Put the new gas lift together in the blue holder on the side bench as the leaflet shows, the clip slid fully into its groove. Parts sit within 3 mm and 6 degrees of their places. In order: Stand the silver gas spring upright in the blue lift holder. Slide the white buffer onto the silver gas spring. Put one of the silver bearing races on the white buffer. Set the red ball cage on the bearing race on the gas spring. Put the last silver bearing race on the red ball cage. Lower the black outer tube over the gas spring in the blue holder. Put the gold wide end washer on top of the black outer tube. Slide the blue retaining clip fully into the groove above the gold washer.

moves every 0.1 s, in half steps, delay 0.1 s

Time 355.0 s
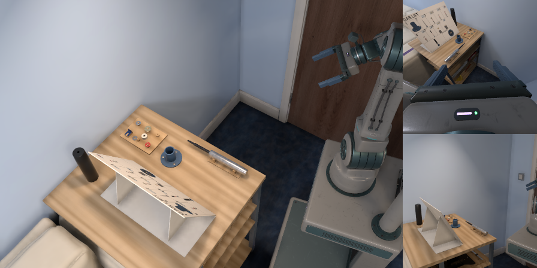C554 R584759501414550502498493600110e613675434

hold
B500500501
B500500505
B499500511
B498500519
B498500525
B498500530
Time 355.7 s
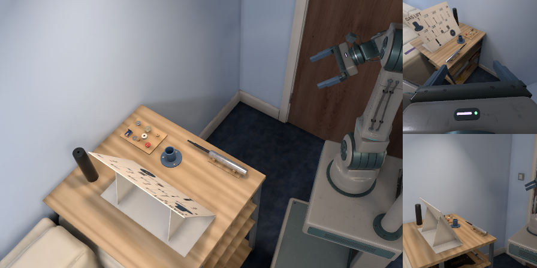C554 R582759499413550499495493600110e613675434

B498500535
B497500540
R499500498 B496500546
B496500551
B496500556
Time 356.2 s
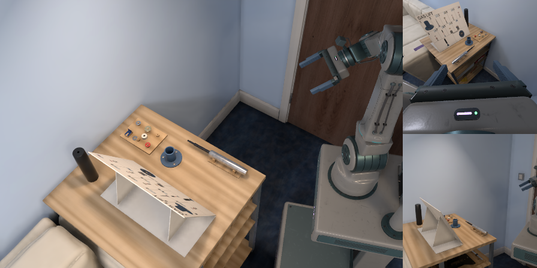C554 R573759492414550487481493598110e612675432

B496500560
B495500564
B495500569
B494500573
B494500577
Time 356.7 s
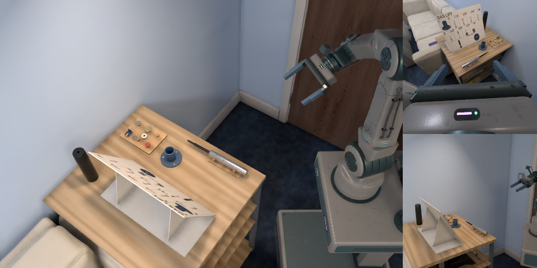C554 R560759478419550469460493591110e612675428

B494500580
B494499584
R497500499 B493499587
B493499589
B493499590
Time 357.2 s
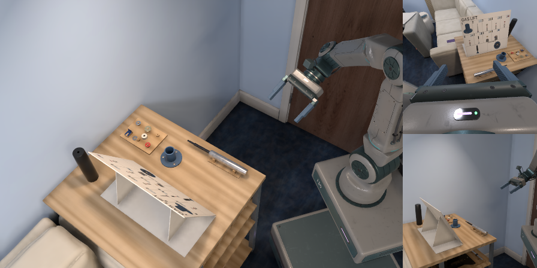C554 R548759457431550447436493576110e613675424

B493499592
B493499593
B493499594
B493499594
B493499594
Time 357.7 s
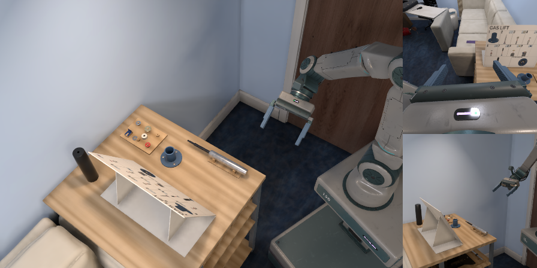C554 R544759430452550428415493552110e615675419

B493499594
B493499593
B493499592
B494499591
B494499589
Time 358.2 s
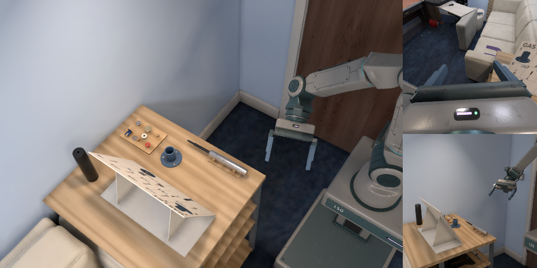C554 R547759403477550417403493522110e619675416

B494499586
B493499583
B494499580
B494499577
B495499574
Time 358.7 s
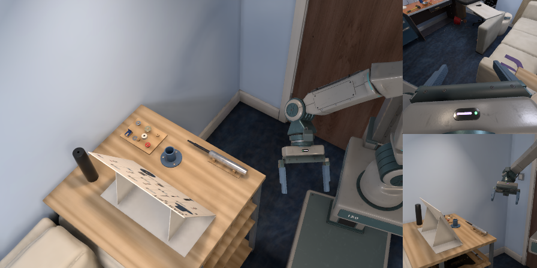C554 R558759381502550414400493493110e623675414

B495499570
B495499566
R498500501 B495499561
B496499556
B497499551
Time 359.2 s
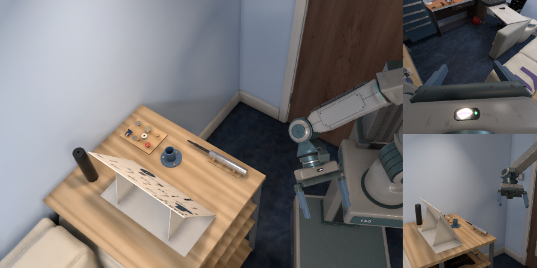C554 R571759366523550416405493470110e627675413

R500500500 B497499546
B497499542
B497499536
B498499530
B499499524
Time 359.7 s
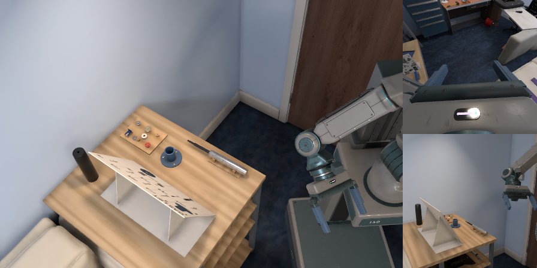C554 R581759359535550421410493456110e629675413

B499499519
B499499514
R498500501 B499499508
hold
hold
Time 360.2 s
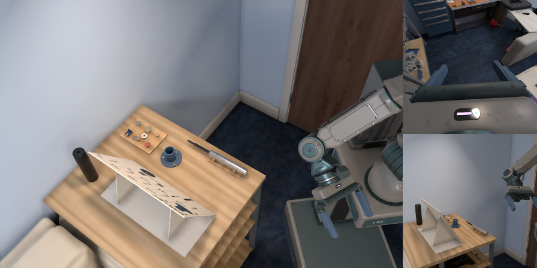C554 R585759356539550423413493452110e630675413

hold
B500500500
B496500503
B490500509
B483500515
B475500520
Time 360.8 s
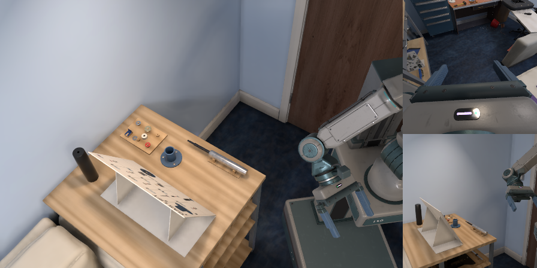C554 R586759357541550424414493450110e630675414

B468499525
B461499530
B455499536
R500500500 B449499541
B443498549
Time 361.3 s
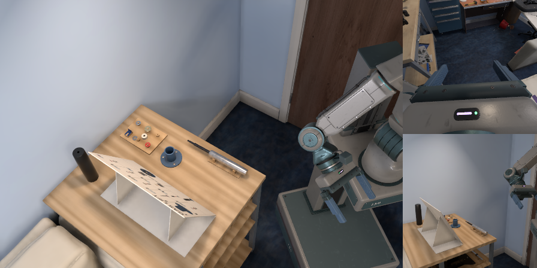C554 R592759370549550429420493440110e629675430

B438498554
B434497559
R500500500 B431497563
B427496567
B425496569
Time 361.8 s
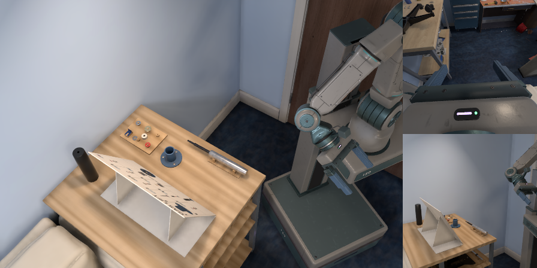C554 R598759394562550440434493425110e623675459

B423495571
B423495571
R500500500 B422495570
B423495569
B424495569
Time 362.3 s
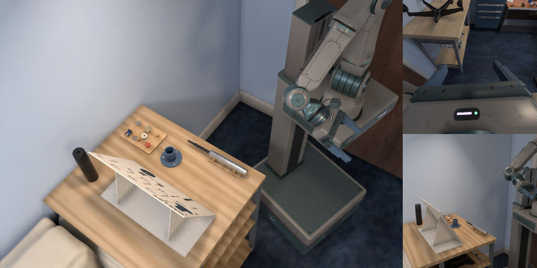C554 R600759423575550457454493411110e608675493

B426495567
B429495563
B432496560
B436496556
B441497552
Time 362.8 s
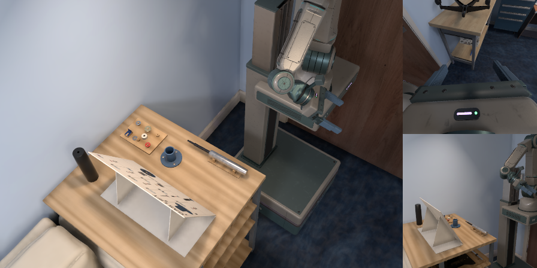C554 R595759450583550475475493403110e587675520

B447497549
B452497542
B458498536
B465498528
R499500498 B472499522
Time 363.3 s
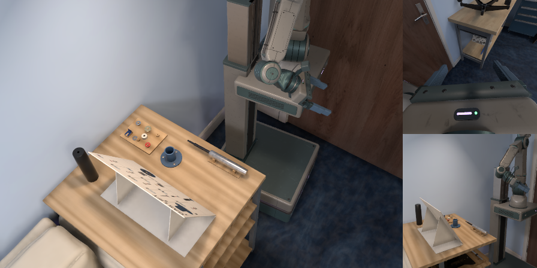C554 R588759468586550489491493401110e568675536

B479499516
B487499508
B494499504
hold
hold
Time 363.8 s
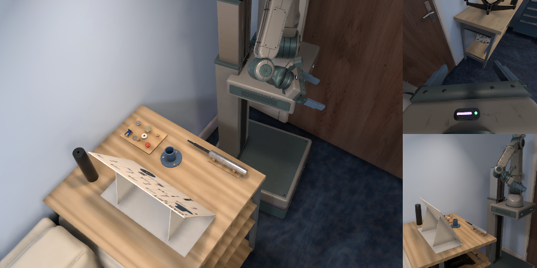C554 R585759473586550493496493400110e560675541

hold
hold
B500500497
B499500489
B498500476
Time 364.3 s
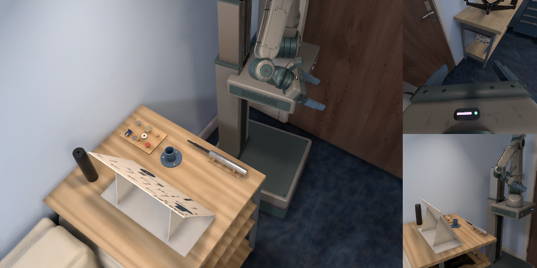C554 R584759473586550492495493400110e560675541

B497500462
B496500449
R497500499 B495500438
B494500430
B493500422
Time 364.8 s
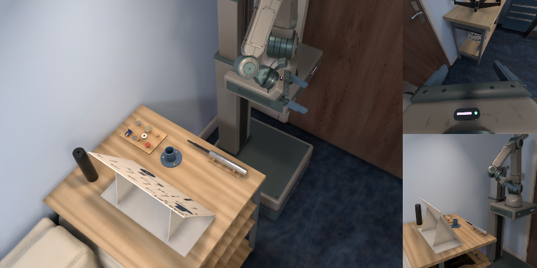C554 R569759469584550479480493402110e557675541

B493500417
B493501414
B493501414
R500500500 B493500417
B493500422
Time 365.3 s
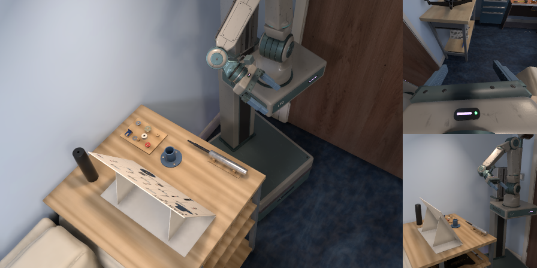C554 R541759469575550457454493412110e549675541

B493500429
B494500438
B495500449
R502500499 B497500462
B498500476
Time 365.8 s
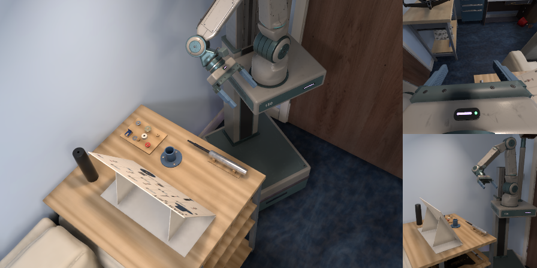C554 R520759475564550442436493424110e543675543

R502500499
hold
R502500499
hold
hold
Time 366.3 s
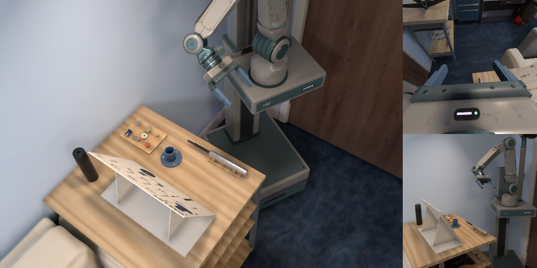C554 R518759476562550440433493426110e542675544

hold
hold
R494516496493492511460
R487534494485484520460
R484542490481480525460
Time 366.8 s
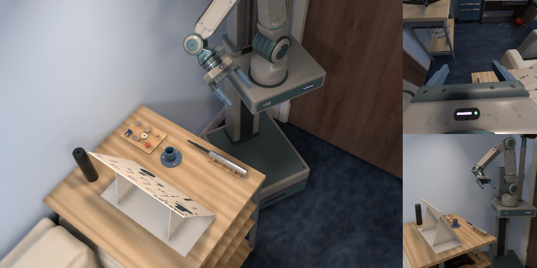C554 R518761475562551440437488424089e542675544

R482540491480478528474
R487536492480478530500
R487536494482478529500
R487534494482476527500
R486534496482476527500
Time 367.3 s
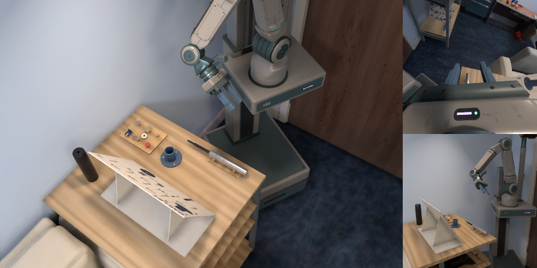C554 R514771473560556443458461418048e535677537

R485532494480476528500
R487530494482476527500
R490528495481476525500
R488530496481476525500
R488530496481474525500
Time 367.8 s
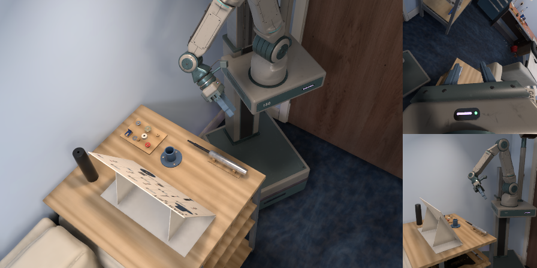C554 R511779472559560446487441420048e530679532

R488528496483474527500
R491528497483474527500
R491526497483474525500
R489528497483472525500
R488526496483472525500
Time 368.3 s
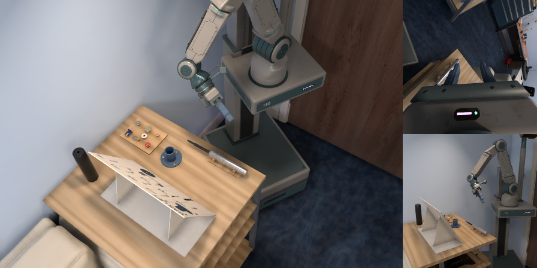C554 R508786471556565450519430431048e525681528

R489528497483472525500
R489526497482472523500
R489526497482472523500
R489526497482472523500
R491526499482472523500
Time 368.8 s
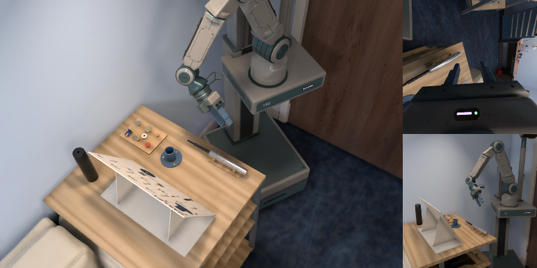C554 R505793470555569453549428451048e521683525

R489526499485472524500
R489526497485470524500
R489526497484470522500
R489528497484470520500
R489526499484470522500
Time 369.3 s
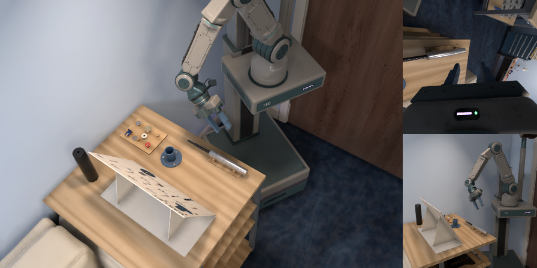C554 R502799469552573457573435477048e517685522

R491526499484470522500
R489526499484468522500
R489528499485468520500
R487528500485468520500
R491528499485468520500
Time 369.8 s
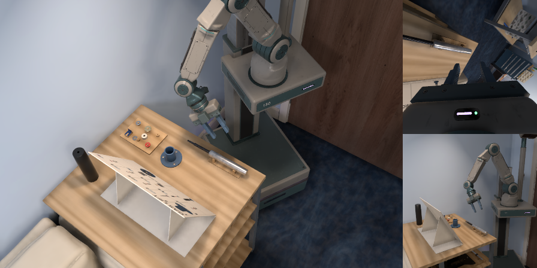C554 R499806469550577460586449507048e513688519

R491530497486468521500
R491530497485468520500
R491530497485468520500
R493532498487468519500
R493532498487466519500
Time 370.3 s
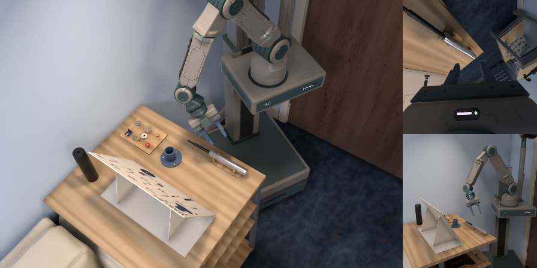C554 R497814468547581464587467538048e508692517

R492534496487466519500
R494534496487466517500
R498536494487466517500
R500538494487466517500
R502540493487466517500
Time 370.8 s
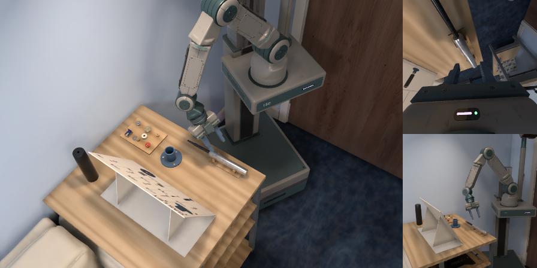C554 R496823467544584468575486565048e503696514

R506542492489466516500
R511542490490472514500
R515540489493480511500
R510526492497490505500
R505510496
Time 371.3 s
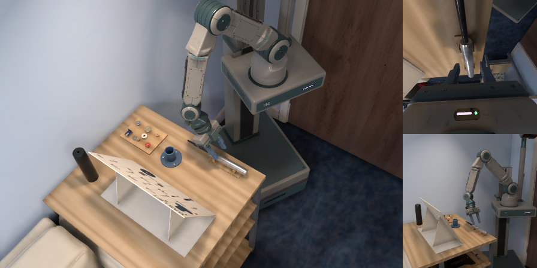C554 R498833465541587471558500581048e497702510

hold
hold
hold
R508510491498502501500
R515520482498504501500
R520530479
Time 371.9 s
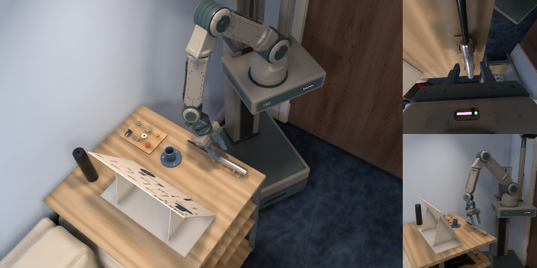C554 R499834464541587471558500582048e497703509

R521532480500502500500
R518532485
R515530489
R510524492
R507516496
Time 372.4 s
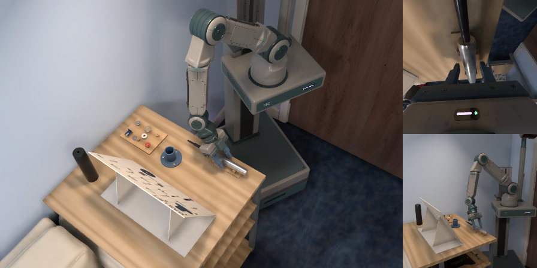C554 R504842460540587470559500580048e493709505

R503508497
hold
hold
hold
R500500500500500500460
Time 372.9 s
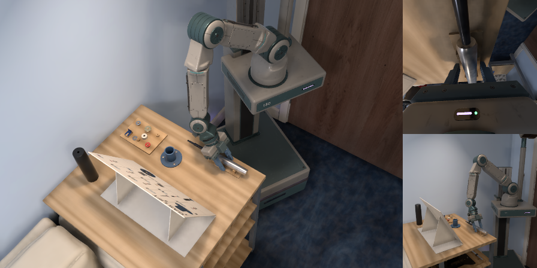C554 R504844459540587470559500580048e491711505

R500500500500500500460
R500500500500500500473
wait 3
R500476500
R498452501501500504500
R491428503503494516500
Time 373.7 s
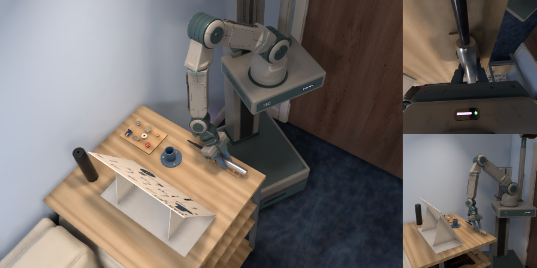C554 R504843459540587470559500580027e492710505

R481420506508488529500
R471424508509486535500
R463434508510486537500
R459442511510486537500
R457446510511486539500
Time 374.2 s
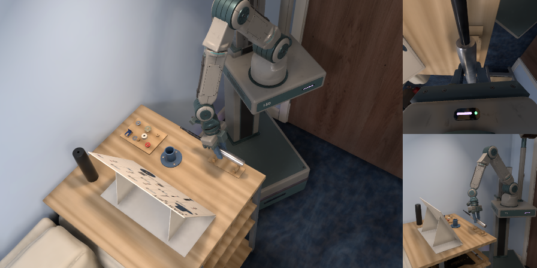C554 R499826460522595478551508585027e513693507

R457450510511486539500
R454452509511484539500
R453454509510484537500
R453456509510486537500
R453458509511486539500
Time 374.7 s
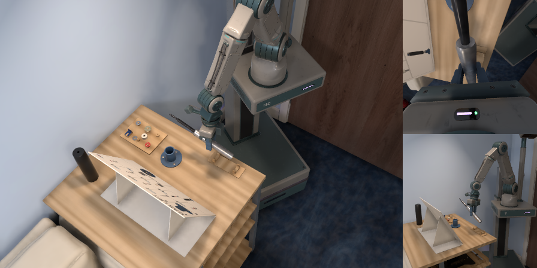C554 R489814463493599487536515592027e531686509

R453458509511486539500
R451458510511486539500
R449460511509486539500
R446462509509484539500e564510470
R446462509511486539500e567518461
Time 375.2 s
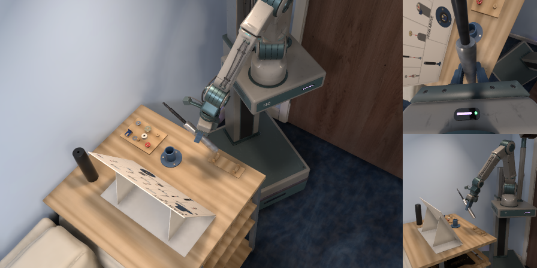C554 R477804465463592493520516597027e545685507

R444464508511486539500e567528453
R440466509511486539500e566538445
R439470512511484539500e565550434
R436474511511484539500
R434482511510486537500
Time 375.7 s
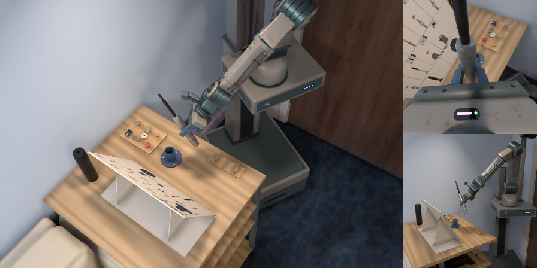C554 R463796468436577493503511599027e560692496

R434492509510486537500
R444512508509488533500e537624395
R460530507508488529500e531638401
R476544504506492523500e524632420
R489546504504494518500
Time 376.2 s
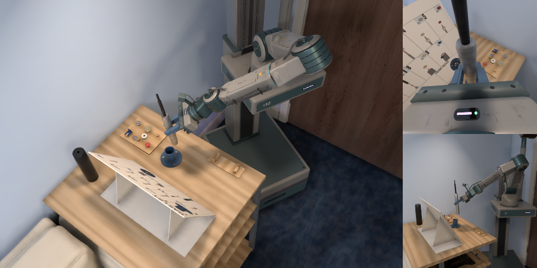C554 R448798470418556490490503599027e570717472

R496532501
hold
hold
hold
hold
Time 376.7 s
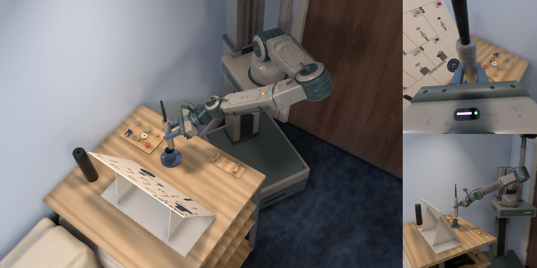C554 R447805470414550489487500599027e573733464

R494506500500498500500
R487516500498498501500
R485522501498498501500
R489526499497498499500
R496542499
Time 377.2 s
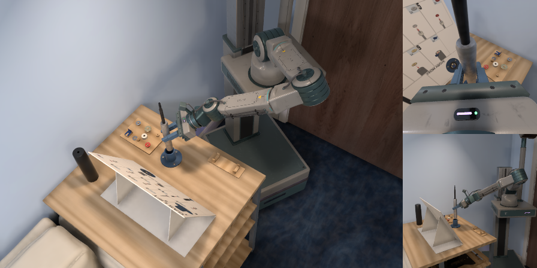C554 R444808470414550487486501599027e570736462

R498562501
R502562499
R501548502
R501532502
R501522502
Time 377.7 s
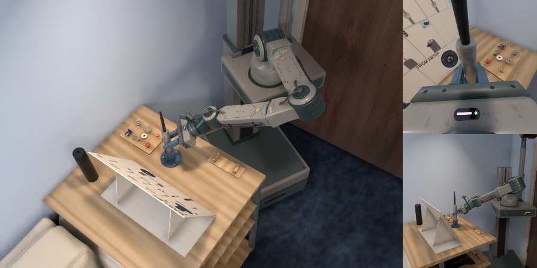C554 R444822470415550487486502599027e568749458

R502510499
hold
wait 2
R501498502
R501500502
R501502502
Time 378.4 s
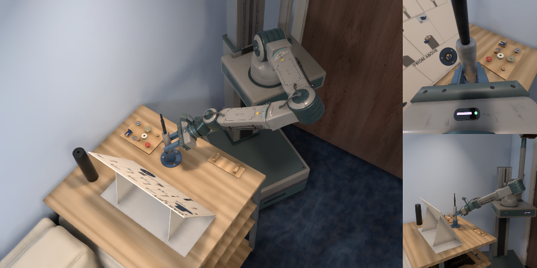C554 R444824470415551486485502599027e568752457

R500504500
hold
R502502499
R502504499
R502506499
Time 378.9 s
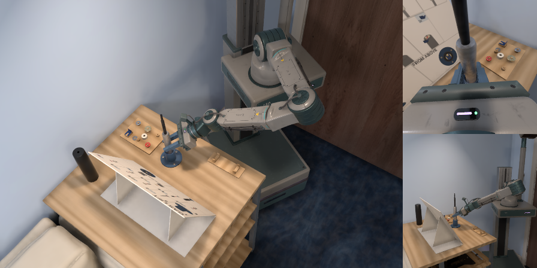C554 R444825470414550487486502599027e568753457

R500498500500500500500
hold
hold
hold
hold
hold
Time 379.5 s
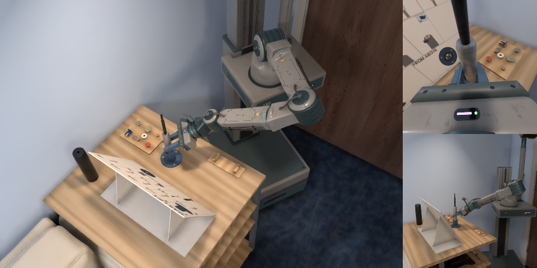C554 R444825470415550487486502599027e568754457

R500500500500500500519
hold
hold
hold
hold
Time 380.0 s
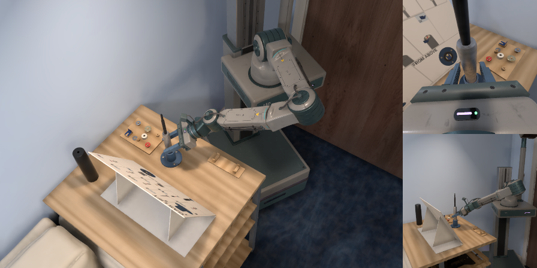C554 R444825470415550487486502599046e568753457

hold
R520488504
R543476509
R562460515501498497500
R566456522502496493489
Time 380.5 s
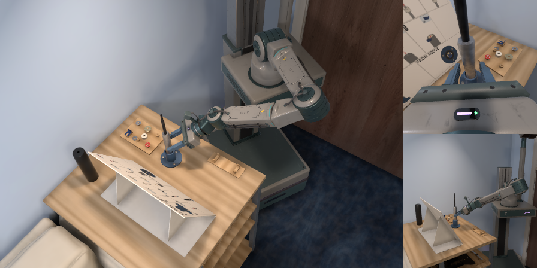C554 R449822472415550486485502599046e572751458

R545462529501496491500
R519472538503496491500
R483480552504494486500
R459484566506492481500
R435494570507490477500
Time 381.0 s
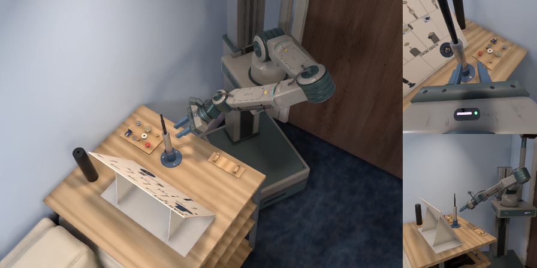C554 R455813481420558484481501598035e574734464

R420508562508490474500
R406520548508488472500
R398528536508488472500
R397536526508488472500
R403546519508488474500
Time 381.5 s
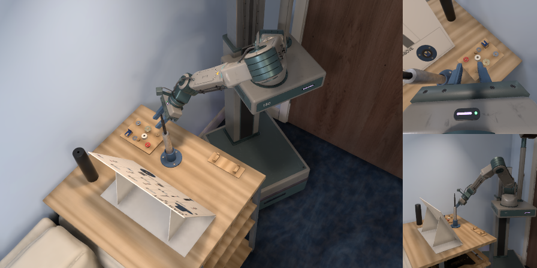C554 R432817494437575482471499596035e534718471

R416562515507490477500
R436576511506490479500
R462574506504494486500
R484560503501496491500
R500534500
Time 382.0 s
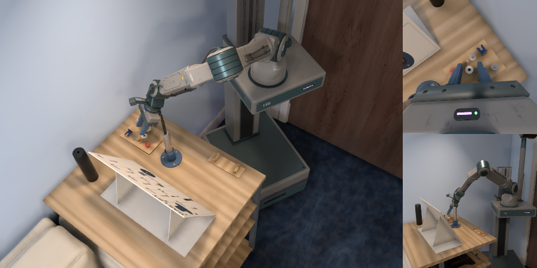C554 R416833496452586482464500593035e505724479

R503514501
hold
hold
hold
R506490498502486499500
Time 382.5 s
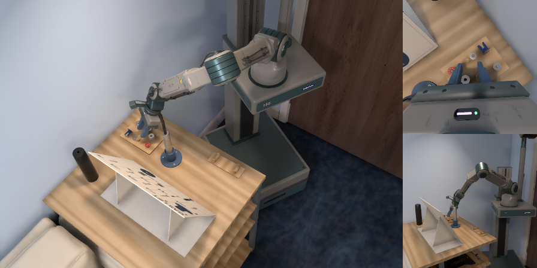C554 R416836496453586481463501593035e503728479

R511482496502474499500
R515482495502468499500
R515488495500472500500
R513494496499476498500
R513496496499478498500
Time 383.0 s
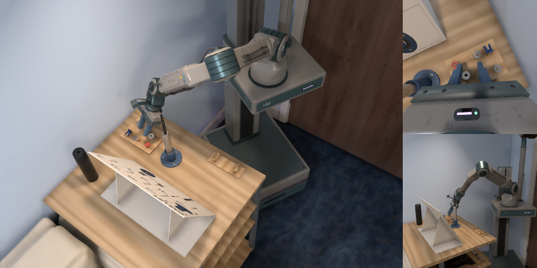C554 R419833495458586473445499583035e503726480

R510498499502484499500
R506498498500488500500
R504508499500490500500
R502516499499490498500
R502516499500492500500
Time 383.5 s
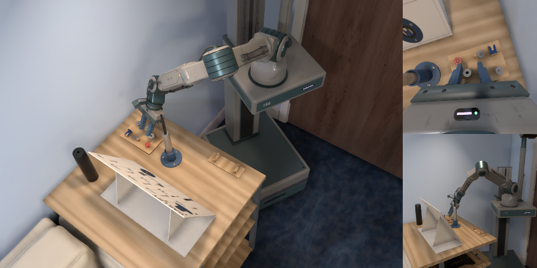C554 R421834495462587468435499576035e501725481

R500506500500496500500
hold
hold
hold
R509494497500486500500e500500500
R518490496499474498500e499496503
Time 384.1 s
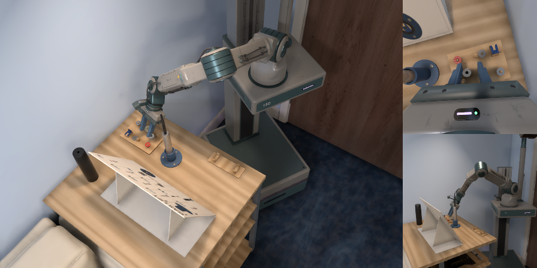C554 R421835495463587467433499574035e500727481

R520496498499472498500
R516506499499480498500
R511510501500488500500
hold
hold
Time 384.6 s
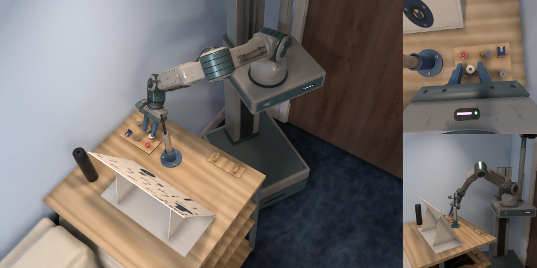C554 R425835494470587461420500561035e499727482

hold
R500514500
R500528500
R502536499
R502534499
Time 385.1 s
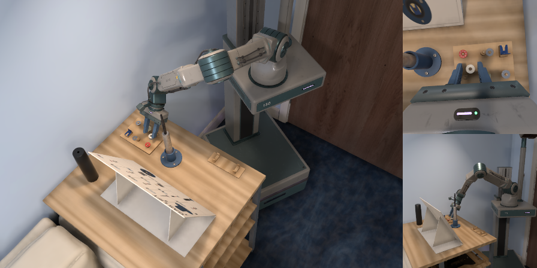C554 R425839494470587461420500560035e498729482

R501526502
R501518502
R500508500
hold
hold
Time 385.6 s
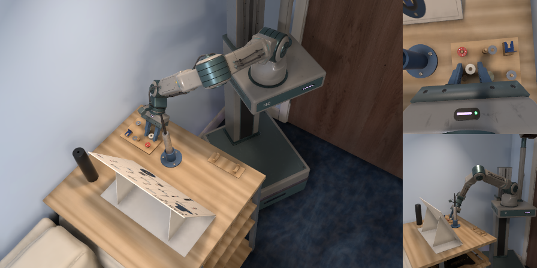C554 R425844494470587460420500560035e496733481

R500500500499500498485
hold
R500500500500500500500
hold
R500500500500500500496
hold
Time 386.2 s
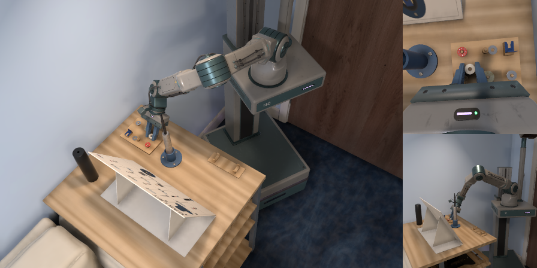C554 R425844494470587460420500560024e496733481

hold
hold
R500474500
R502446499
R508414499500504500500
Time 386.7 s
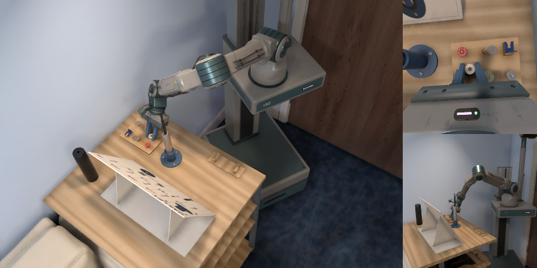C554 R425843494471587460420500560024e496732481

R521398499500506500500
R535390497500510500500e576410513
R549392496500512500500e589412515
R559396493500514500500
R563400494500514500500
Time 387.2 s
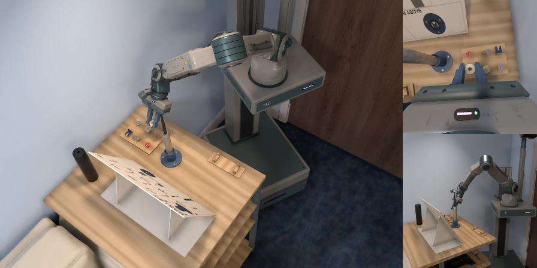C554 R431818494468587462424500565024e511712485

R564400489500514500500
R561402482500514500500e618428545
R554400467500514500500e618444539
R544400456500514500500e614466527
R531402441500514500500e602488508
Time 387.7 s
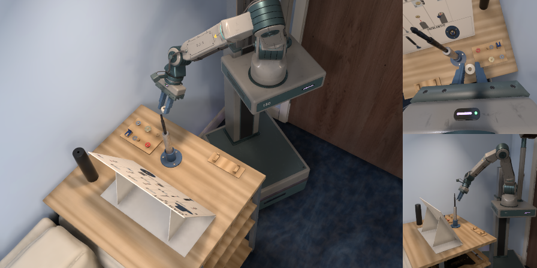C554 R447793491463587466433500574024e540693495

R520408434501512502500e587508488
R513424437501508502500
R506444448500506500500
R500470468
hold
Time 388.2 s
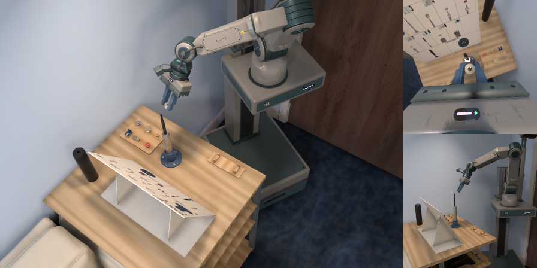C554 R453772477461587470440500580024e559693494

R499498498
hold
hold
R486502490
R474502479
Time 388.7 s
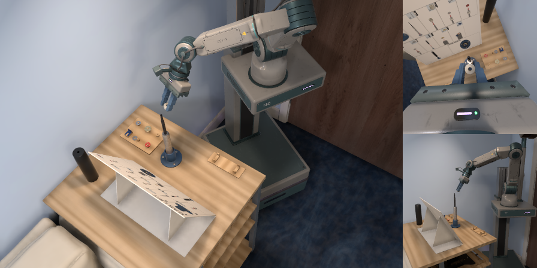C554 R453771475461587470440501580024e560693493

R470502474
R475502477
R485502486
R492504494
hold
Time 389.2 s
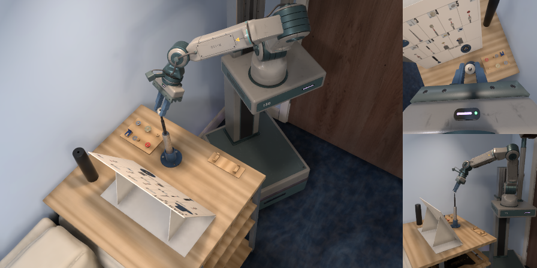C554 R447771470461587470440501580024e554696489

hold
hold
hold
R501502497
R501504497
R501506497
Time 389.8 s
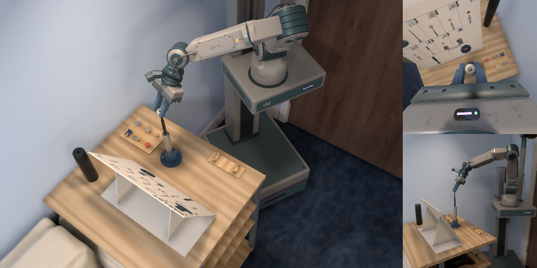C554 R447772470461587470440501580024e554696489

R502508499
R502508499
R500506500
R500506500
R500508500
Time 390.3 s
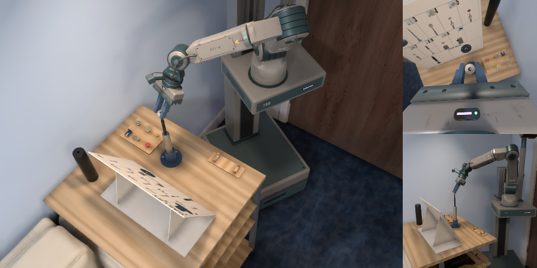C554 R447774469461587470440501580024e554696489

R500510500
R500510500
R501512502
R501512502
R500512500
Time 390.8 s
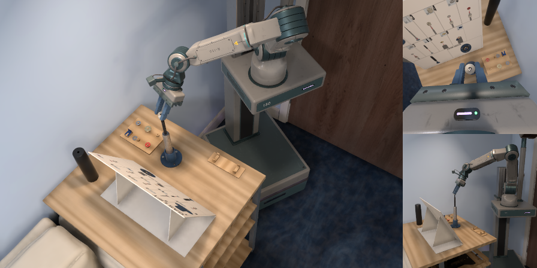C554 R447776469461587470440501580024e553697489

R500510500
R500510500
R500510500
R500510500
R500512500
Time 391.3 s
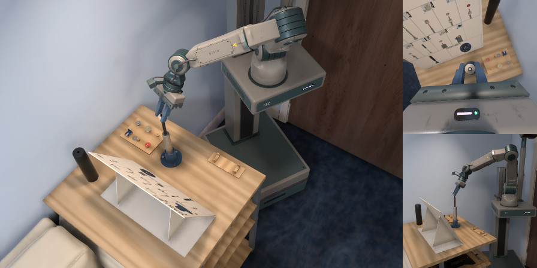C554 R447779469461587470440501580024e552697488

R500510500
R500508500
R500506500
hold
R500504500
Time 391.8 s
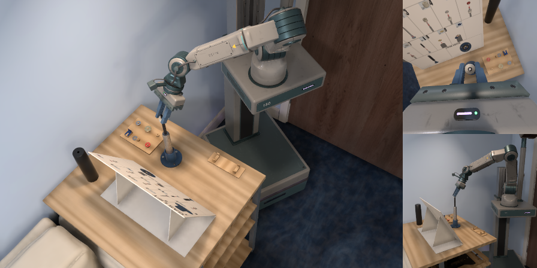C554 R447781469461587470440501580024e552697488

R500504500
R500506500
hold
R500504500
R500504500
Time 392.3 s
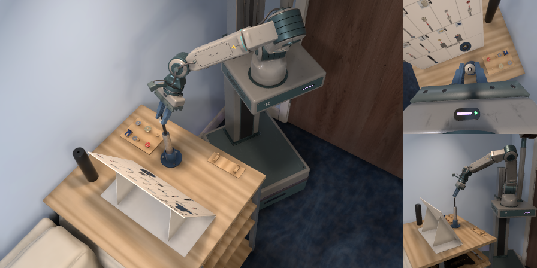C554 R447782469461587470440501580024e551698487

R500500500
hold
hold
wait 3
R500500500500500500511
hold
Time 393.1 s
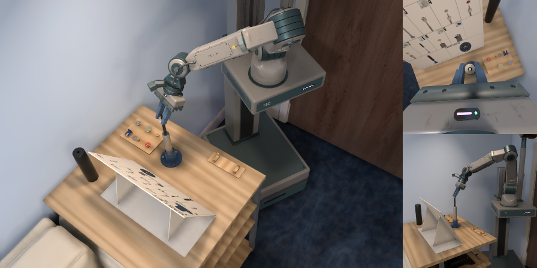C554 R447782469461587470440501580024e551697487

hold
hold
R520496515
R539492529
R548490543500502500500
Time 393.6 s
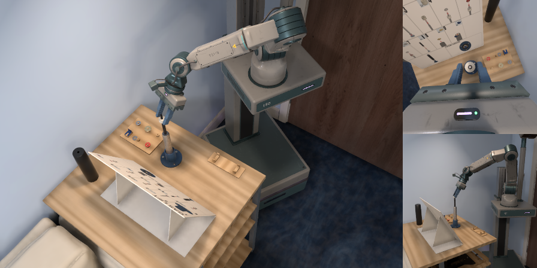C554 R449782471461587470440501580035e552697488

R539496548500504500500
R516512549500506500500
R494526551500506500500
R464542556502510499500e445502493
R440556562502512499500e419516478
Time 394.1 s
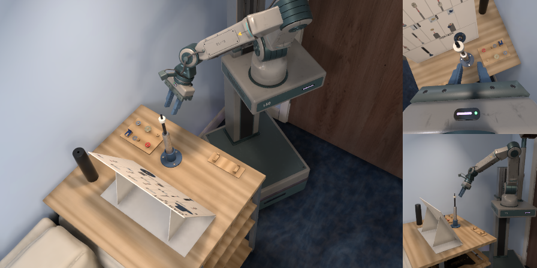C554 R454784483459587471443501582035e556691496

R426566562501516502500e401530467
R420568558501518502500e396540465
R419566554500518500500e398550464
R418566552500518500500e398560466
R417566555501518502500e400564472
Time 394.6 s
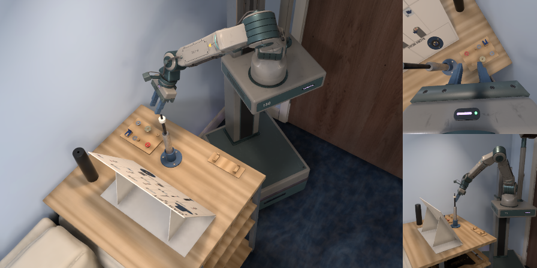C554 R434801498455587478456500590035e532699488

R418566552501518502500e403568480
R420570550501518502500e405572485
R423572547499516503500e408576490
R435582540499514503500
R451590531500514500500
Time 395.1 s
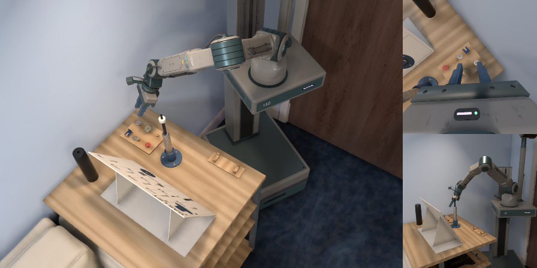C554 R414819511452586485470500595035e507717483

R472584518500510500500
R487566506501506502500
R498536501
R499514498
R500500500
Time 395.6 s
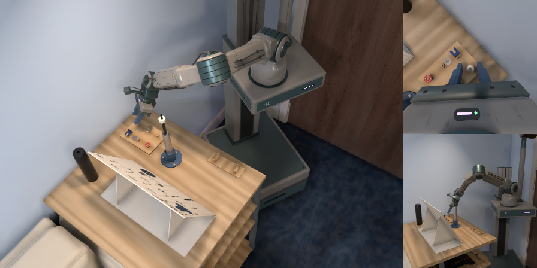C554 R409835514451586488476500597035e496731482

hold
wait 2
R499512498
R499524498
R499532498
R500528500
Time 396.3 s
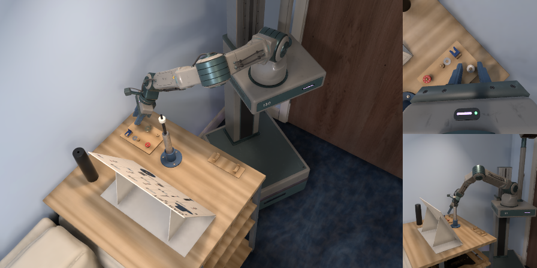C554 R408837514451586488476500597035e495733481

R500522500
R500516500
hold
hold
hold
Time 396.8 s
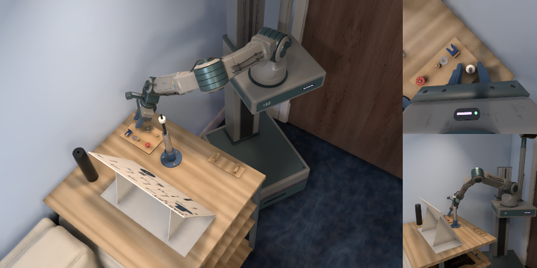C554 R408842514451586488476500597035e494738480

R502500499499500498484
hold
R500500500
hold
hold
R500500500500500500496
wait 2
R500476500
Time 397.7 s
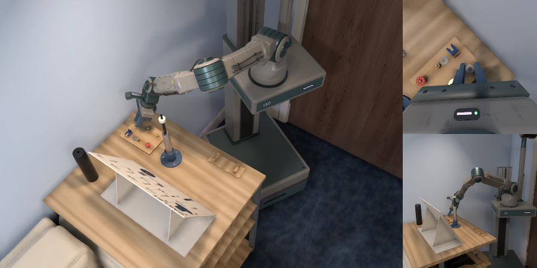C554 R408842514451586488476500597022e493737481

R502448499500498500500
R511416490500496500500e537438505
R522402476500492500500
R532396462500488500500
R538398456500486500500
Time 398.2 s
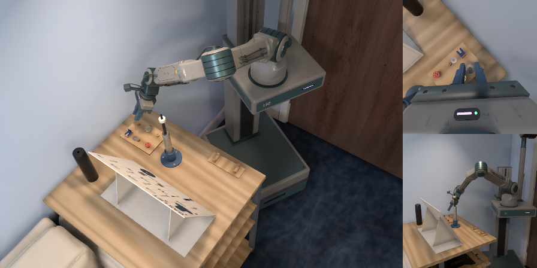C554 R411825510451586486472500596022e500726482

R544402450500484500500
R547404444500484500500
R550408441500482500500
R550410441500482500500e585444516
R551412439500482500500
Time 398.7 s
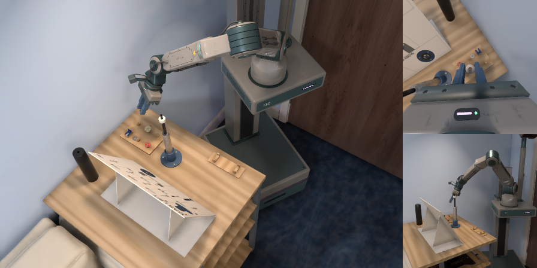C554 R423801497454586479458500591022e520706486

R553412436499482498500
R553412438499484498500
R553414438500484500500
R556418433500484500500
R556426433500486500500
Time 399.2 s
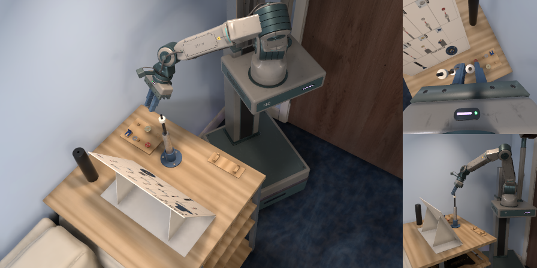C554 R437778482457586473446500584022e541695491

R548448442500490500500e560496503
R537472454500492500500e543502496
R522496472
R512508485
R505518496
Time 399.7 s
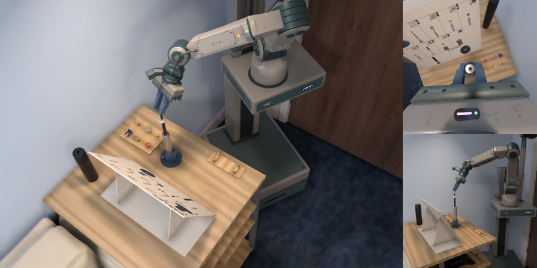C554 R447770470459586470440499580022e555694492

R501520497
R500514500500498500500
hold
hold
R500500500
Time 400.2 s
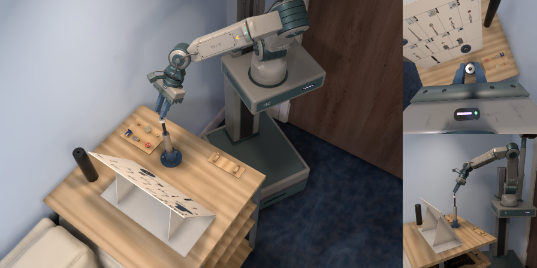C554 R447773470460586469439500579022e554694492

hold
R499502498
R497506499
R497510499
R497508499
R500506500
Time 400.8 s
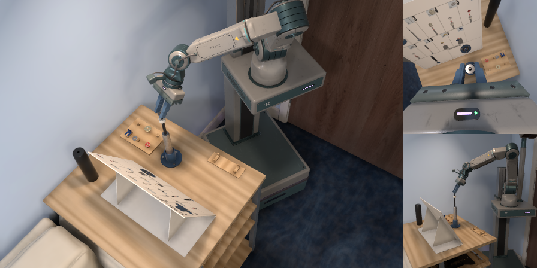C554 R447774470460586469439500579022e553694492

R500506500
R500508500
R500508500
R500510500
R500510500
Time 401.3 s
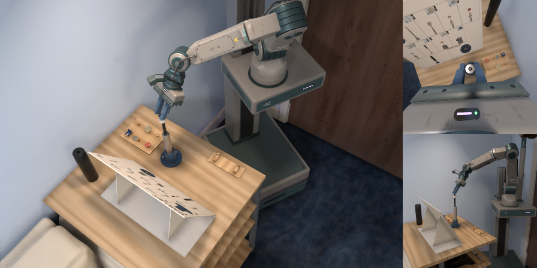C554 R447776470460586469439500579022e553694491

R500510500
R500508500
R500510500
R500510500
R500508500
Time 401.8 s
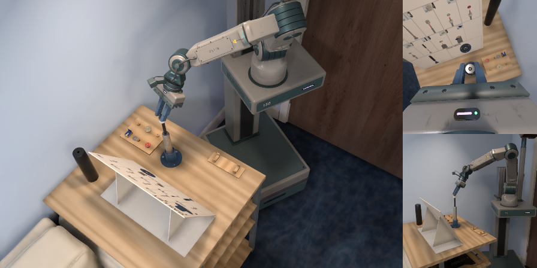C554 R447779470460586469439500579022e552695491

hold
R500500500
hold
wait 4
R500500500500500500510
hold
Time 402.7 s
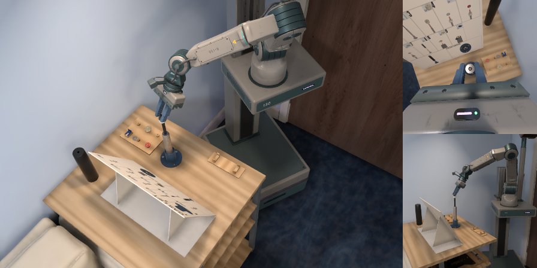C554 R447779470460586469439500579022e551695491

hold
hold
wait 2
R517496513
R536492526
R554492541
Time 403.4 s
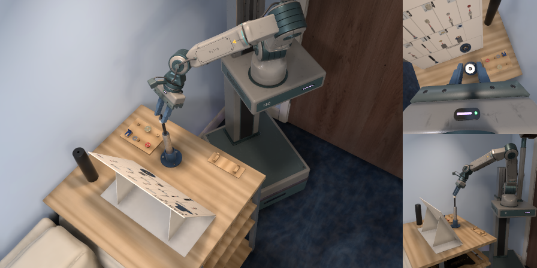C554 R447779470460586469439500579032e552694492

R556500547
R545522548
R530544545
R510570543e461488517
R492588539e432498497
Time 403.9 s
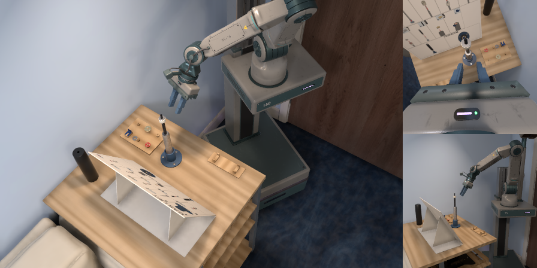C554 R459782481460586469439500579032e559687502

R475596532499502498500e415520467
R459592522e410544437
R441584513
R427576503
R414564495
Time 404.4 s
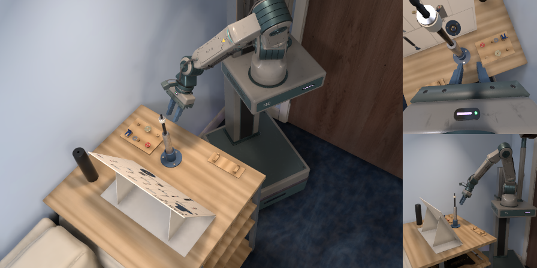C554 R451804488460586469440500580032e538694492

R409556486
R408552484500502500500
R412558483e427580465
R425566485
R443574487
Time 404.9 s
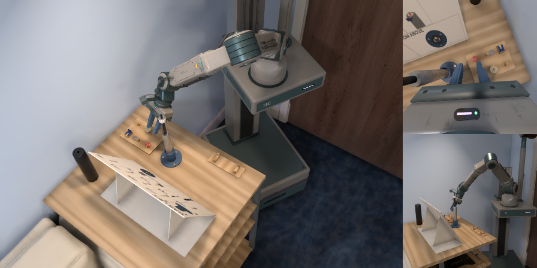C554 R429820485460586470441501580032e517713481

R468566492501500502500
R486554496
R497528499
R499510498
hold
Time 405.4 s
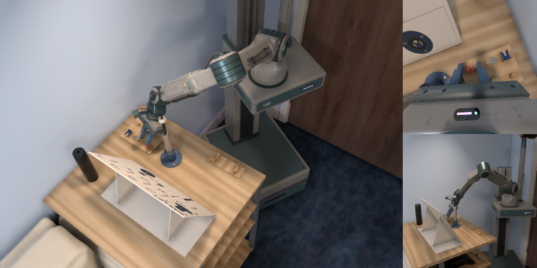C554 R421835484460586470441500580032e507727476

hold
hold
R502512499
R504524501
R504530501
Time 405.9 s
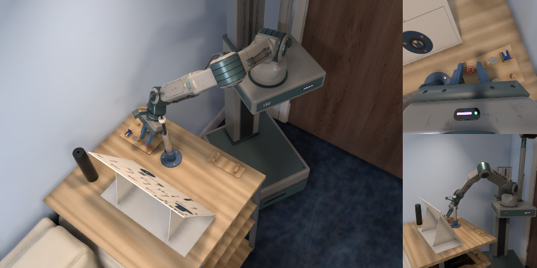C554 R421835484459586470441500580032e507728476

R502528499
R500522500
R500516500
hold
R500502500
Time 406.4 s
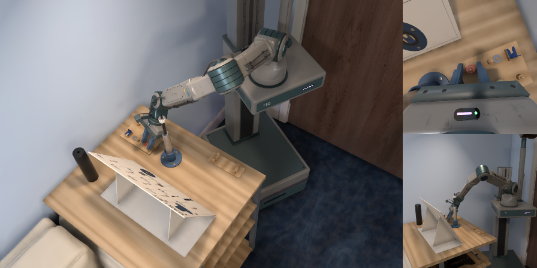C554 R422842484459586470441500580032e505733474

hold
R500500500500500500486
hold
hold
hold
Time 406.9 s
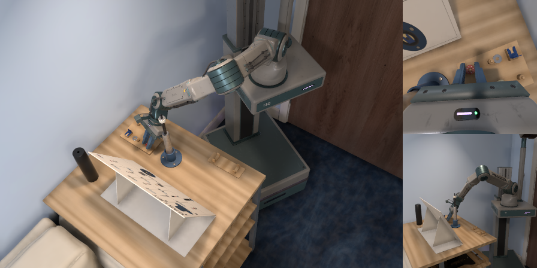C554 R422842483459586470441500580021e505733474

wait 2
R501478502
R501452502
R502420506
R502402512
R500392525e530424534
R501394535e529430537
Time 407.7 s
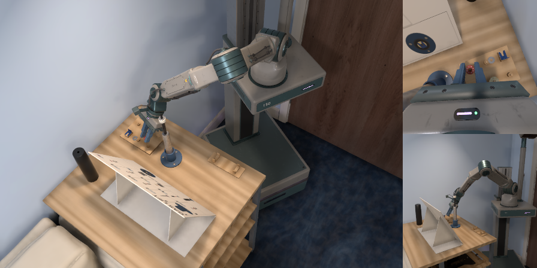C554 R422828485459586470440500580021e509722479

R509396533e535430537
R520394521e548430537
R530394501500498500500e563434532
R537398479e576442527
R541404463e583452523
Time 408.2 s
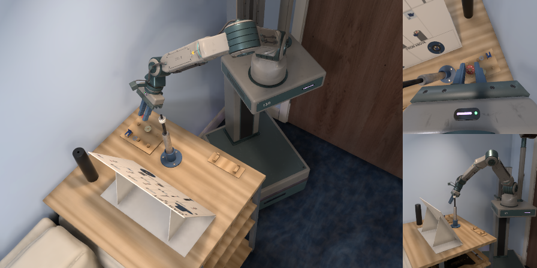C554 R425801491459586469440500580021e520704488

R544406456e586460518
R547408451
R549412446
R550420441
R550430441
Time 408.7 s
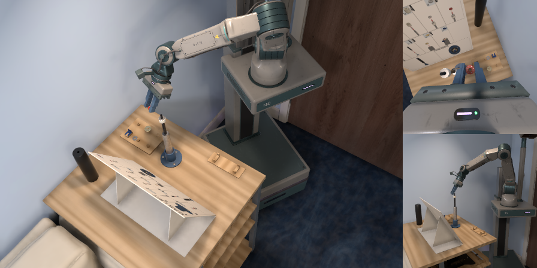C554 R437777480460586470440500580021e542694492

R540458455
R526484470
R511506484
R505514490
R504522494
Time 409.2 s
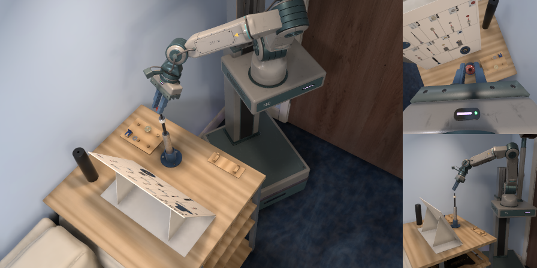C554 R446768470460587470440500580021e554693492

R504524499
R502518499
R500506500
hold
hold
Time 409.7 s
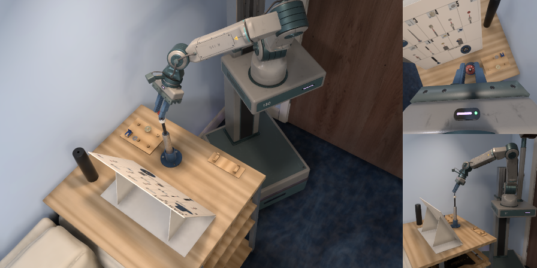C554 R446773469460586470440500580021e553694492

R500502500
R499506498
R499508498
R500506500
R500506500
R500506500
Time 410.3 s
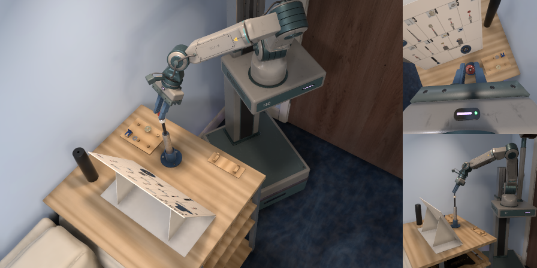C554 R446774469460586470439500580021e553694491

R500508500
R500508500
R502508499
R502510499
R500510500
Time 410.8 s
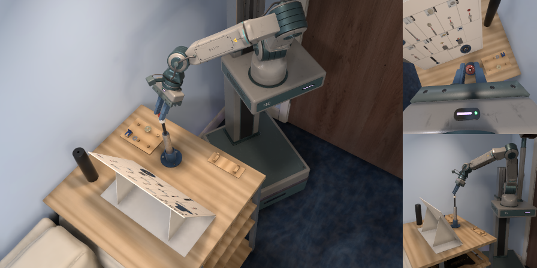C554 R446776469460586470440500580021e552694491

R500510500
R500510500
R500510500
R500508500
hold
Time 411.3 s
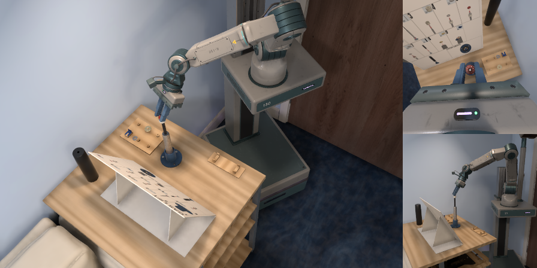C554 R446778469460586470439500580021e551695491

R500500500
hold
hold
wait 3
R500500500500500500511
hold
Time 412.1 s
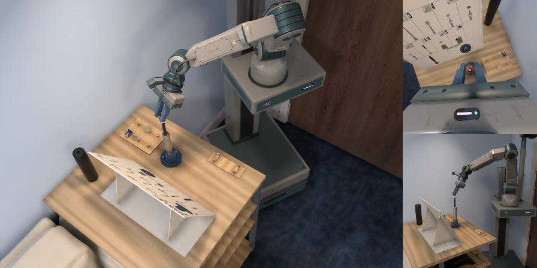C554 R446778469460586470439500580021e551695491

hold
hold
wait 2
R520494515
R540490531500498500500
R560486554504486499500
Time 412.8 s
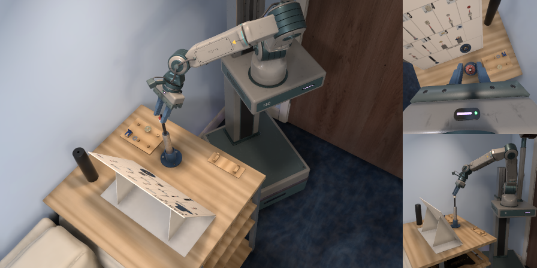C554 R447778470460587470440500580032e552694491

R561488570508476499500
R539494580512468498500
R511504578514466498500
R481516565514466498500
R463530548514466498500
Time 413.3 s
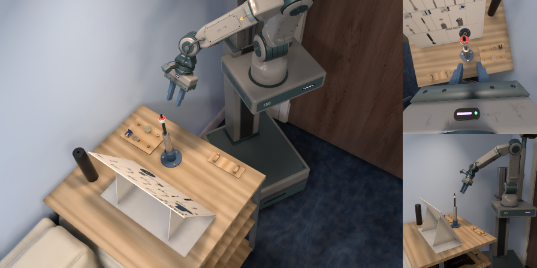C554 R458776487466589468425495566032e556684508

R454538532514466498500e416510488
R448544521514464498500e413524468
R449548513514462498500e415534459
R451548510514462498500
R452546507514462498500
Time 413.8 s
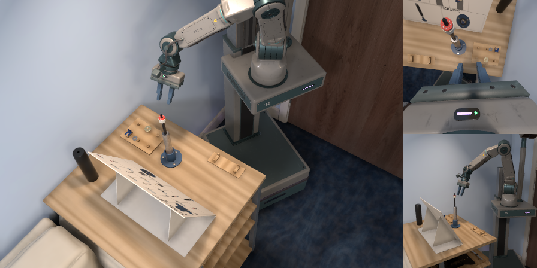C554 R447786495477593470408490538032e535687505

R451546504514462498500
R452546501515462499500
R452546501515462499500
R454546501515462499500
R452548501514462498500
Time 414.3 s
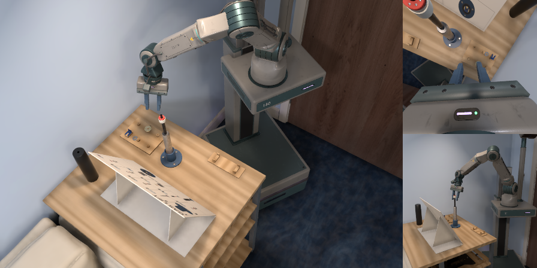C554 R434798496488596476401489505032e517698497

R451550499514462498500
R451550499515462499500
R451552499513462500500
R449556500513462500500
R449562500514464498500
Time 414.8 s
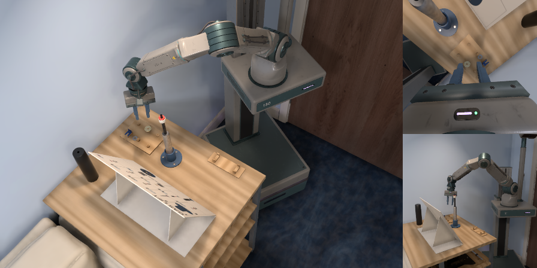C554 R422810495495599486405491470032e502711493

R449566500515462499500
R451574499515462499500
R456580502513464500500
R471576501510474499500
R485560501506484500500
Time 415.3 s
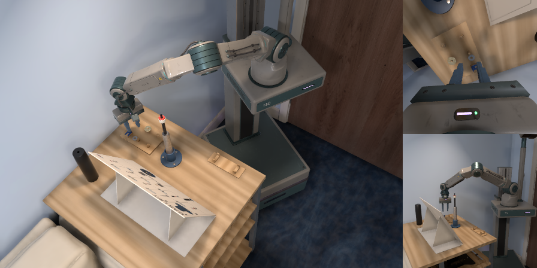C554 R410828495500600497420498440032e488730491

R496532499
hold
R500500500
hold
hold
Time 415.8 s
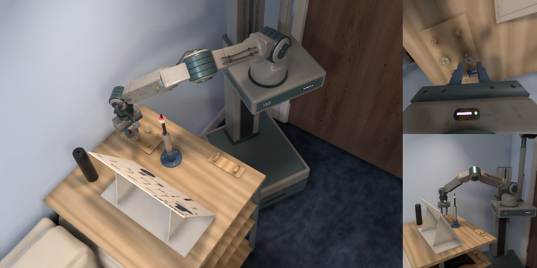C554 R408836495500600500424500435032e485736490

R500500500
R500504500
R503510501
R503512501
R503512501
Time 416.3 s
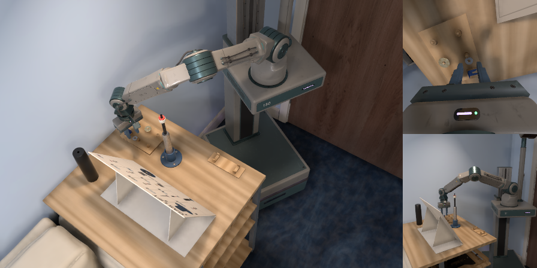C554 R408838495500600500424500435032e485736490

R500512500
R500512500
R501512502
R503512501
R503512501
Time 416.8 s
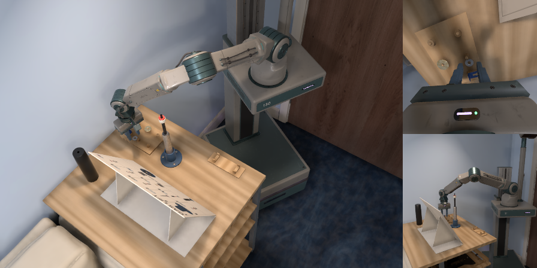C554 R408841496500600500424500435032e484738490

R502512499
R502512499
R500510500
R500510500
R500508500
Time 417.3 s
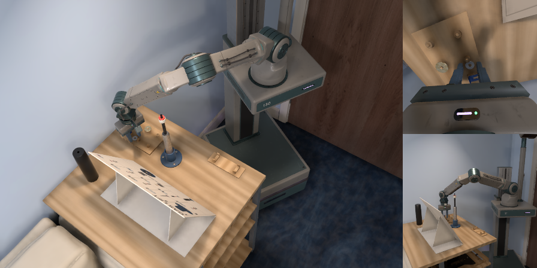C554 R408844496500600500424500435032e483739490

R500506500
R501504502
hold
R500502500
R500502500
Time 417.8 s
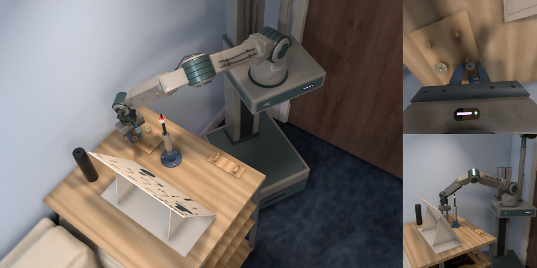C554 R409845496500600500424500435032e483740490

R500504500
hold
R500500500
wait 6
R500500500500500500486
hold
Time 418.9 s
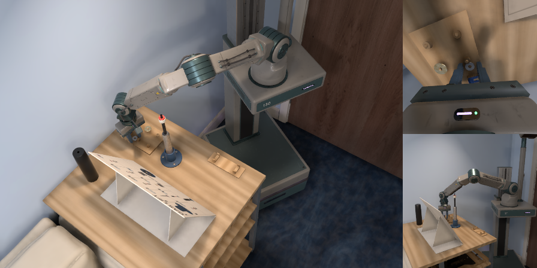C554 R408845496500600500424500435032e483740490

hold
hold
R500498500500500500495
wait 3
R500478500
R502452499500502500500
R508420499500510500500
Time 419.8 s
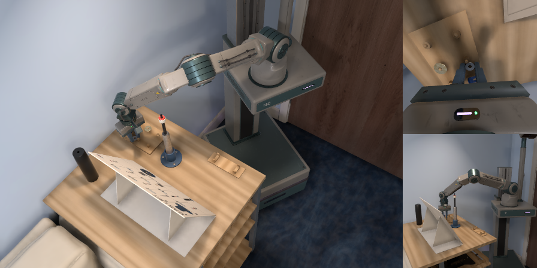C554 R408844496500600500424500435022e483740490

R518404498500520500500
R532400496500528500500
R548406493500536500500
R556418490500538500500
R560426491502540499500
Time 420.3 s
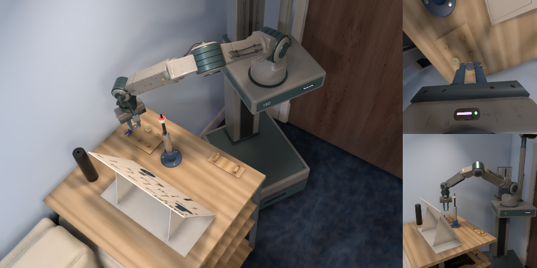C554 R414822495499600500413499450022e493725488

R560434491501540497500
R559438489499540498500
R555438488500538500500
R554438486500538500500
R553436482500538500500
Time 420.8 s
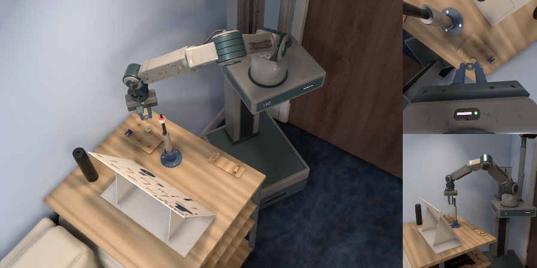C554 R429805492500600500402500483022e510712485

R553434481500540500500
R551430477500540500500
R553428474500540500500
R554422472500538500500
R554422472502536499500
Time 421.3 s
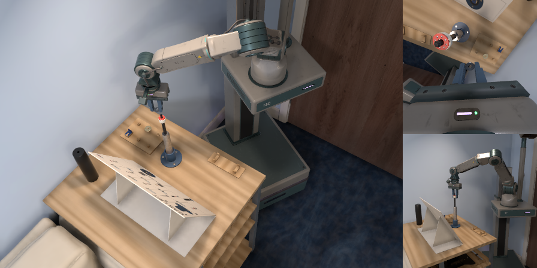C554 R442788487500600500401500517022e527704485

R546430474500528500500
R535448478500520500500
R519470487
hold
hold
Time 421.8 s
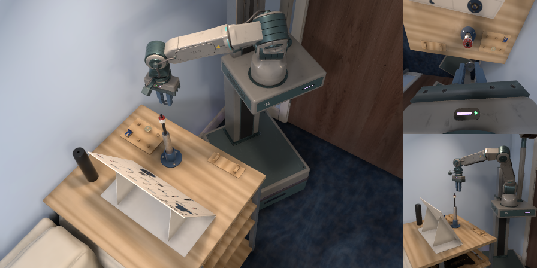C554 R453772482499600500407499538022e539699487

hold
hold
R490500476500502500500e491516484
R479502454e481528475
R475504443
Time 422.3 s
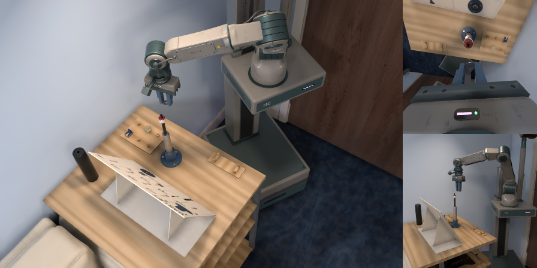C554 R452772481500600500408500538022e539700486

R478504453
R488502470
R494504487
R499504496
hold
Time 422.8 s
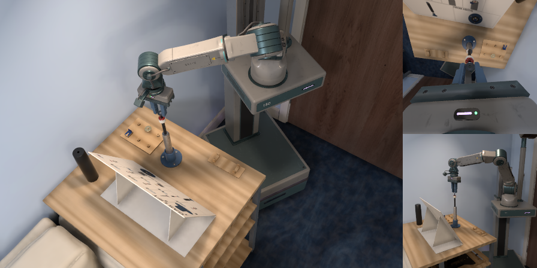C554 R448773471500600500408500539022e535705482

hold
hold
R500500500
R500504500
R501506497
R502506499
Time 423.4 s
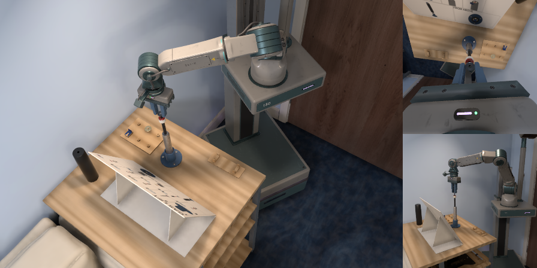C554 R448774470500600500408500539022e535705481

R500506500
R500506500
R500508500
R500508500
R501508502
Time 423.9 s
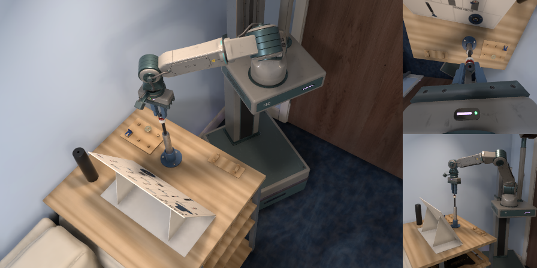C554 R448776470500600500408500539022e535706481

R500508500
R500508500
R500508500
R500506500
R500504500
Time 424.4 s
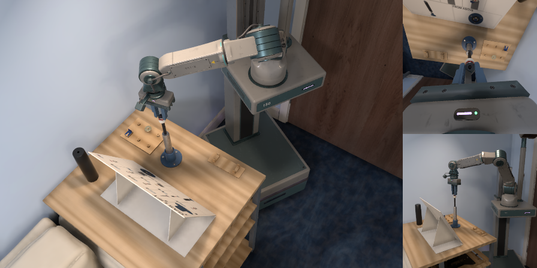C554 R448778470500600500408500539022e534706481

hold
hold
hold
R500500500500500500510
hold
hold
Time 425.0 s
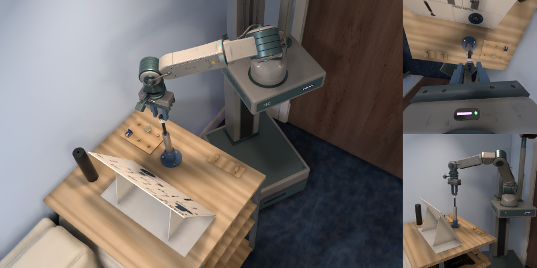C554 R448778470500600500408500539032e534706480

hold
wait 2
R509494522
R519490544
R518488559498502501500
R505492559495502504536
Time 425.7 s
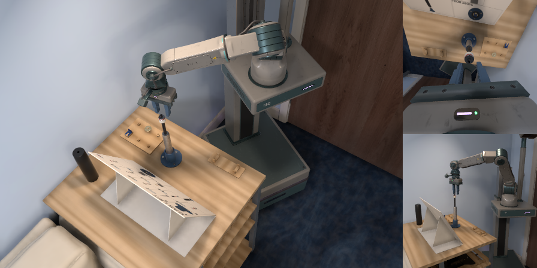C554 R450777476500600500408500539032e536704482

R478500549493504504500
R452506539491506505500
R418514527490508508500
R394520516485508511500e416526500
R380524506481510513500
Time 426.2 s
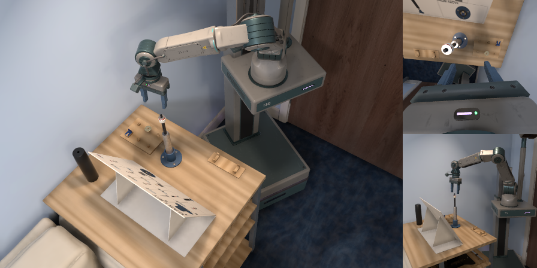C554 R439778486495600492410498543068e530701487

R377526498479512513500
R376524488477514514500
R377522479478514516500
R380518468476514516500
R382514457476514516500
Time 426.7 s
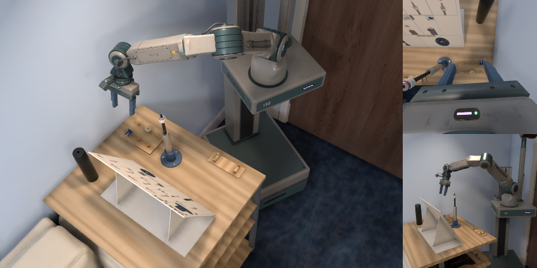C554 R408784484482595476415497553068e507711489

R386508443476514516500
R392504428478512518500
R401504417478512516500
R410508412480512515500
R423524420481510513500
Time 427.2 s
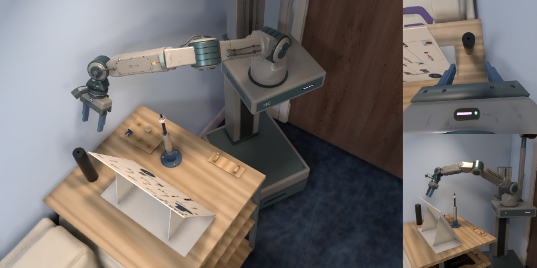C554 R381786468468586462422499563068e489724493

R440542433485508511500
R463552458490506508500
R484550478494504506500
R496532493
hold
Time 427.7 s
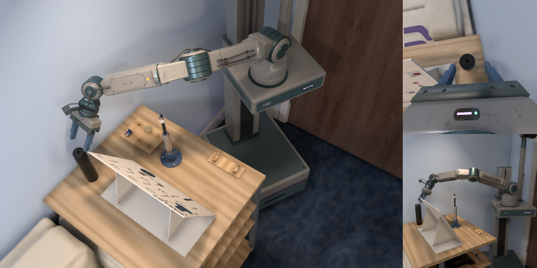C554 R371796456460580456426500567068e481738493

R499502498
hold
hold
R500516494
R498532488
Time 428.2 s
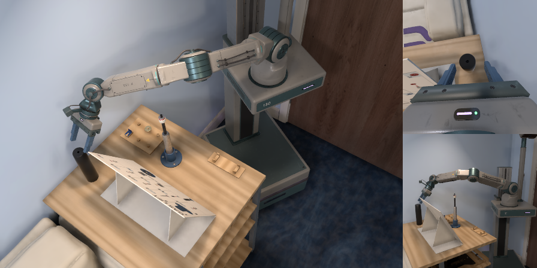C554 R370797456459580456426500567068e481739493

R496550480497498499500
R493554479
R492552484
R493540485
R492526490
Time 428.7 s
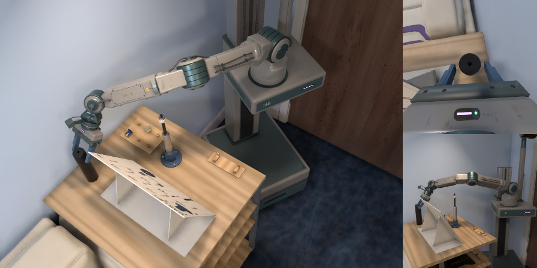C554 R369809451460580455426501567068e478746493

R494518496
R497510497
hold
hold
R501498502501500502460
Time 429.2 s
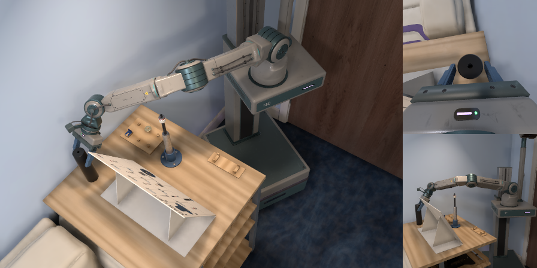C554 R368812450460580455426501567068e477750493

R501498502501500502460
R500498500500500500460
R500500500500500500490
R500500500500500500490
R500500500500500500490
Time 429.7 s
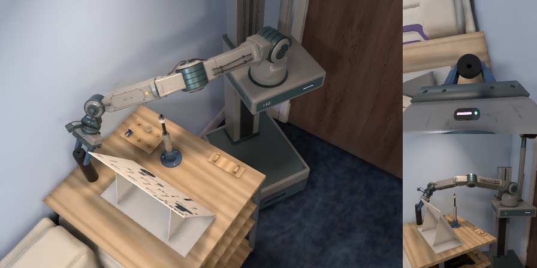C554 R368812450460579455426500567048e477750493

R500500500
hold
hold
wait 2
R500476500
R503450501
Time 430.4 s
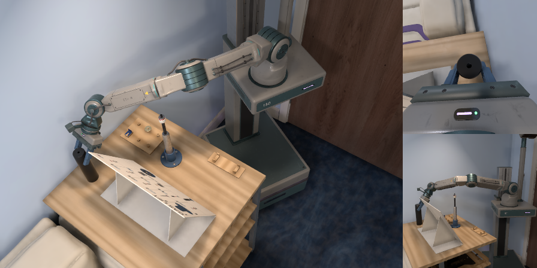C554 R368812450460580455426501567048e477750493

R515418508500502500500
R535404518500504500500
R555402526500504500500
R568412534500504500500
R579424541500506500500
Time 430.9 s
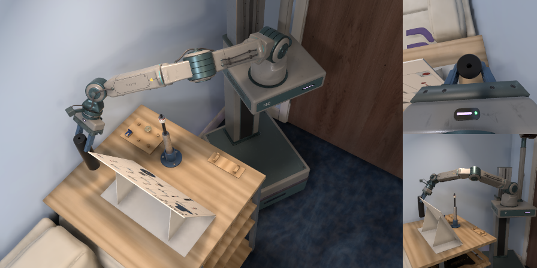C554 R376792454459580456427501568048e484736490

R585430541500506500500
R589430540500506500500e588416492
R588430536500506500500e588422498
R586428531500506500500
R586424524500506500500
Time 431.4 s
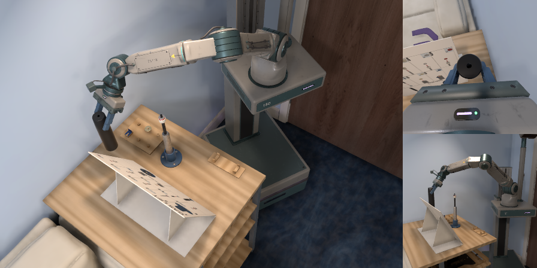C554 R397775464456579458431500572048e506713488

R584422519500506500500
R583420515500506500500
R582418511500506500500
R582416507500506500500
R581416503500506500500
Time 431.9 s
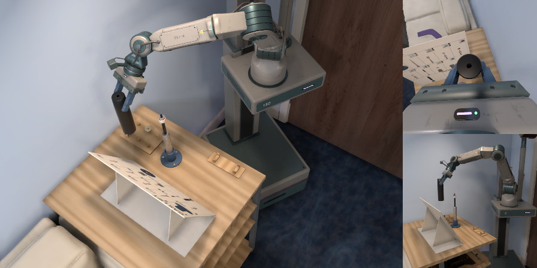C554 R417755468454579460435500576048e529696493

R580416501500506500500
R583418502500506500500
R585424501500504500500
R580442499500504500500
R569462498
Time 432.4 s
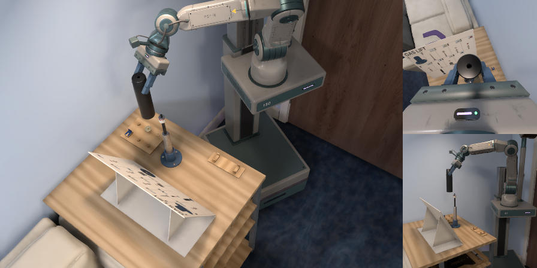C554 R438736469453580462438500578048e551687502

R546486499500502500500
R525504500
R508518499
R504522499
R504514499
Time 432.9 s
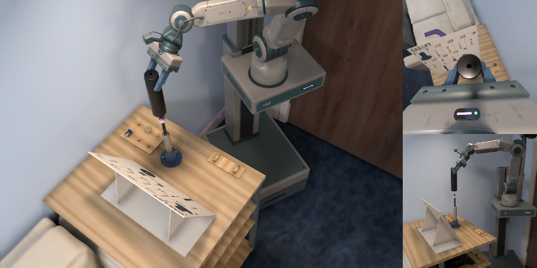C554 R447735469452580463439501579048e562687503

hold
hold
hold
R501504504
R502508506
R502512506
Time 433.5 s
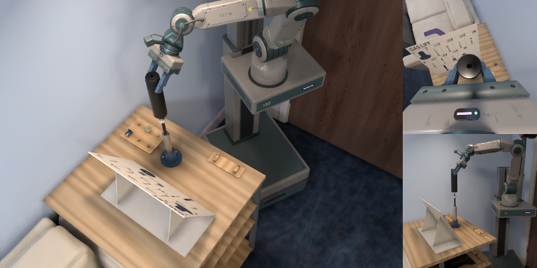C554 R447737469452580463439500579048e562687503

R501516504498500501500
R501522502
R501526502e500504494
R501534502e499506490
R500540500e496504493
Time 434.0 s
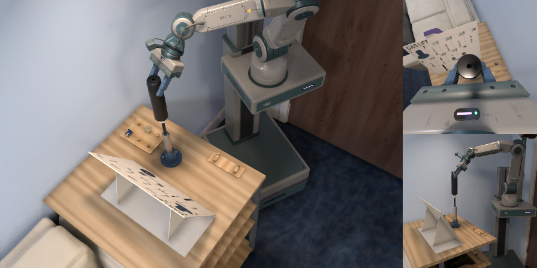C554 R447743470452579462439501579048e562687504

R500550500e493500498
R500558500e490498501
R500568500e484498501
R500574500e479498501
R501578502e474498498
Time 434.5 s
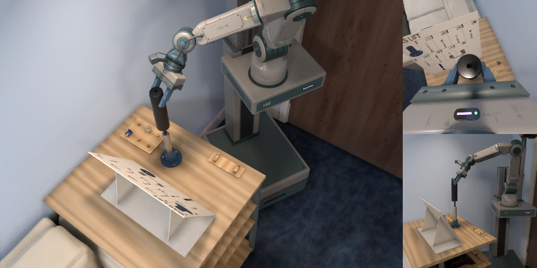C554 R447758470452579462439501579048e560687503

R502578499e472498497
R502572499502500499500e470500497
R500566500e469504495
R501556502e472504492
R501548502e476506491
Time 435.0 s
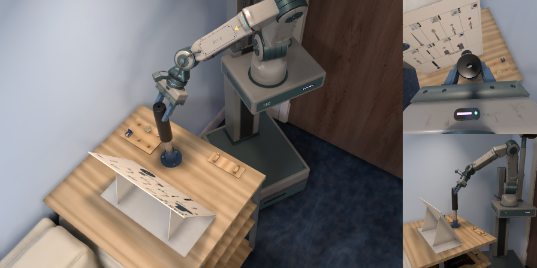C554 R447776470452579463439500580048e552687502

R503538501e482506489
R503530501e487506492
R502516499
hold
hold
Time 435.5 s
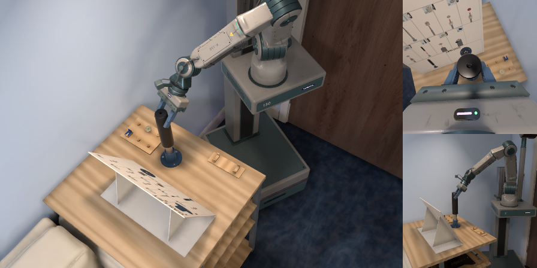C554 R447784470452579463439500580048e548689500

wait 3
R500502500
R500508500
R500512500
R502512499
R503510501
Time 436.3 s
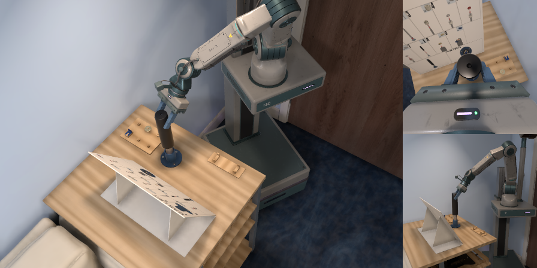C554 R447786469452579463440500580048e547689499

R501510502
R501508502
R500506500
R502504499
R500504500
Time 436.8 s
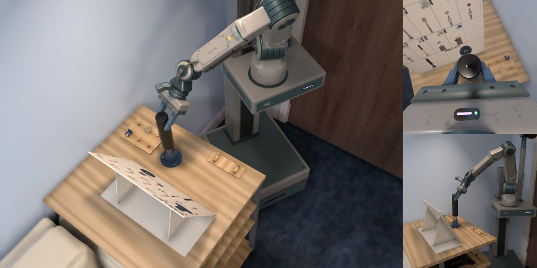C554 R447788469452579463439500580048e546690498

R500504500
R500502500
R501502502
R501504502
R500506500
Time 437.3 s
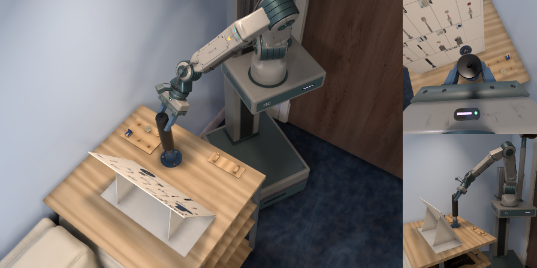C554 R447789470452579463439500580048e546690497

R500498500
hold
hold
hold
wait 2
R502500499500500500516
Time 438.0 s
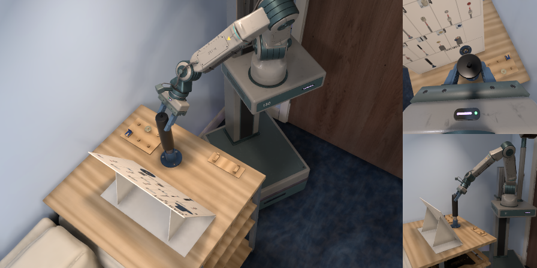C554 R447789470452579463440500580048e546690497

hold
hold
hold
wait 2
R515492512
R534486527
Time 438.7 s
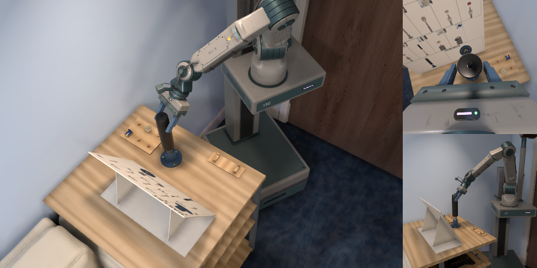C554 R447789469452579463440500580064e546690497

R552478544
R557480553500502500476
R540490546499504498500
R517506539501504497500
R489524537503506497500
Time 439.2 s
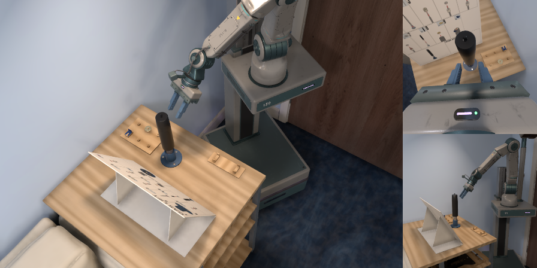C554 R458785480451579463441501581040e551681515

R471538545503508497500e469520451
R449552550503510495500e450540418
R434564549503512495500e430556403
R425570546503516495500e415568408
R425570546504516494500e411570422
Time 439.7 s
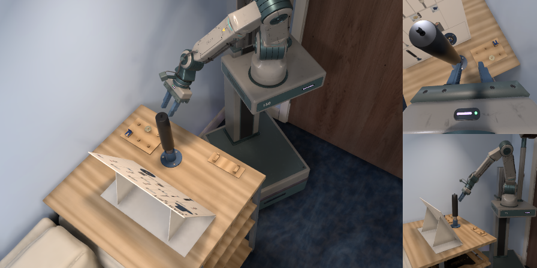C554 R447797491451582469448501585040e542688502

R426568543504516494500e408572438
R425568542503516495500e408572450
R426570537503516495500e409576461
R429574534503516495500
R444584527503514495500
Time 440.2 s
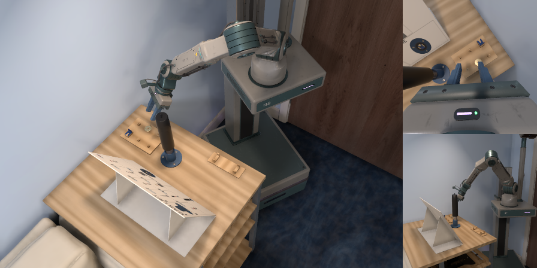C554 R428815502452585479460501592040e518706486

R460590520503512497500
R480582511501508497500
R493562504502506499500
R500534500
hold
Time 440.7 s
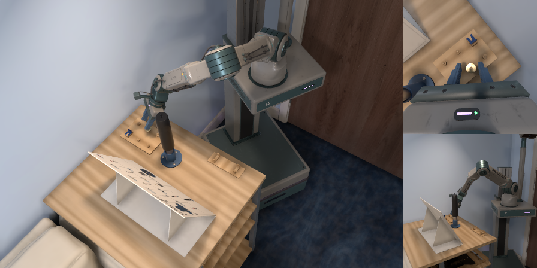C554 R420835505453587484468500595040e503724481

hold
hold
R499510503
R497522503
R497530503
R498528501
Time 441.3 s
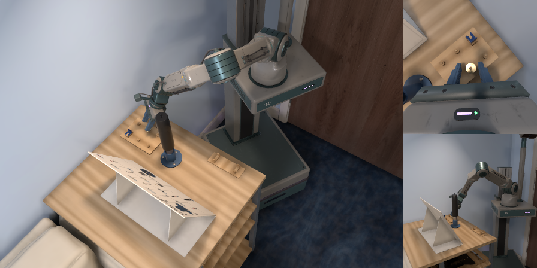C554 R420837505453587484468500595040e502727479

R500522500
R500514500
R500508500
hold
hold
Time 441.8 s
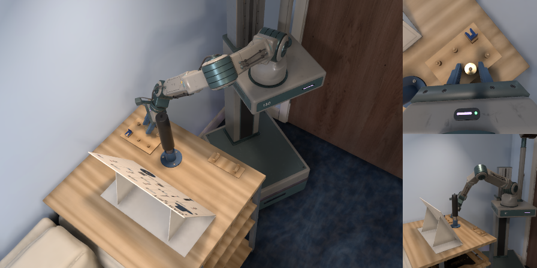C554 R420842505453587484468500595040e501732478

R501498502500500500485
hold
R500500500
hold
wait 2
R500476500
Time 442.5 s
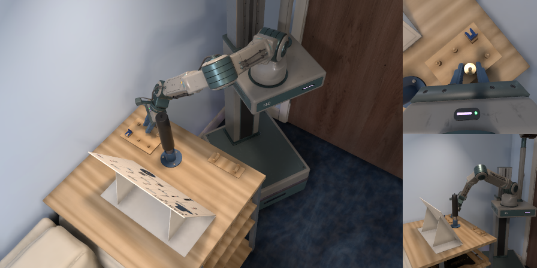C554 R420842505453587484468500595029e501732478

R500450500500498500500
R501416502500496500500e527432525
R503398503500494500500e536420532
R508386504500492500500e543410541
R512386504499490498500e546414544
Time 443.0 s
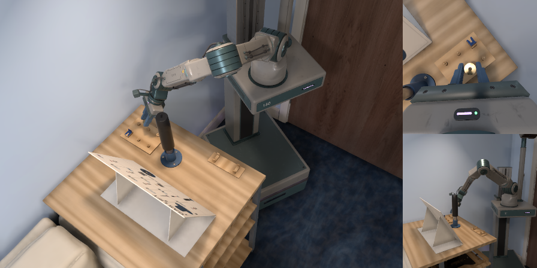C554 R420828506453587483466500594029e505720482

R519390494499488498500
R526396477500486500500
R533400460500486500500
R537406448500486500500
R541410438500486500500
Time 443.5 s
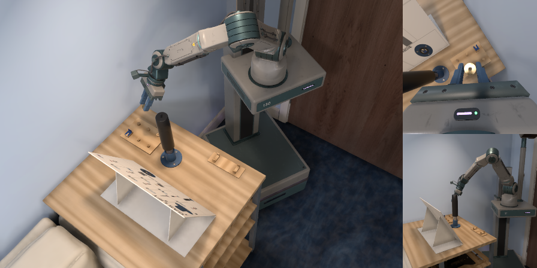C554 R426800502455587478456500590029e521700492

R543414433500486500500e582468511
R544416429500486500500
R543420425500486500500
R544424424500488500500
R546430424500488500500
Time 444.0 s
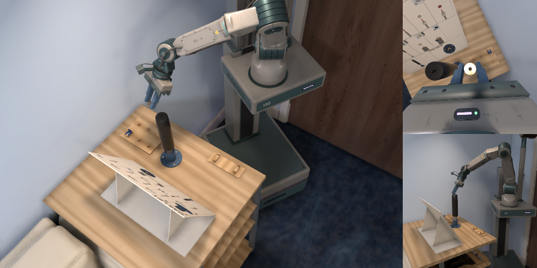C554 R437778485458587473445500584029e541692496

R541454434
R529478448500494500500
R517500469
R509512482
R506522492499498498500
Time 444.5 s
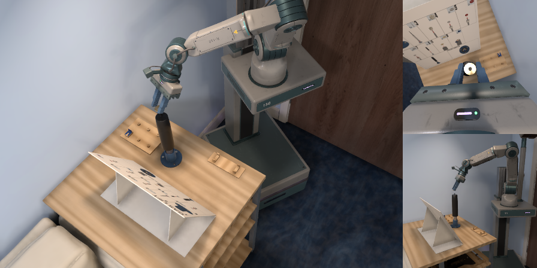C554 R446768471460587471440500580029e553691495

R503524497
R500516500
hold
R500502500
hold
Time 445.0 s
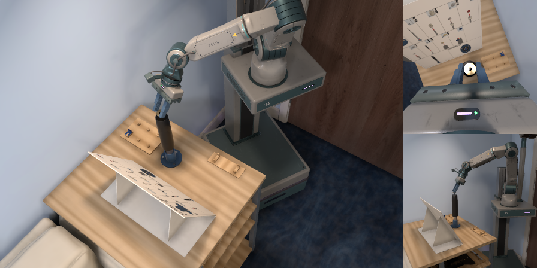C554 R446772470461587470439500579029e552692495

hold
R502502499
R501506497
R501508497
R500508500
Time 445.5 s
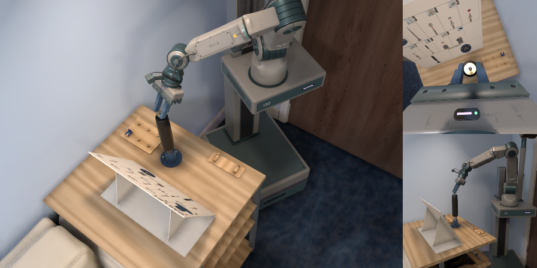C554 R447773470461587470439500579029e552692495

R500506500
R500506500
R499506498
R502506499
R502506499
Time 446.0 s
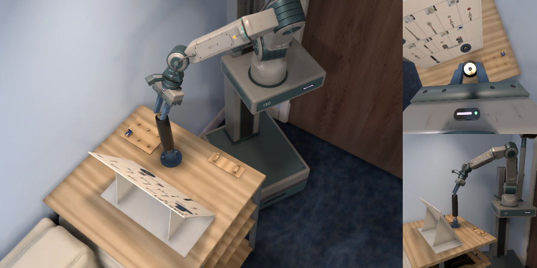C554 R447775469461587470439500579029e551692494

R500506500
R498506501
hold
hold
R500500500
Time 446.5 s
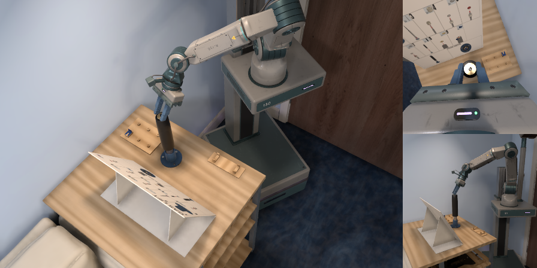C554 R447776469461587470439500579029e551692494

hold
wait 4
R500500500501500502510
hold
hold
hold
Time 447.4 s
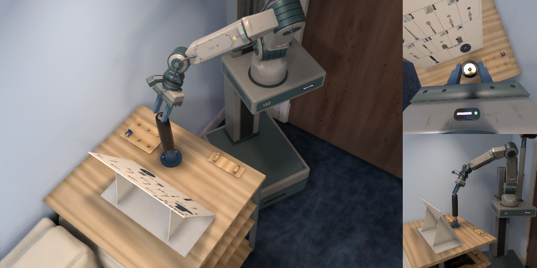C554 R447776469461587470439500579039e551692494

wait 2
R519496513
R537492528
R550492544498498501500
R551502553497496499491
R535524556499496498500
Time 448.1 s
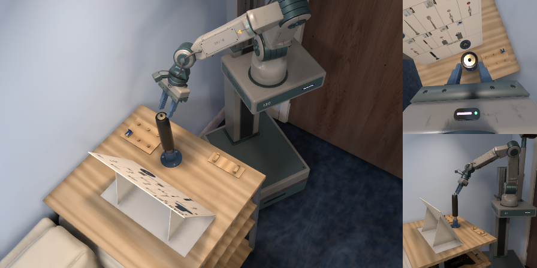C554 R453775474460587470439500579039e556689500

R514544556500496500500
R489568556500494500500e438484529
R473582557500490500500e413500504
R458584552500490500500e401520474
R451580542500490500500e399536455
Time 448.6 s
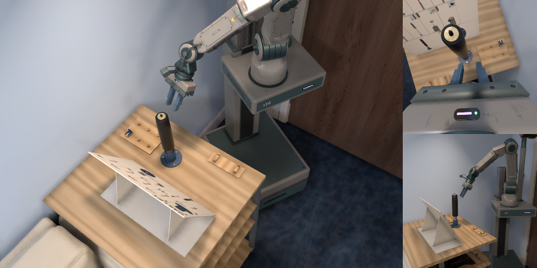C554 R454787489462586467435501576030e547684509

R438574535500490500500e395552442
R425572533500490500500
R415566528500490500500
R407558524498488501500
R403550517498488501500
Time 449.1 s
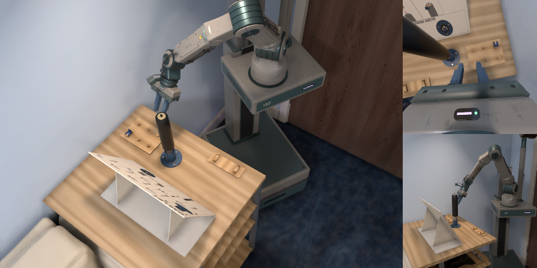C554 R437806497465586463428501570030e519697496

R399546514499490503500
R400546510499490503500
R402552509499490503500
R412564508500492500500
R426574506500492500500e428586505
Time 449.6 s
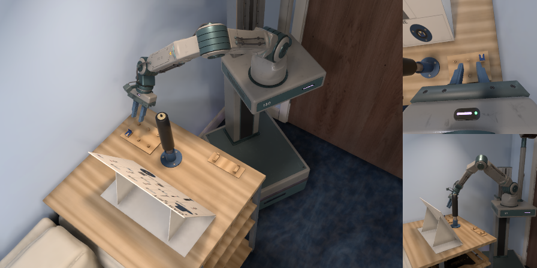C554 R412819501468585459422501563030e494716495

R453570503
R477558501
R494534500501498502500
R499512498
R499502498501500502500
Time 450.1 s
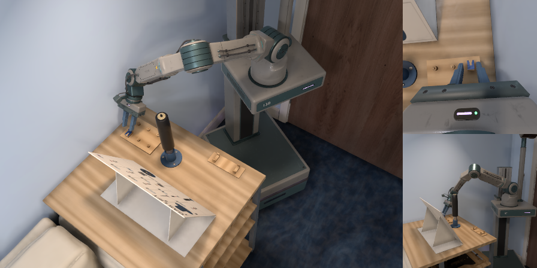C554 R402835502470585457420501559030e482731496

hold
hold
R500508500
R498516501
R498522501
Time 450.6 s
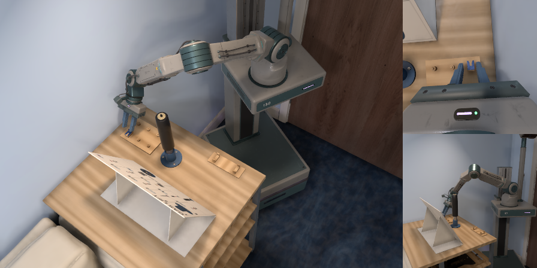C554 R402836502469585458420500559030e482732496

R500518500
R501516502
R501512502
hold
hold
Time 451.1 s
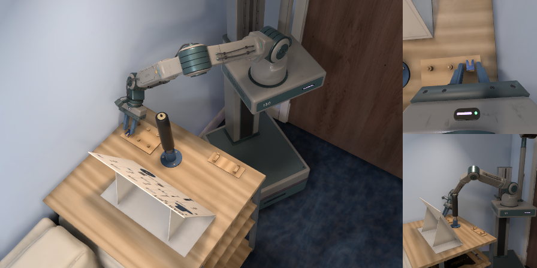C554 R401840502469585458420500559030e480735496

hold
R500500500500500500481
hold
hold
hold
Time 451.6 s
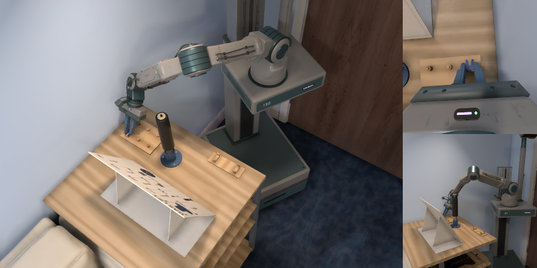C554 R401840502469585458420500560019e480735496

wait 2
R502476499
R504450499
R516420499
R533406498
R553402493
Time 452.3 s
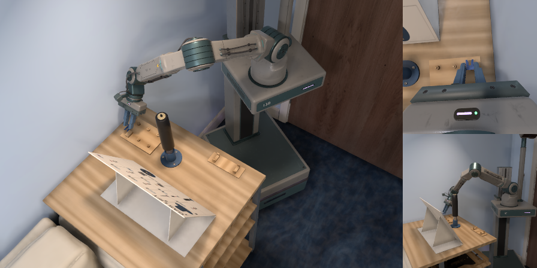C554 R403829502469585458420500560019e484729496

R567406493500498500500
R577414491
R581418490
R584422487e594424509
R585422484
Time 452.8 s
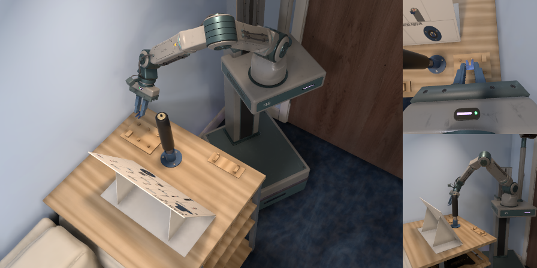C554 R421807500469585457419500559019e502707497

R585424476
R581424471
R578424462500498500500
R573424455
R568426446
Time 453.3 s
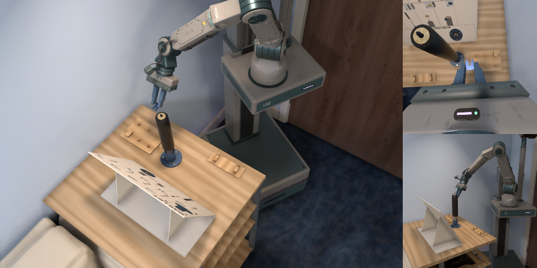C554 R442787493469585457419500558019e529689505

R561430442e590468542
R549442444
R536456455
R518476473
hold
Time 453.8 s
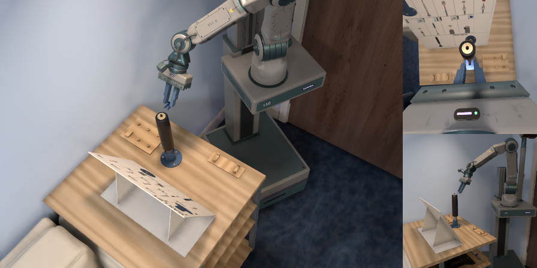C554 R455773481470585458419500558019e549681514

hold
hold
hold
R489500487
R477500474
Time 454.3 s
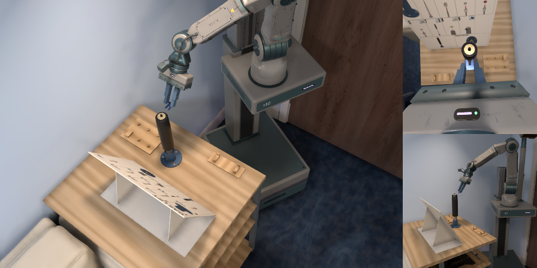C554 R455772480470585457419500558019e550681514

R476504472
R485504482
R494506494
R497506497498500501500
R499506498
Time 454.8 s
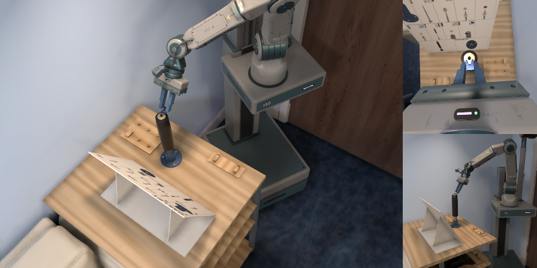C554 R451773475470585457419500558019e547684509

R500502500
hold
hold
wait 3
R499502498
hold
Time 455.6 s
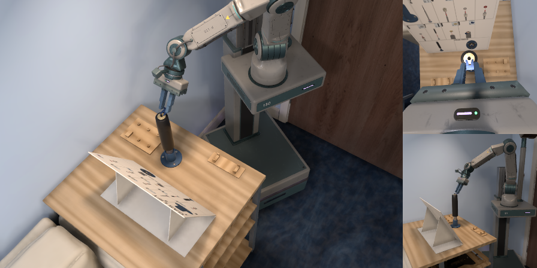C554 R451774475470585457419500558019e546684509

R502504499
hold
R500502500
R499502498
hold
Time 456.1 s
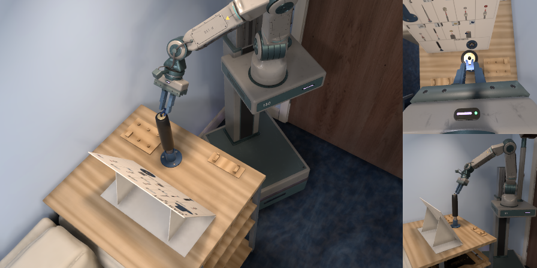C554 R451775475470585457419501558019e546684509

R500500500
hold
hold
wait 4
R500498500502500499500
R497498497
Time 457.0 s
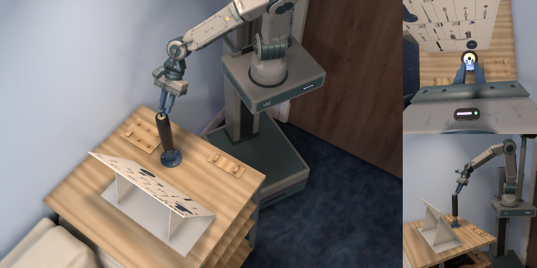C554 R451775475470585457419500558019e546684508

R496500493
R493502492
R493500492
R494500494
R496500493
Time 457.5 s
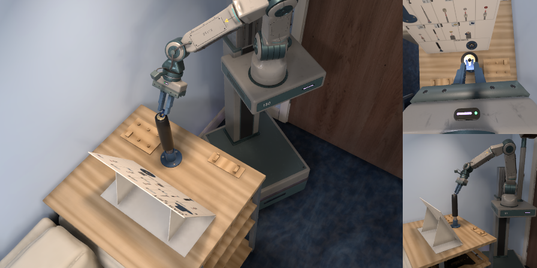C554 R450775473470585458419500558019e546685506

R496500493
R496500493
R496500495
R497500497
hold
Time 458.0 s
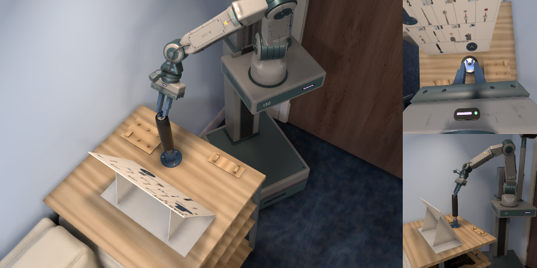C554 R449775472470585458419500558019e545686505

R497500499
hold
hold
hold
R500500500500500500513
hold
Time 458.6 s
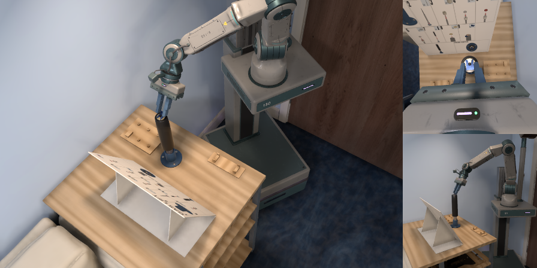C554 R448775471470585458419500558019e545686504

hold
hold
hold
hold
R503496501
R508480510
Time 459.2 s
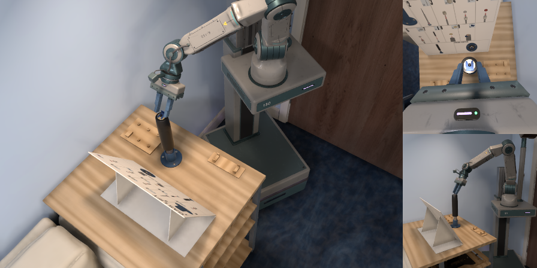C554 R448775471470585458419500558032e545686504

R515462518
R523446532
R533442542
R544456557e554476560
R554476567e561486543
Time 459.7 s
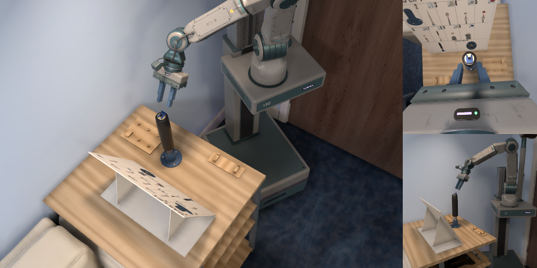C554 R453765477470585458419500558032e551681514

R552492567
R544498555
R526500534
R510500511500500500500
hold
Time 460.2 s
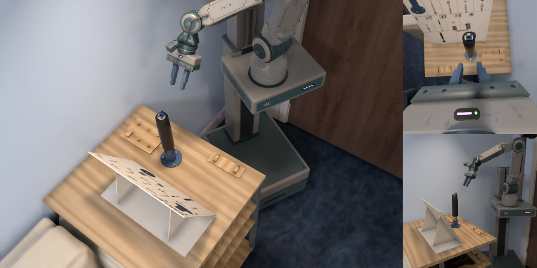C554 R463762491470585457419500558032e563680519

hold
hold
hold
R500500500
hold
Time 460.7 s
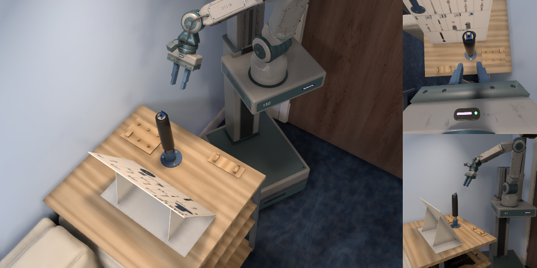C554 R463762492470585457419500558032e563680519

hold
hold
hold
hold
hold
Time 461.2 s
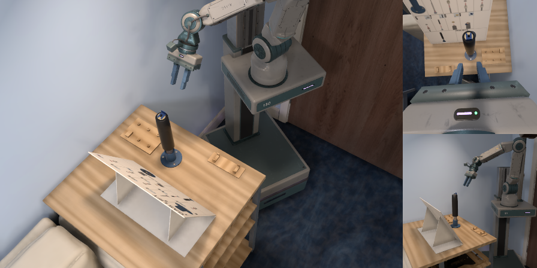C554 R463762492470585457419500558032e564680519

done
